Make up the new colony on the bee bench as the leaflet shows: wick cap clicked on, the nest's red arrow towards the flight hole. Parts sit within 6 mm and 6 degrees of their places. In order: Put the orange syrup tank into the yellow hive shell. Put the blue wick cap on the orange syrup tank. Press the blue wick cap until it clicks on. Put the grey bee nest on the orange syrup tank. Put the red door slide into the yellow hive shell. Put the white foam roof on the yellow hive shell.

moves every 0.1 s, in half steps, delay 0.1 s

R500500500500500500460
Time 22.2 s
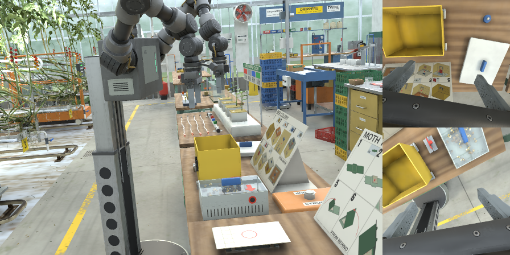C512 R500556609500600500480500402110e458455575 L531556699500600500521500598110e513444746

R500494504500494500460
R497484510500486500460
R493472516500476500462
R491464521500466500500e490490502
R491466521500468500500e492498497
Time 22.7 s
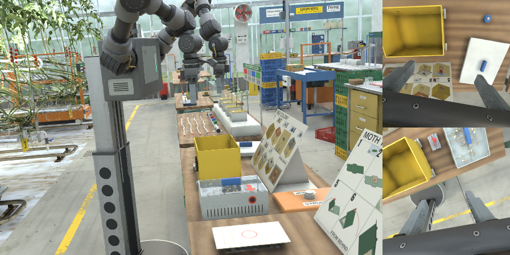C512 R499552611500600500493500400062e456453576 L531556699500600500521500598110e513445746

R493476516500476500500e496498502
R497486508500486500500
hold
hold
hold
B500500497
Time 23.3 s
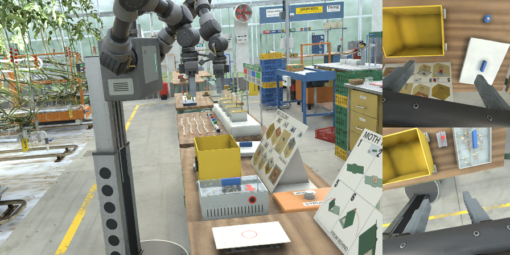C512 R498547614500600500508500400060e455452576 L531556699500600500521500598110e513444746

B500500491
R500500500 B500500481
B500500471
B500500462
R497500497 B500500455
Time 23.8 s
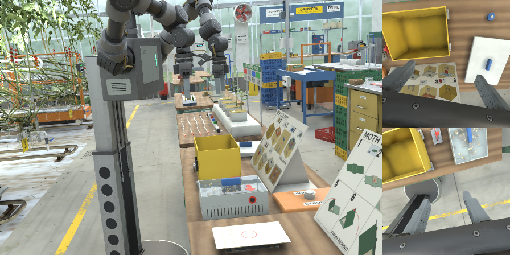C512 R491547609500600500502500400060e448452575 L530556692500600500527500596110e515444741

B500500447
R497500499 L497500499 B500500440
B500500434
B500500429
L499498498 B500500425
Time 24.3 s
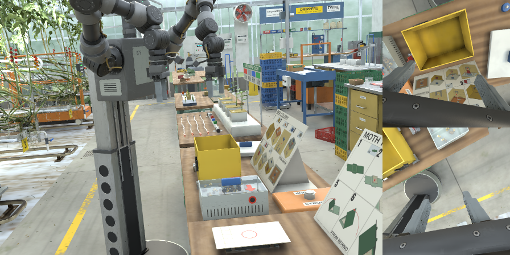C512 R467547595500600500480500402060e418452571 L523556667500600500548500588110e519445720

B500500422
B500500421
B500500419
B500500420
R499498503 B500500420
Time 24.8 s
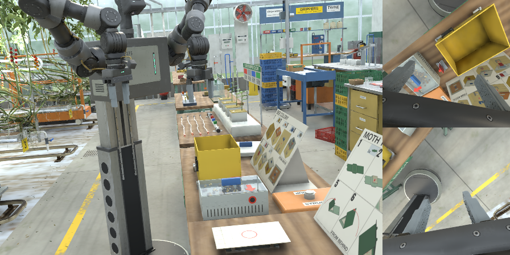C512 R429548586500600500451500413060e377452577 L504556638500600500572500570110e517445690

B500500424
B500500428
B500500432
B500500437
B500500445
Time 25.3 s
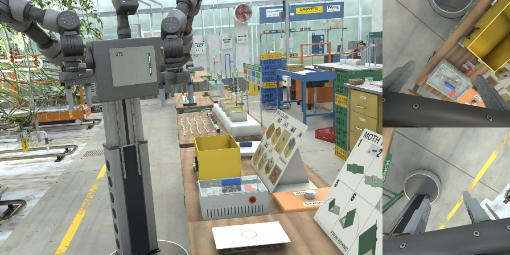C512 R394547588500600500429500430060e340452595 L480556617500600500588500547110e506445663

R503500501 B500500453
L503500501 B500500461
B500500469
B500500478
R504500498 L503500503 B500500488
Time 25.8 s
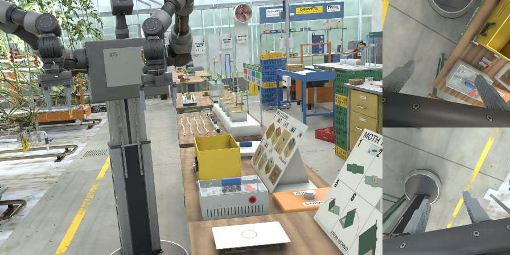C512 R375547593500600500419500441060e321452610 L465556608500600500594500533110e496445649

B501500496
B507500500
B517500501
B527500501
B536500501
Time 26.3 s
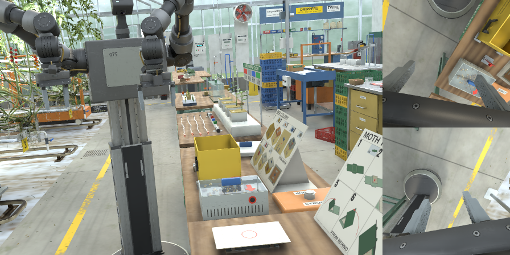C512 R375547590500600499418500442060e320452608 L465555604500600500595500532110e496444644

B544500501
R502502495 B552500501
B558500501
B562500501
B566500501
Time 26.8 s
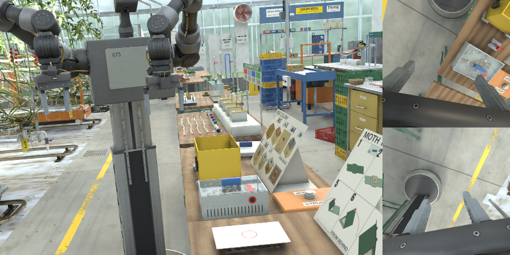C512 R384547563500600500418500442060e329452584 L474556578500600500595500532110e505444620

B567500501
B567500501
B567500502
B564500501
B560500501
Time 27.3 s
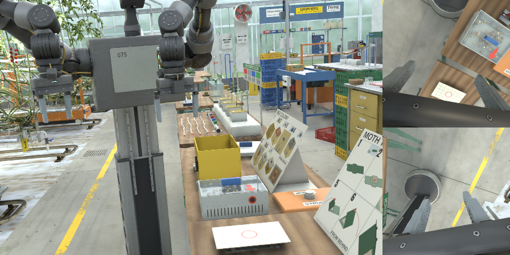C512 R397548528500600500419500442060e341452549 L487556543500600500595500532110e517444586

B554500501
B547500501
B540500501
B532500500
B522500500
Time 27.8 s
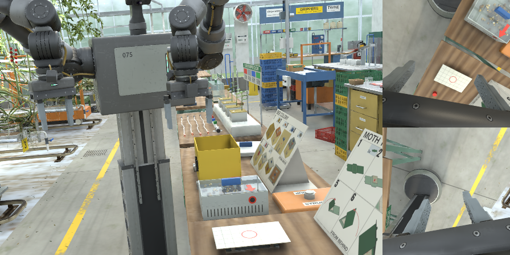C512 R406548502500600500419500442060e350452522 L496556517500600500595500533110e526444559

L500498504 B512500500
B503500503
B500500514
B499500530
R504498500 L505500502 B500500545
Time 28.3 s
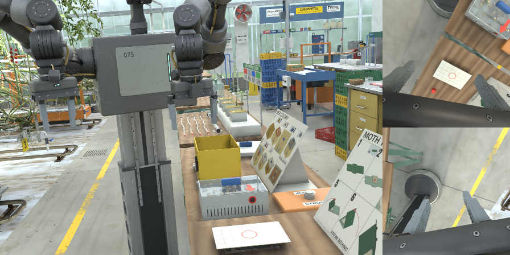C512 R410547498501600500420500439060e354452515 L499556515500600500594500535110e529445554

B500500557
R509500496501498502500 B500500565
B500500568
B500500567
B500500562
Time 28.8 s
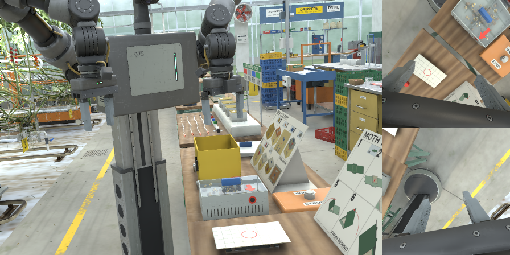C512 R440548491500600500437500422060e379452496 L523556529500600500583500556110e541444573

B500500554
B500500542
B500500527
B500500511
R494500500500502500500 L495498498
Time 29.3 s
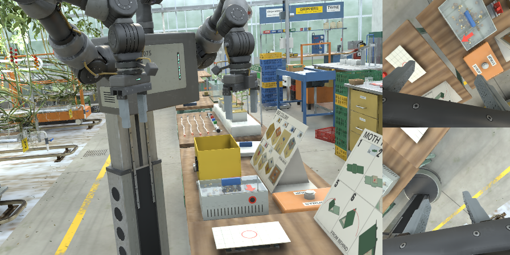C512 R460547492500600500451500413060e403452485 L536556542500600500573500569110e548444591

hold
hold
hold
hold
hold
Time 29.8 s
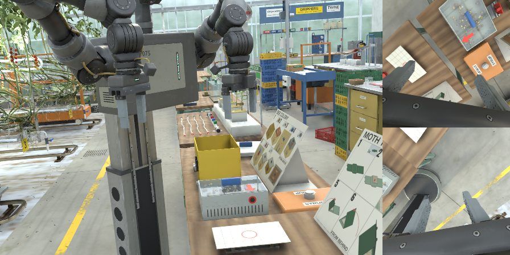C512 R459547492500600500450500414060e403452485 L535556542500600500573500568110e548444591

hold
hold
L511514506500494500460e523516499
L527534513500484500460e547532498
L549558523500472500460e575558499
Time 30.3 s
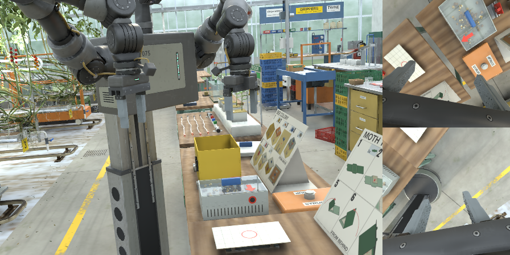C512 R459547492500600500450500414060e403452485 L537558543500600500571500571102e549446591

L566578529500464500467e602584506
L575590534500460500500e610602515
L578594537500456500500e605608524
L579596539500454500500e590606530
L578596537499454498500e575600534
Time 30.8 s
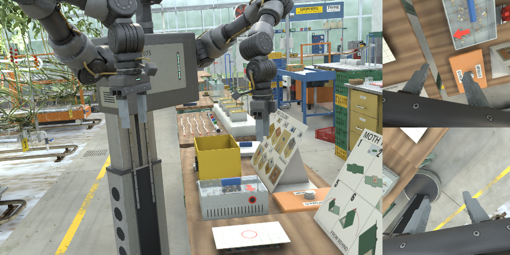C512 R460547492500600500450500414060e403452485 L555580551499600500541500591062e575469594

L578596537499454498500e567600542
L577594535499456498500e557600544
L578596537500456500500e551600550
L579598539500454500500
L578596537499454498500
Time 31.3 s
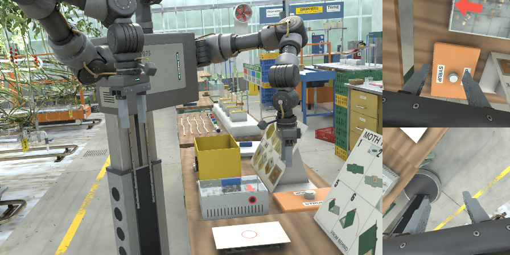C512 R459547492500600500450500414060e403452485 L577607562499600501499499600062e592496605

L577594535499456498500e520582539
L569584532499462498500e516582539
L559572528497468499500
L541554520497476499500
L526534511500484500500
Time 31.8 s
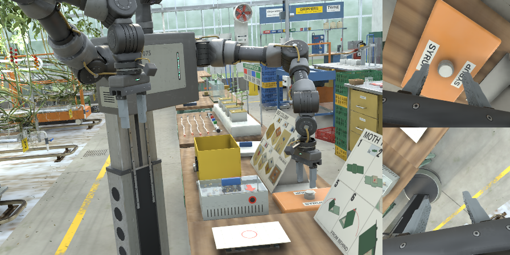C512 R459547492500600500450500414060e403452485 L595630570500600500464500593062e597517615

L512516504
hold
L497498499499500498500
hold
hold
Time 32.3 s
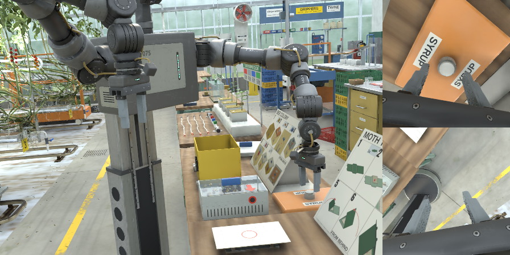C512 R459547492500600500450500414060e403452485 L597633571500600500459500591062e597521616

L501518502
L501536502500500500485
L499542503
L498534501
L500518500
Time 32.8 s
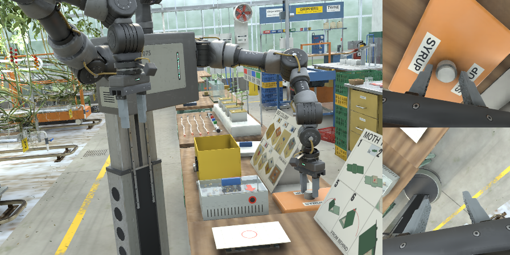C512 R459547492500600500450500414060e403452485 L597640572500600500459500591047e596525615

hold
L500500500
L500500500498500501460
L500500500500500500460
L500500500500500500490
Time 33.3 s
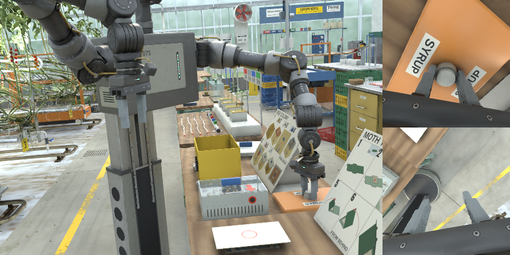C512 R459547492500600500450500414060e403452485 L597641572500600500459500591038e596527615

L500500500500500500490
L500500500500500500490
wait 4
L500480500
L497456499
L494420492500496500500
L487386488500492500500
L475374482498486501500
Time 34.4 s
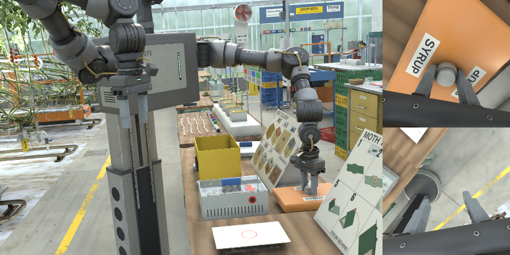C512 R460547491499600500450500414060e403452485 L597634571500600501458499591038e597522616

L462380477497478499500
L440402470500466500500
L422418467500454500500
L405428474500446500500e488462470
L400434487498444501500e487466473
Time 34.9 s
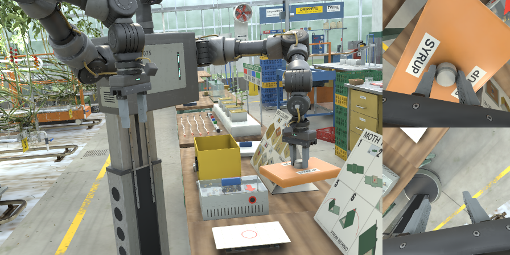C512 R460547492499600500450500414060e403452485 L585608565500600500434500576038e598507615

L399438507498444501500
L408442523500448500500
L424450531500458500500
L440460529500468500500
L457470522501476502500e492472492
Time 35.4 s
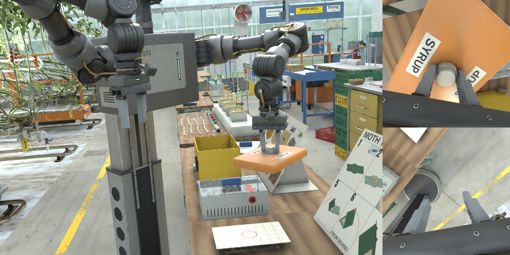C512 R459547492500600500450500414060e403452485 L560594568501600500406501534038e595500610

L470478517501484502500e493472494
Le497482499
L493490503
hold
hold
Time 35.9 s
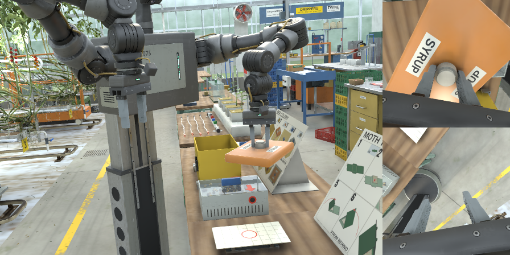C512 R460547492500600500450500414060e403452485 L554591571500600500402500522038e594496609

hold
hold
L496490502
L496490500
L496490500
hold
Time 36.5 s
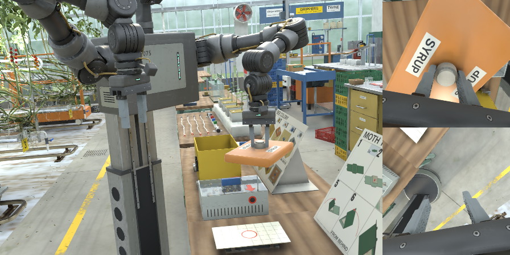C512 R460547492500600500450500414060e403452485 L554591571500600500402500522038e594496608

hold
hold
B498500503
B494500512
B487500525
L499490507 B480499538
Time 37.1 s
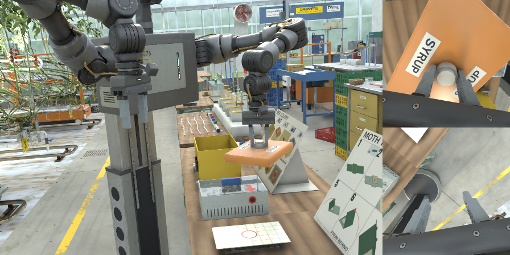C512 R461548492500600500451500413060e404452486 L554591573500600500402500521038e593496611

R497496510 B473499550
B468498559
R498496505 L496490506 B464498566
R497498503 B463498570
L496490500 B461497573
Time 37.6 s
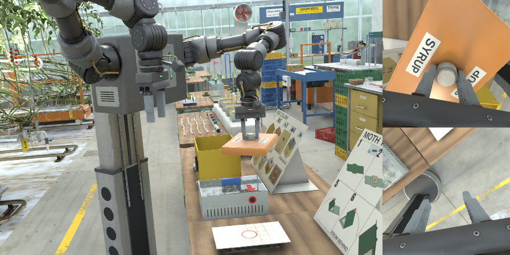C512 R474547507499600500469500405060e420452489 L549591605499600500400499501038e580496650

B459497576
B461497572
B463497568
B466498562
B470498552
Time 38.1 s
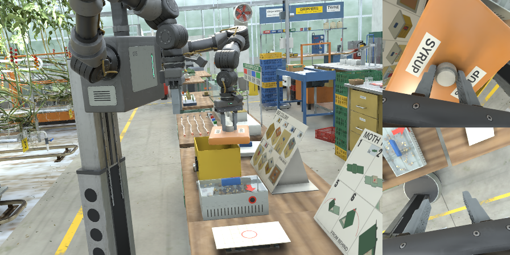C512 R487547532500600500497500400060e440452500 L532591647500600500404500473038e550496698

B477499543
R500502494 B483499533
L502492495 B490499519
R500502496 B496499508
L502492495
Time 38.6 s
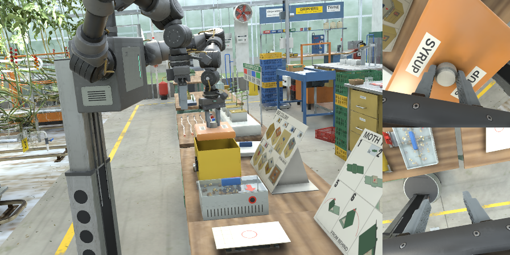C512 R490547546500600499511499401060e449452507 L518591666500600500409500459038e529496720

hold
R498500496
hold
hold
R496498502
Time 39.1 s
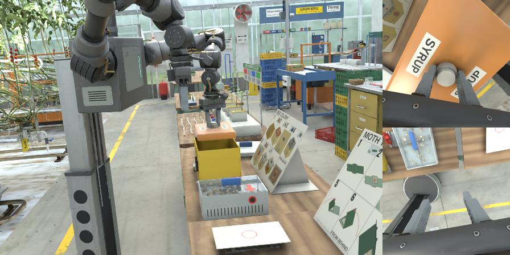C512 R491548546500600500511500401060e449452507 L519591666500600500409500459038e528496720

hold
hold
L500502496 B500500500
L500514494
L500516496500502500500
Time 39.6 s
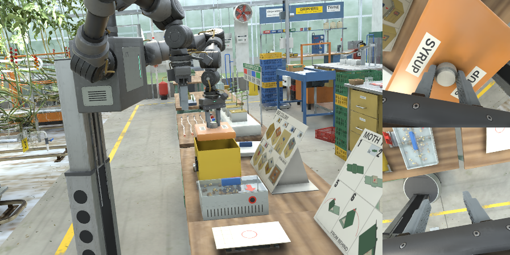C512 R491548546500600500512500401060e449452507 L519591666500600500409500459038e528497720

L499512498
L499504498
hold
hold
hold
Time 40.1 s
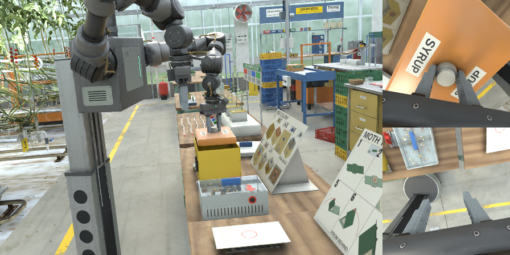C512 R491548546500600500512500401060e449452507 L519596665499600500408499460038e529501718

L498490501
hold
L499490503
hold
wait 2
L501508497501498497500
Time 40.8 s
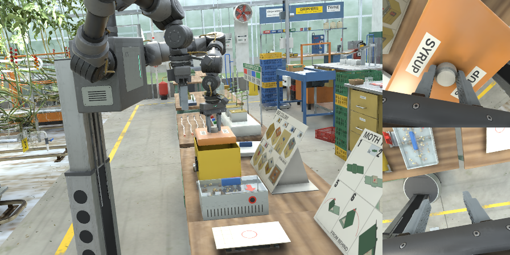C512 R491548546500600500512500401060e449452507 L519596665499600500408500460038e529500719

L502528495
L500546496
L499556498
L500576500
L498594501e497574486
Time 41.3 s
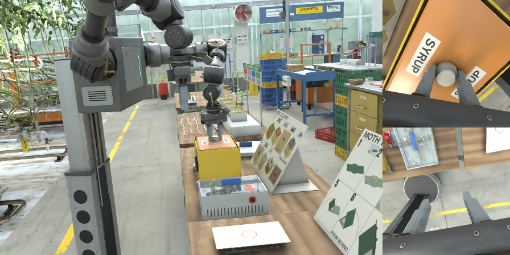C512 R491548546500600500512500401060e449452507 L520609664501600500409501459038e530509717

L496600502e493576483
L497596499e489576485
L497576499e489560485
L498554501e492540490
L498532501e494524492
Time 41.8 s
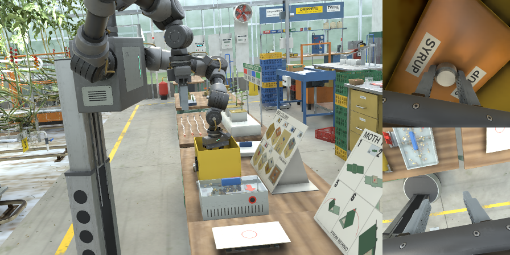C512 R491548546500600500512500401060e449452507 L520636664500600501409501459038e528530713

L498520501e495518493
L498506501e498508494
Le500502496
hold
hold
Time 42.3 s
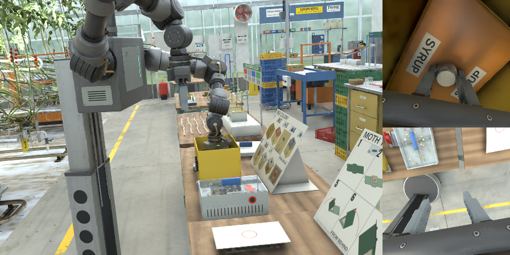C512 R491547546500600500512500401060e449452507 L520640665500600501409501459038e527534713

L500492500
hold
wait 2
L499500498500500500520
hold
hold
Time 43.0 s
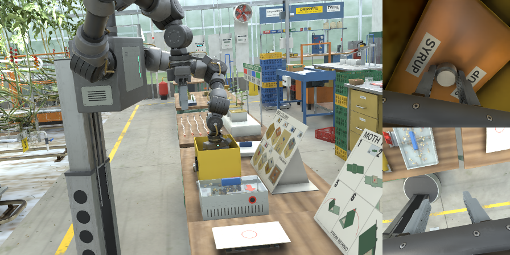C512 R490547546500600500512500401060e449452507 L520640665500600501409500459040e527534713

hold
hold
L499500503
hold
hold
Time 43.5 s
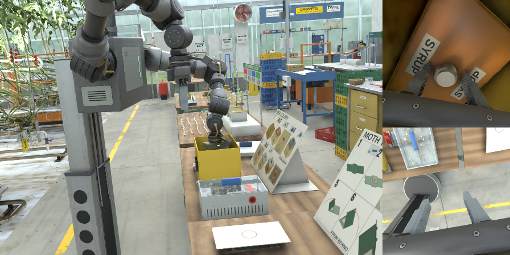C512 R491548546500600500512500401060e449452507 L520640664500600501409500459058e527534713

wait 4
L500500500
hold
L500500500
hold
hold
L500480500
L499456503500498500503
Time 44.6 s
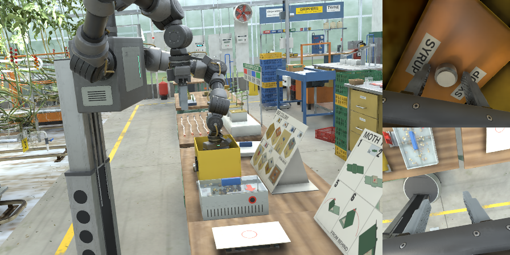C512 R491547546500600500512500401060e449452507 L520640665500600501409500459058e527534713

L497424510
L494402522500496500500
L491392542500490500500
L486398566502484499500
L482410583500482500500e484422587
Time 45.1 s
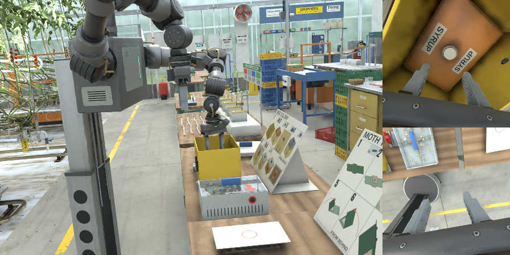C512 R491548546500600500512500401060e449452507 L518617671501600500411501454061e528520721

L479424597500480500500e471432598
L477450607501476502500
L476476616501474502500
L476504620501474502500
L475524618500474500500
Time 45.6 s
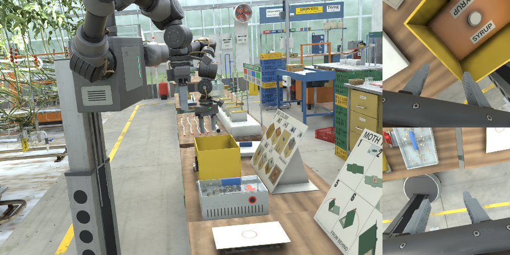C512 R490548546500600500512500401060e449452507 L513603699501600500423501437061e519506749

L478546609500476500500
L478564600500476500500
L479574597500478500500e420534574
L480576595500480500500e422532562
L480578595500480500500e421538554
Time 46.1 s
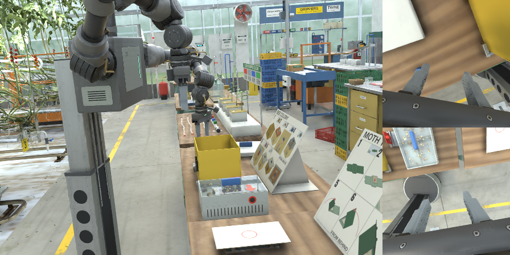C512 R490547546500600500512500401060e449452507 L507618727500600500439500421061e496514775

L482576592500478500500e431528543
L484572587500480500500
L487564573499484498500
L489548552499488498500
L492530534502492499500
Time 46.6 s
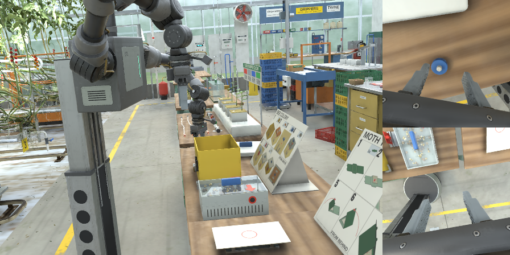C512 R490547546500600500512500401060e449452507 L502638749500600500453500412061e481521785

L497514514
hold
hold
L500498500
L500502500
L499518498
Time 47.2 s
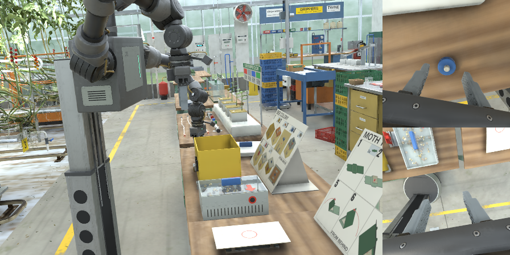C512 R491547546500600500512500401060e449452507 L501640752500600501455501411061e479523785

L497534499498500501485
L500538500
L500534500
L499520498
hold
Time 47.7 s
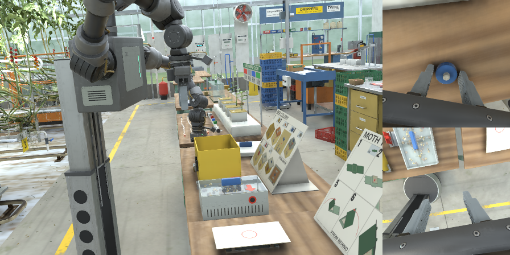C512 R491547546500600500512500401060e449452507 L501649752500600500455500411046e482527783

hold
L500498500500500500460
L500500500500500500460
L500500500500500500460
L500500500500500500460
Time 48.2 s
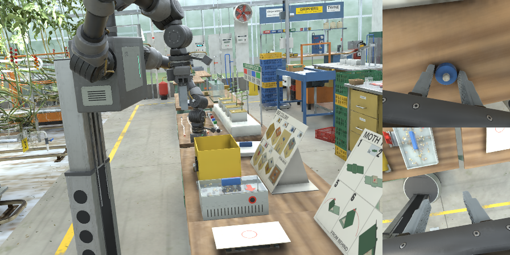C512 R490547546500600500512500401060e449452507 L501649752500600500455500411038e482528783

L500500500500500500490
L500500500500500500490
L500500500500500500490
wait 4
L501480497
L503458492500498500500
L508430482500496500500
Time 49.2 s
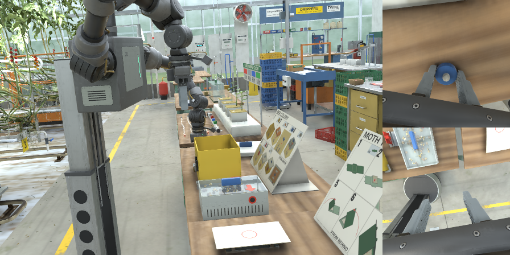C512 R491547546500600500512500401060e449452507 L501647752500600500455500411037e482527783

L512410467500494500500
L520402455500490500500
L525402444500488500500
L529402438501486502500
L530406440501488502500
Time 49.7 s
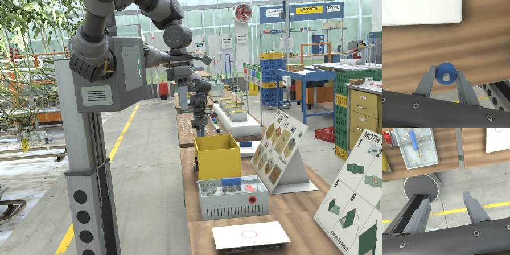C512 R490547546500600500512500401060e449452507 L506624743501600499462500408037e480518786

L525412446501488502500
L520426453501490502500e542466476
L515446463501492502500e535474479
L512464476e523482486
L506482489500498500500
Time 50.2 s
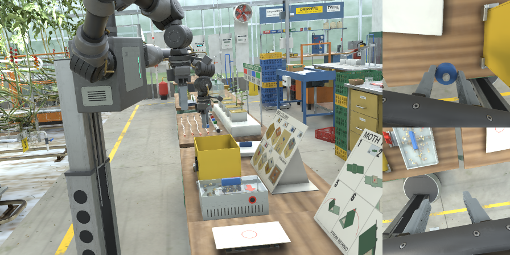C512 R490547546500600500512500401060e449452507 L512603729500600500471500404037e490511780

L501494497
hold
hold
B500500499
B497500491
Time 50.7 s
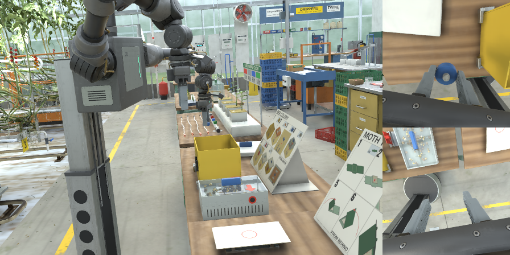C512 R490547546500600500512500401060e449452507 L512601728500600500472500404037e491510780

B491500476
L499498498 B484501459
R490498497 L496496495 B480501445
R490498496 B477501438
R494500496 B475502434
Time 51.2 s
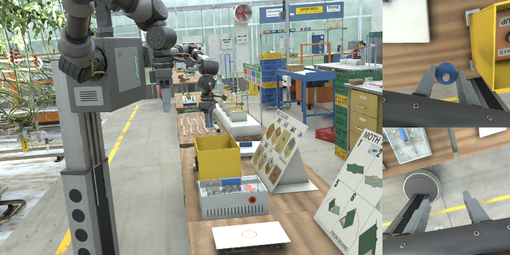C512 R474547539499600500500500400060e428452505 L516601717500600500461500408037e500510771

B476502435
B478501442
B482501455
B488501468
R505500502 L503502501 B494500483
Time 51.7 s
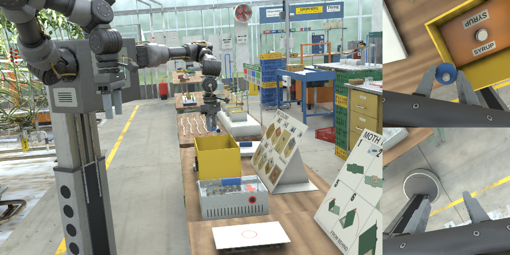C512 R436547529500600500478500402060e385452507 L518601694500600500442500419037e515510750

R509500501 L503502503
hold
L503502501
R498500501
hold
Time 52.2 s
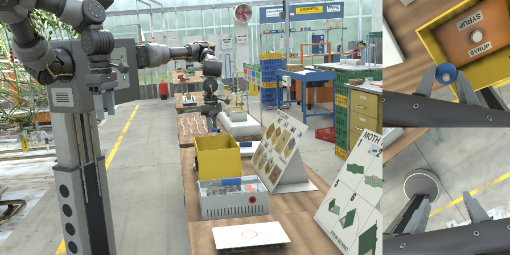C512 R433547529500600500475500403060e380452508 L519601691500600500439500420037e516510747

hold
hold
hold
hold
hold
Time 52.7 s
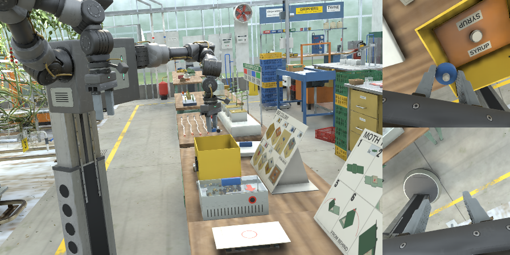C512 R432547529500600500475500403060e380452508 L518601691500600500439500420037e517510747

L499504483500496500500
L501512461500492500500
L504528436500488500500
L506548420500486500500
L503570419500486500500
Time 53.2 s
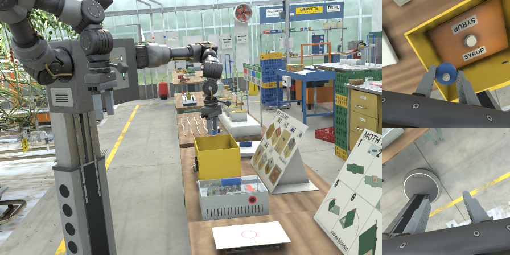C512 R432547529500600500475500403060e380452508 L519604684500600500444500417037e521511739

L504584425500486500500
L502584443498488501500
L500578459497492499500e507550448
L502560478499494498500e503532466
L502540488
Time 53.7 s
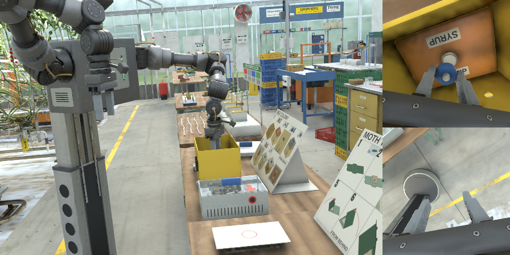C512 R432548529500600500475500403060e380452508 L520625666500600500453500411037e528525718

L500520496
hold
hold
hold
L501512502
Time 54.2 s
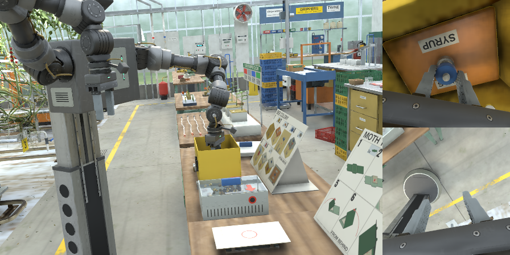C512 R432547529500600500475500403060e380452508 L520631664500600500455500411037e528528715

L501526502
L501528502
L500522500497500499500
L498518501
L499518503500500500500
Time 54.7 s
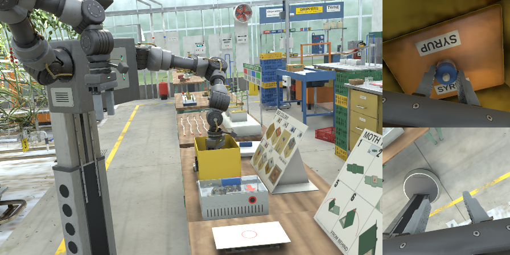C512 R432547529500600500475500403060e380452508 L520636664500600499455500411037e527531715

hold
hold
hold
L499518503
L499516503500500500510
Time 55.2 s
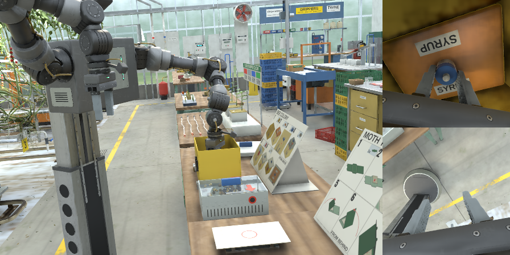C512 R432548529500600500475500403060e380452508 L520636664501600499455500411037e527531715

L499512503500500500509
L499508503
hold
hold
hold
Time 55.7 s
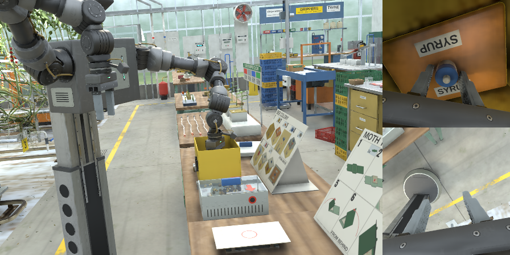C512 R433548529500600500475500403060e380452508 L520637665500600499455500411046e527532715

hold
hold
L502500499
hold
hold
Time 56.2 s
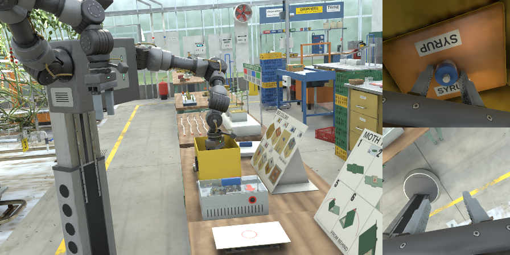C512 R432547529500600500475500403060e380452508 L520637665501600499455500411046e527532715

L500482500
L500466500501500502500
L500470500
L497486499
hold
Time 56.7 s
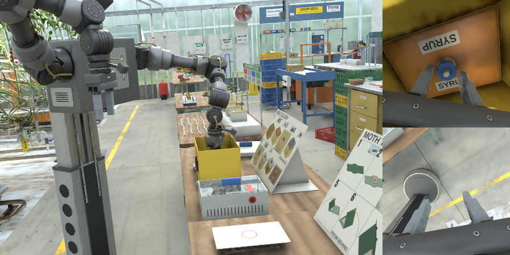C512 R432547529500600500475500403060e380452508 L520632665500600500455500411046e528529716

hold
L500500500500500500472
hold
hold
hold
hold
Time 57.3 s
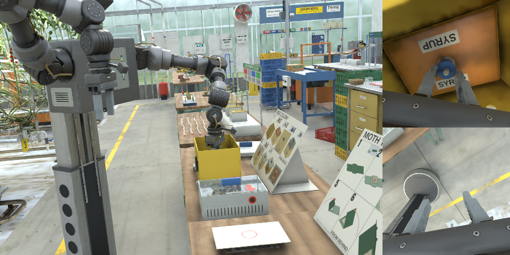C512 R432547529500600500475500403060e380452508 L520631665500600500455500411026e528529716

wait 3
L500502500
L500506500
L500510500
L500512500
L500512500
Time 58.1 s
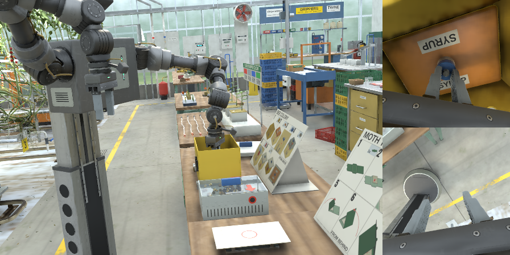C512 R432547529500600500475500403060e380452508 L520633665500600500455500411018e528529715

L500516500
L500522500
L500526500
L500530500
L500532500
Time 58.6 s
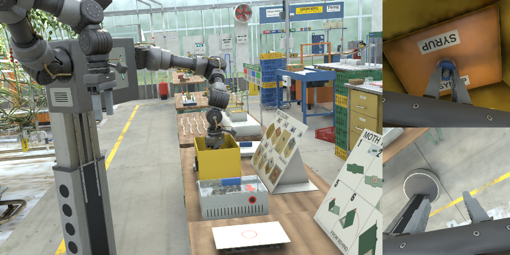C512 R432547529500600500475500403060e380451508 L520633665500600500455500411018e527530715

L504504500
L503504501
L502504499
hold
hold
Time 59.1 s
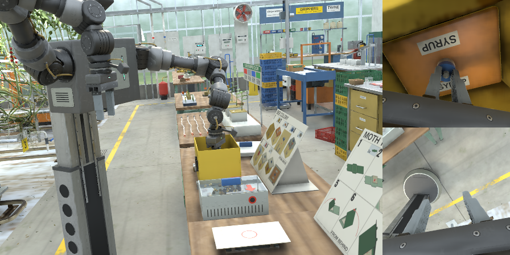C512 R433548529500600500475500403060e380452508 L520633664500600500455500411018e528530715

hold
L498500501500500500512
L497484499
L498460494500498500524
L499428481
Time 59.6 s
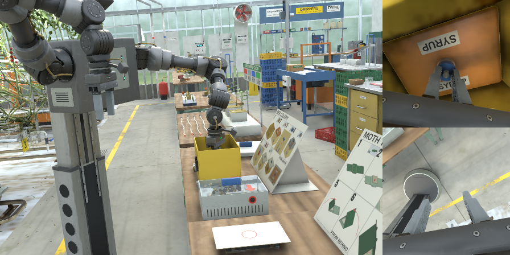C512 R433547529500600500475500403060e380452508 L520632664500600500455500411026e528529715

L502408467500494500500
L505404444500490500500
L506412424501488502500e518436428
L508432408501484502500e516434407
L509450397500482500500e509452397
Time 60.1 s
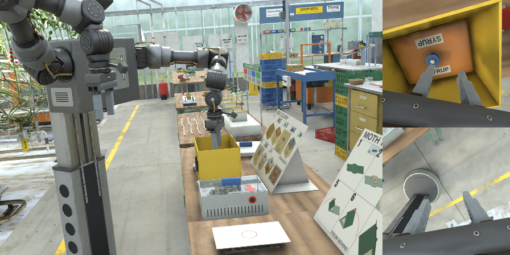C512 R432547529500600500475500403060e380451508 L521610653500600499461499408042e531516707

L508472389500480500500
L509490384500480500500
L508506382501480502500
L509516384500480500500
L508524382500480500500e469514383
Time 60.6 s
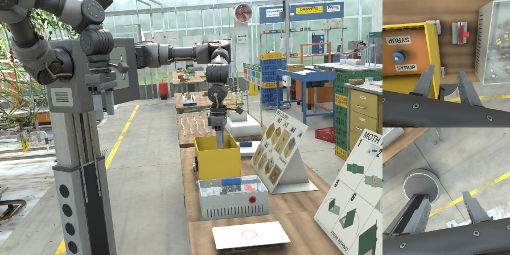C512 R432547529500600500475500403060e380451508 L523603623499600500478500402042e531511678

L509528384500480500500e460506380
L509530386499480498500e451512380
L510530388499480498500
L508534399499482498500
L507536417499486498500
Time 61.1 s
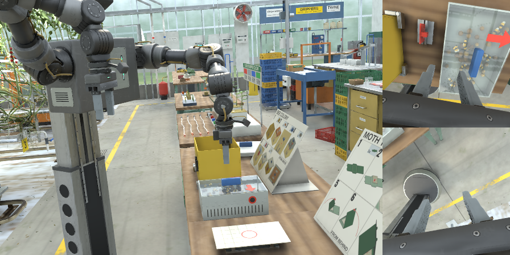C512 R432547529500600500475500403060e380451508 L526611592499600501497501400042e519515646

L506532441499490498500
L504524464
L505512485499498498500
hold
R501500502
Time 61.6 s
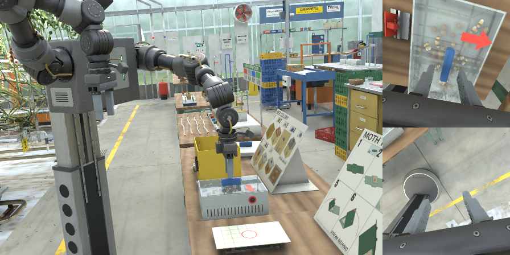C512 R432548529500600500475500403060e380451508 L527617578499600501505501400042e504523629

hold
hold
L500500500
L500510500
L502528499497500499500
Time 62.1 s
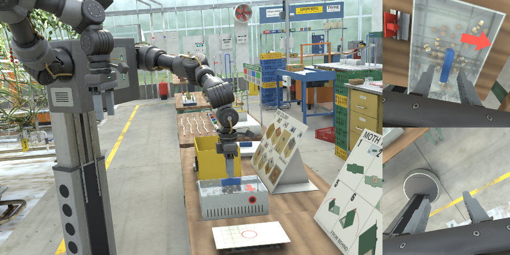C512 R432548529500600500475500403060e380452508 L527617578500600500505501400042e504523629

L504540498497500499483
L504540500
L500528500
hold
hold
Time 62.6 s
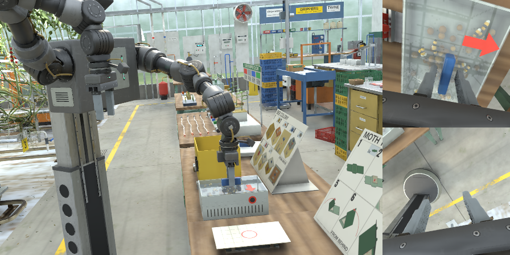C512 R432548529500600500475500403060e380452508 L527626577500600499505499400027e500530627

hold
L503500501500500500475
L502500499
hold
hold
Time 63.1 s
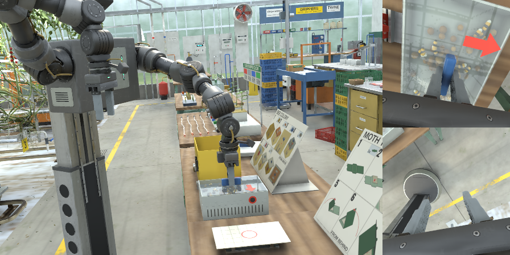C512 R432548529500600500475500403060e380452508 L528626578500600500505500400016e500530627

hold
hold
L499480503
L499458507500502500500
L501424519500508500500
L498400531500516500500
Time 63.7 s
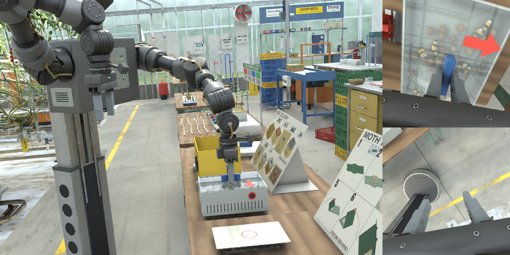C512 R432548529500600500475500403060e380452508 L527621578500600500504500400016e503527629

L497388545498522501500
Re500500500 L494388554498528501500e558406573
L495390561500530500500e547402572
L494396565500532500500e532398567
L493408572501538502500e526404574
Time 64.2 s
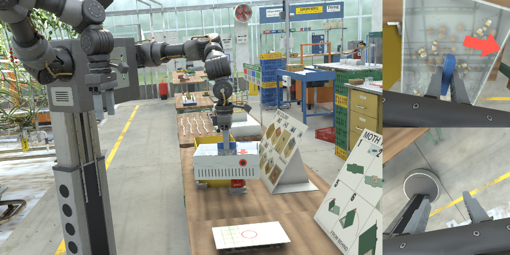C512 R433547529500600500475500403060e380451508 L526592592501600499480499402016e519504647

L490424586503542501500e525426583
L491450603502550499500e527444597
L491480616500558500500e525466604
L490494623501562502500e523480607
L489496621500562500500e517482610
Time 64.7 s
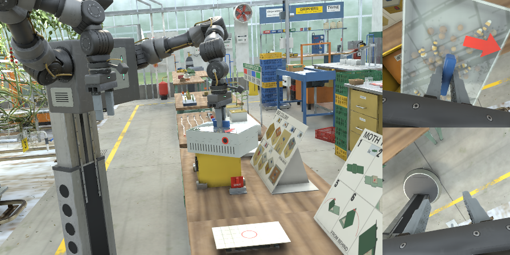C512 R432548529500600500475500403060e380452508 L524579617501600499438500421016e527486671

L488498619500560500500
L488496617503560501500
L487498616503560501500
L490498608500556500500
L491502594500546500500
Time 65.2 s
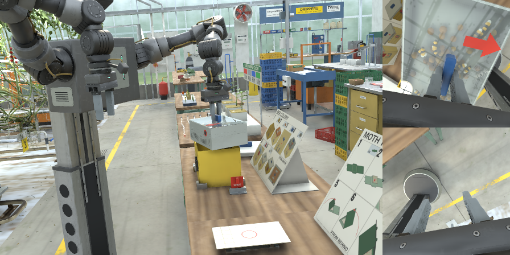C512 R432548529500600500475500403060e380451508 L521579649500600499405500468016e529483701

L493506577500538500500
L495508552502526499500
L498504531502516499500
L496500512501508502500
L497498503
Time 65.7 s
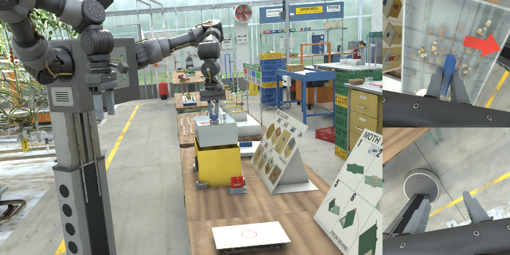C512 R432547529500600500475500403060e380451508 L520581665500600499400500494016e527486719

hold
hold
L500512500
L499530498501498497500
L497542499
L499550498
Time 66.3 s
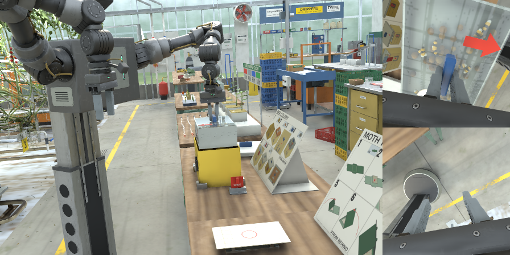C512 R432547529500600500475500403060e380451508 L519585665500600499400500494016e527489719

L500566500
L500584500
L499588503
L498582501
L498564501e501556497
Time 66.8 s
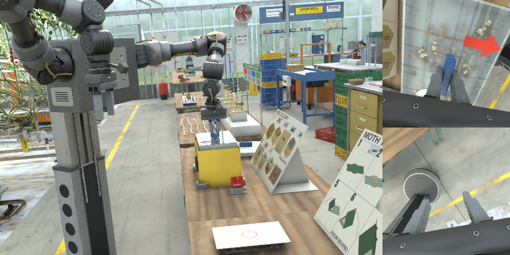C512 R432548529500600500475500403060e380451508 L520605664501600500400501494016e530503715

L498546501e499544498
L498530501e498528496
L500522500
L500510500
hold
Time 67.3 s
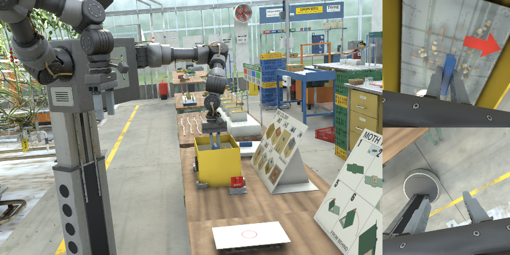C512 R432547529500600500475500403060e380451508 L520618665501600500400501494016e530513714

L498502501
hold
L500498500500500500500
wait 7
L500496500500500500518
L500500500
hold
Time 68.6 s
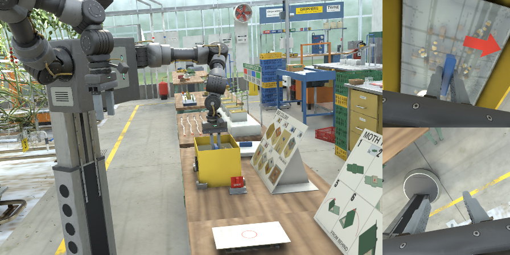C512 R432548529500600500475500403060e380451508 L520618664500600500400500494016e530513714

hold
hold
hold
L499482498
L501464493
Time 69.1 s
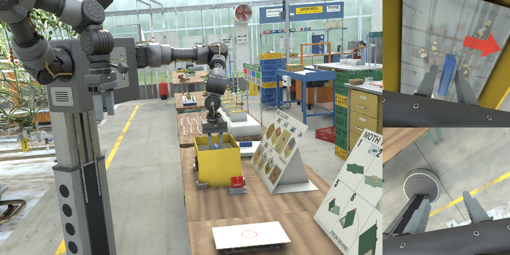C512 R432548529500600500475500403060e380451508 L520617664500600500400500494034e530513714

L506448474
L514440451
L525450423502502499500
L531470401
L535486390
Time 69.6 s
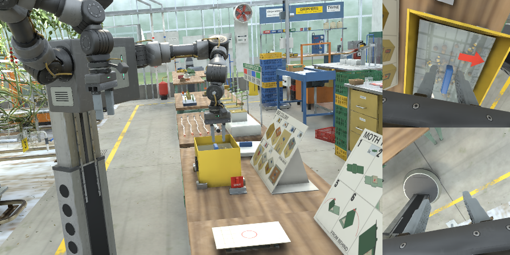C512 R432547529500600500475500403060e380451508 L524604652501600500400501495034e532506706

L537496390500502500500e499496397
L534516393e493510395
Re502498499 L532536400e487528399
L528564415e482550410
L523586430e477560419
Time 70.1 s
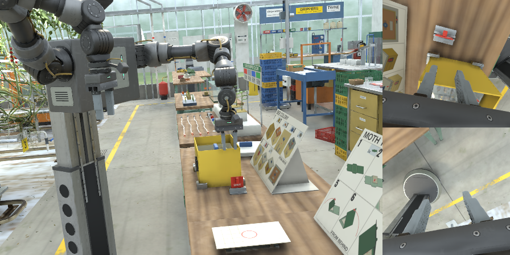C512 R432547529500600500475500403060e380451508 L533608623500600500400500496034e531507678

L518590445e474562433
L516580459497502499500
L511560474
L505542487
L502520495
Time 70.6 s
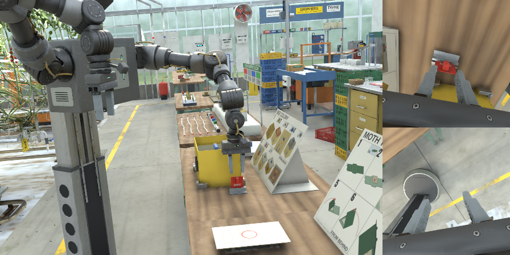C512 R432548529500600500475500403060e380451508 L537628611500600500400500497034e525522661

hold
L500500500
hold
L500504500
L500518500
L500534500502500499486
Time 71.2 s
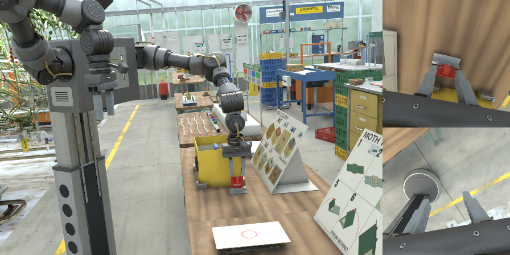C512 R432548529500600500475500403060e380451508 L537631611500600499400500497034e524525659

L500540500
L500534500
L499520503
hold
hold
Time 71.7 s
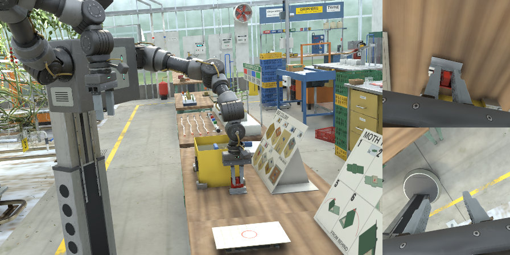C512 R432548529500600500475500403060e380451508 L537639611500600500400500497020e521531657

L500500500500500500480
hold
hold
hold
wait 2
L500476500
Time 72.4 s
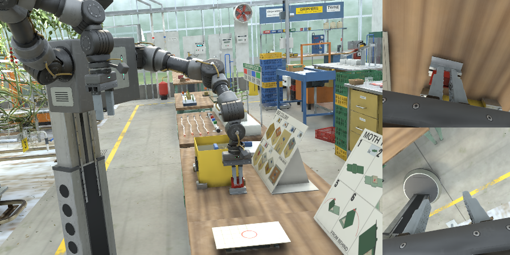C512 R432548529500600500475500403060e380451508 L537639611500600500400500497011e521531656

L498454501
L492436501500504500500
L480430504501512502500
L460424508503528501500
L438422512503542503500
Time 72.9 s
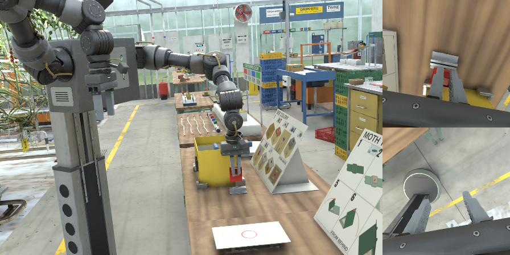C512 R432548529500600500475500403060e380451508 L535626611501600500400501501011e525522660

L426414520503550503500
L422408526503554503500
L424408531504556505500
L430414535506554504500
L441434535506550504500
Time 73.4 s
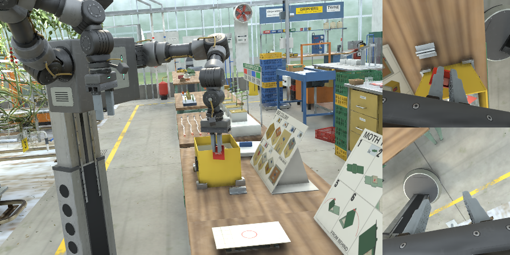C512 R432548529500600500475500403060e380451508 L516603616500600502411499545011e528502666

L445458535504548505500
L443480545504554505500e499472509
L437494558505562507500e499482507
L436500570505566507500
L442500576503564507500
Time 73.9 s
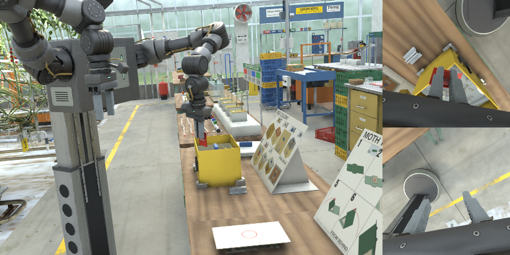C512 R432548529500600500475500403060e380451508 L500593628499600507444494583011e527492668

L454500573503558507500
L464502565503548507500
L474514547502534506500
L485528528502522504500
L499550513
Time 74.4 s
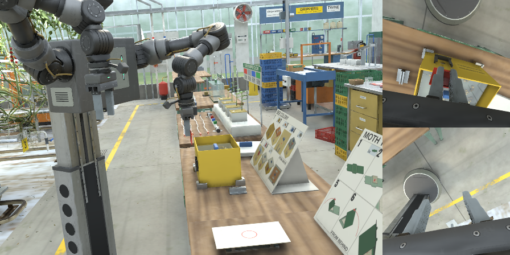C512 R432547529500600500475500403060e380451508 L489594646497599510489490599011e529494674

L511564506502502499500e506552498
L520556502
L522538502
L513520501
L504506500
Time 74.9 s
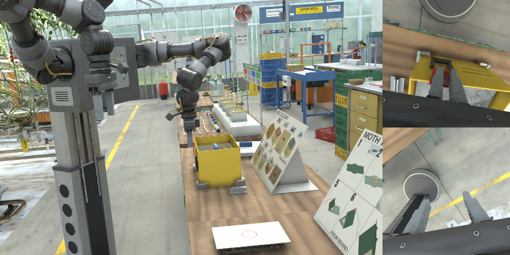C512 R432548529500600500475500403060e380451507 L492607647497599511494489599011e530505675

hold
hold
hold
hold
L501502502
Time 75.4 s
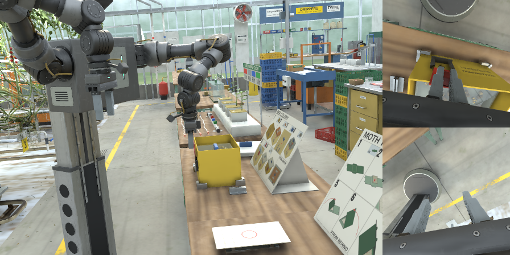C512 R432548529500600500475500403060e380451507 L492608647497599511494489599011e530506675

L504504500498500501500
L506506500
L506506500
L506506500
L504508500
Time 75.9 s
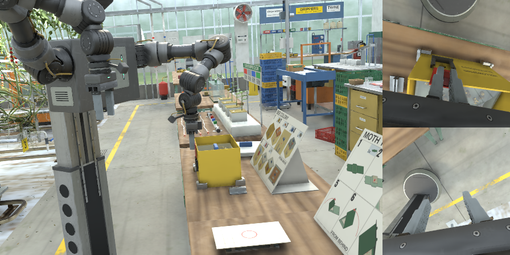C512 R432548529500600500475500403060e380451507 L493609647497599510494490599011e531506677

L503508501
L502508499
L501506497
L500506494
L500506496
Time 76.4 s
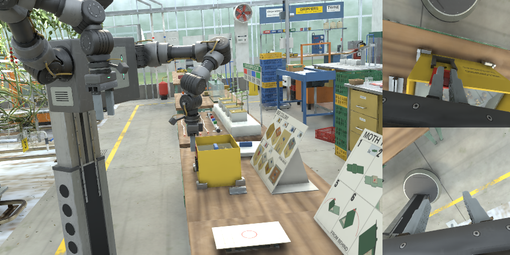C512 R432548529500600500475500403060e380451507 L494611647497599510494490599011e531508677

L499508498497502499500
L500510500494502500500
L499510503489500500500
L499508503489500500500
L499510503491500499500
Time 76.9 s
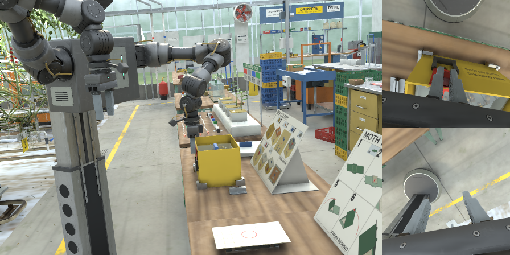C512 R432548529500600500475500403060e380451508 L494614647497600505495495600011e531510679

L499510503
L499510503496500500500
L501510502496500500500
L501512502
L499512503498500501500
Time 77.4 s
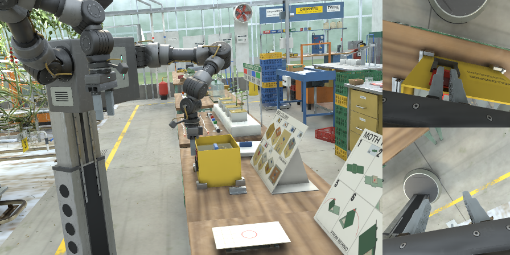C512 R432548529500600500475500403060e380451507 L494617648498600500495500600011e532514684

L498512501
L500510500
L500510500
L500512500
L500512500
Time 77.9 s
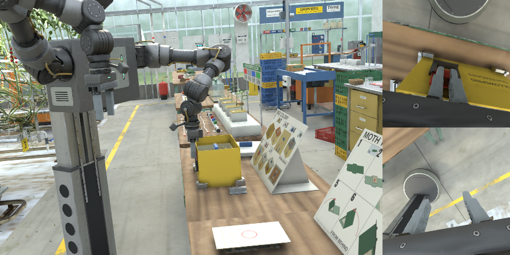C512 R432548529500600500475500403060e380451507 L494620648497600500494500600011e531516685

L500510500
L500510500
L500510500
hold
hold
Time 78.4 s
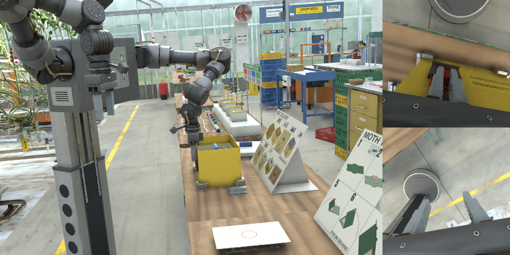C512 R432548529500600500475500403060e380451507 L494622648497600500494500600011e531519685

L498502501500500500510
L500500500500500500506
hold
L500500500
hold
hold
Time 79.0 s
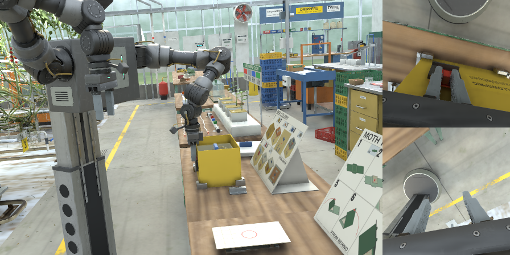C512 R432548529500600500475500403060e380451508 L494623648498600500494500600017e531519685

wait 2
L500476500
L500450500500500500523e503456497
L501426502e506430500
L502418506500496500500
L511436517500486500500
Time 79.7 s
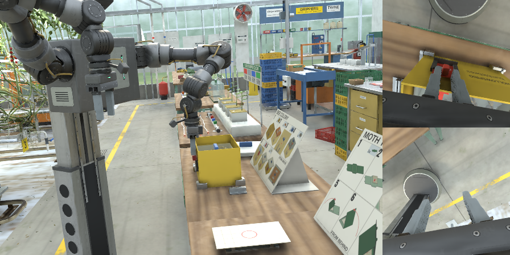C512 R432548529500600500475500403060e380451508 L494613648498600499495500600026e532511685

L523464534502472499500
L537488558503456501500
L551498576503442501500e497504618
L559500586502434499500e487516637
L558500589502432499500e477512633
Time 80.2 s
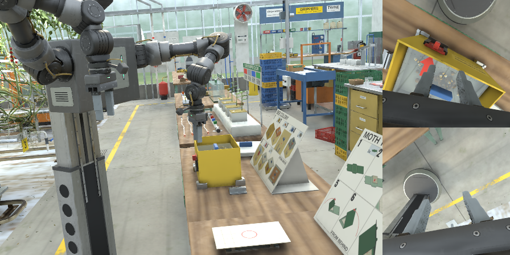C512 R432548529500600500475500403060e380451508 L502604659498600500463499593040e532503703

L556500589502432499500e468500623
L558500589502430499500e461500616
L559500586502432499500e458502602
L559502586502432499500e453510597
L560500588501430497500e451514585
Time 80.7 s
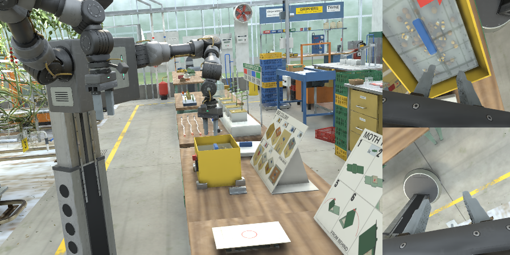C512 R432548529500600500475500403060e380451508 L517604683498600500415498552040e523504736

L559502590502430499500
L558512589502430499500
L560522588502430499500
L559534586502432499500
L560544588501432497500
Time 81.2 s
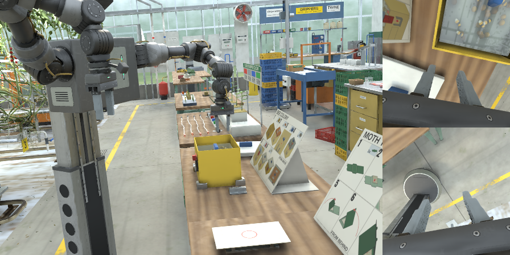C512 R432547529500600500475500403060e380451508 L533606707498600499401498489040e511508755

L559548590501430497500
L561548590502430499500
L560546588502430499500
L559546586501432497500
L559546586501432497500e519520477
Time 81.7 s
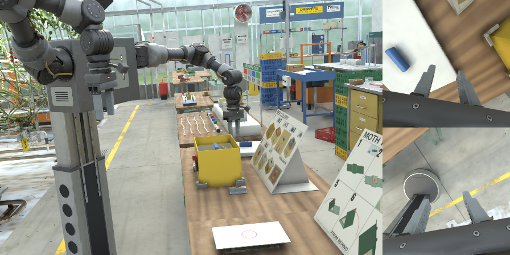C512 R432547529500600500475500403060e380451508 L549619731499600499428499431040e508513758

L558546582502434499500
L551540572502442499500
L541534559501454497500
L530524542501466497500
L519516525500478500500
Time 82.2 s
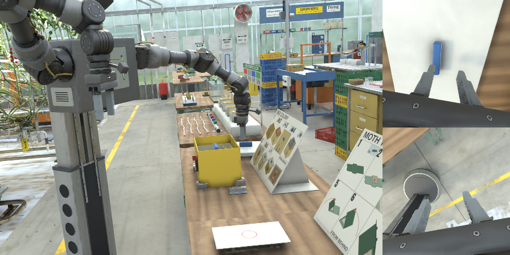C512 R432548529500600500475500403060e380451508 L563630752500600500476499403040e514521750

L508510510500490500500
L503504501
hold
hold
hold
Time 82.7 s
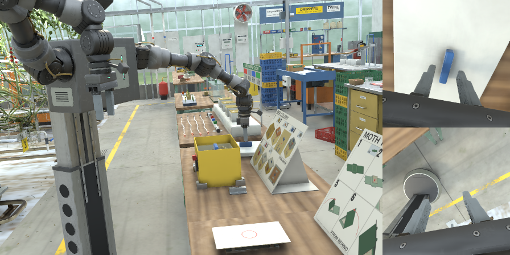C512 R432548529500600500475500403060e380451508 L566632756500600500486499401040e515525746

hold
L500518500
L498536501502500499485
L500540500
L501534502
L500518500
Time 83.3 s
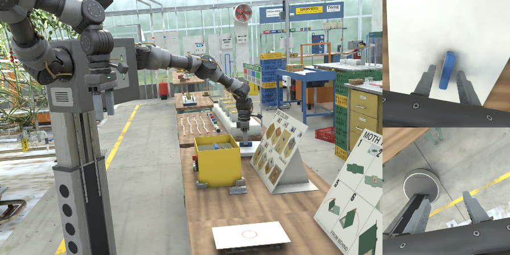C512 R432548529500600500475500403060e380451508 L565638756500600500486500401033e516530744

hold
L499500498
L499500498499500498488
hold
hold
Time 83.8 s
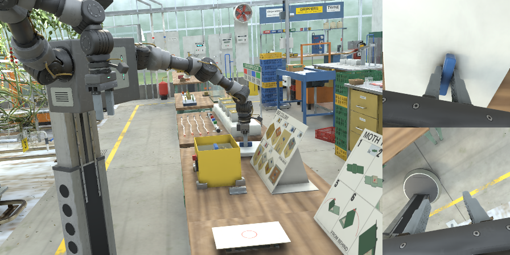C512 R432548529500600500475500403060e380451508 L565641756500600500486500401016e516532743

hold
L498478501500500500497
L496454500
L490422496500504500500
L483398490500506500497
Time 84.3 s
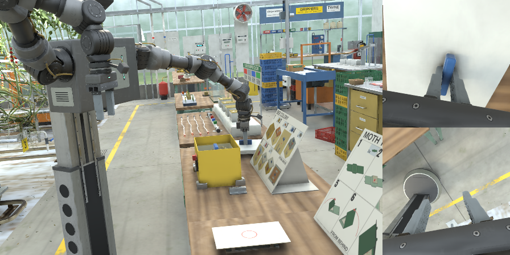C512 R433548529500600500475500403060e380451508 L565636756500600500486500401015e515527746

L475384486500508500500
L470380484498510501500
L466382481499512503497
L465386478501514502500
L455408469500520500500
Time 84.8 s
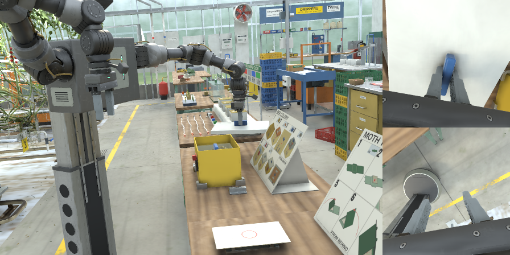C512 R432548529500600500475500403060e380451508 L558606752501600500478500402015e504510762

L441432457498526501497
L424460441499534503500
L413486425501540502500
L415500414501544502497
L419504408499546503500
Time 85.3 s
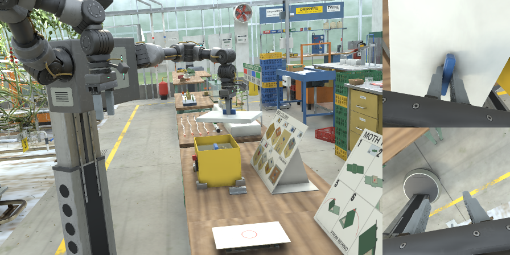C512 R432547529500600500475500403060e380451508 L541591739501600500453501412014e493509771

L428504398498546501500
L436504392498546501497e542488465
Re501496497 L445506388499548503500e564480446
L454506383499548503500e577478425
L468504379501546502497e588480408
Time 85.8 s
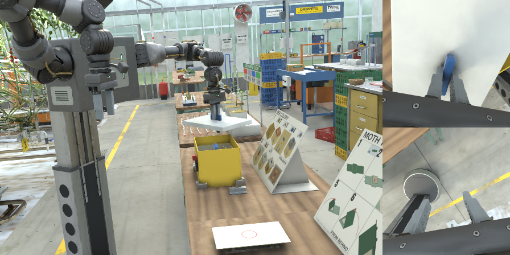C512 R432547529500600500475500403060e380451507 L523592712501600500420501440014e501507765

L476504378499546503500e585482391
L486504376499544503500
L494504379498542501497
L499508392498536501500
L503512412500528500500
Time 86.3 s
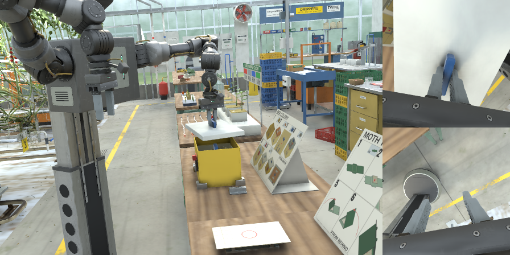C512 R432547529500600500475500403060e380451508 L518593680500600500403500477013e523502735

L506512437500520500497
L503510460498514501500
L501504482
hold
L500500500499500498497
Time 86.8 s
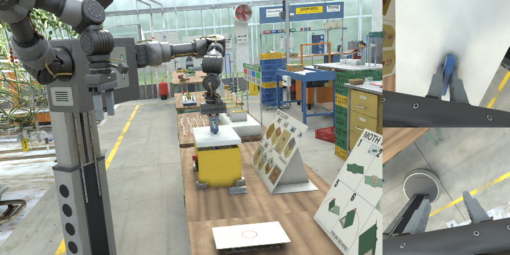C512 R432548529500600500475500403060e380451508 L519596664500600499400500494013e529504720

hold
hold
L500508500
L501516502501500502500
L501518502
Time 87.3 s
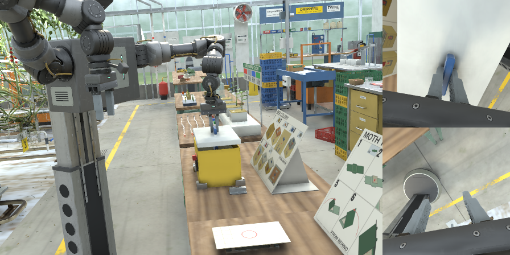C512 R432548529500600500475500403060e380451508 L519597664500600499400500494012e529504719

L500516500
L498514501500500500497
L498512501
L500506500
L500502500
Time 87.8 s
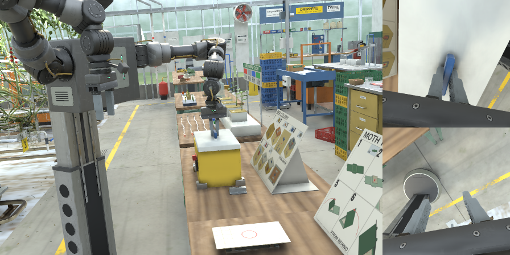C512 R432548529500600500475500403060e380451508 L519601664500600500400500494012e529507719

hold
hold
hold
hold
L500502500500500500522
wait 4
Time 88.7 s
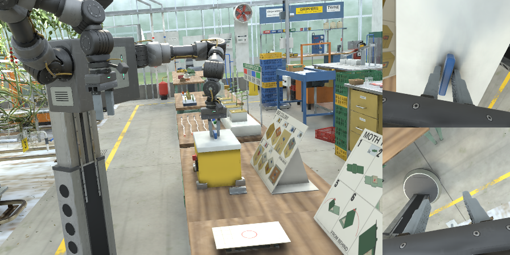C512 R432548529500600500475500403060e380451508 L519602664500600500400500494028e529508719

hold
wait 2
L500482500
L500462500500500500526e498470501
L500440500e496442502
L500422500e493428503
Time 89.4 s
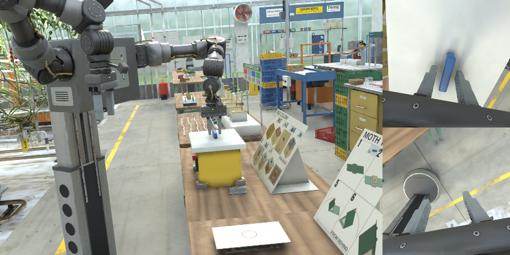C512 R432548529500600500475500403060e380451508 L519598664500600500400500495036e529505719

L497418499e490430502
L497426499e487430501
L500446500e488448498
L500462500
L501482502
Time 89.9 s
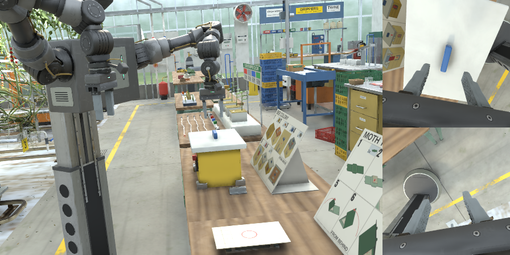C512 R432548529500600500475500403060e380451508 L519579664500600499400500494060e526487720

L501496502
hold
hold
hold
hold
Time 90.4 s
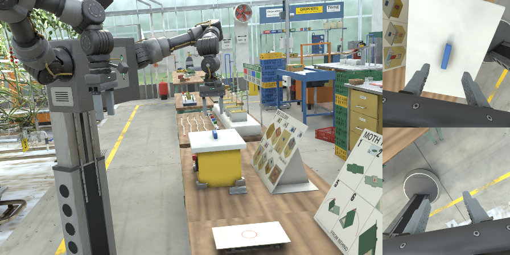C512 R432548529500600500475500403060e380451508 L519577664500600500400500494060e526486721

hold
hold
hold
hold
hold
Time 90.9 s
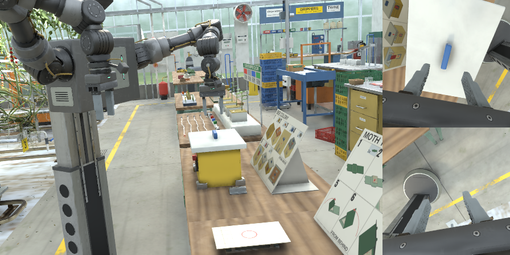C512 R432548529500600500475500403060e380451508 L519577664500600500400500494060e526486721

done
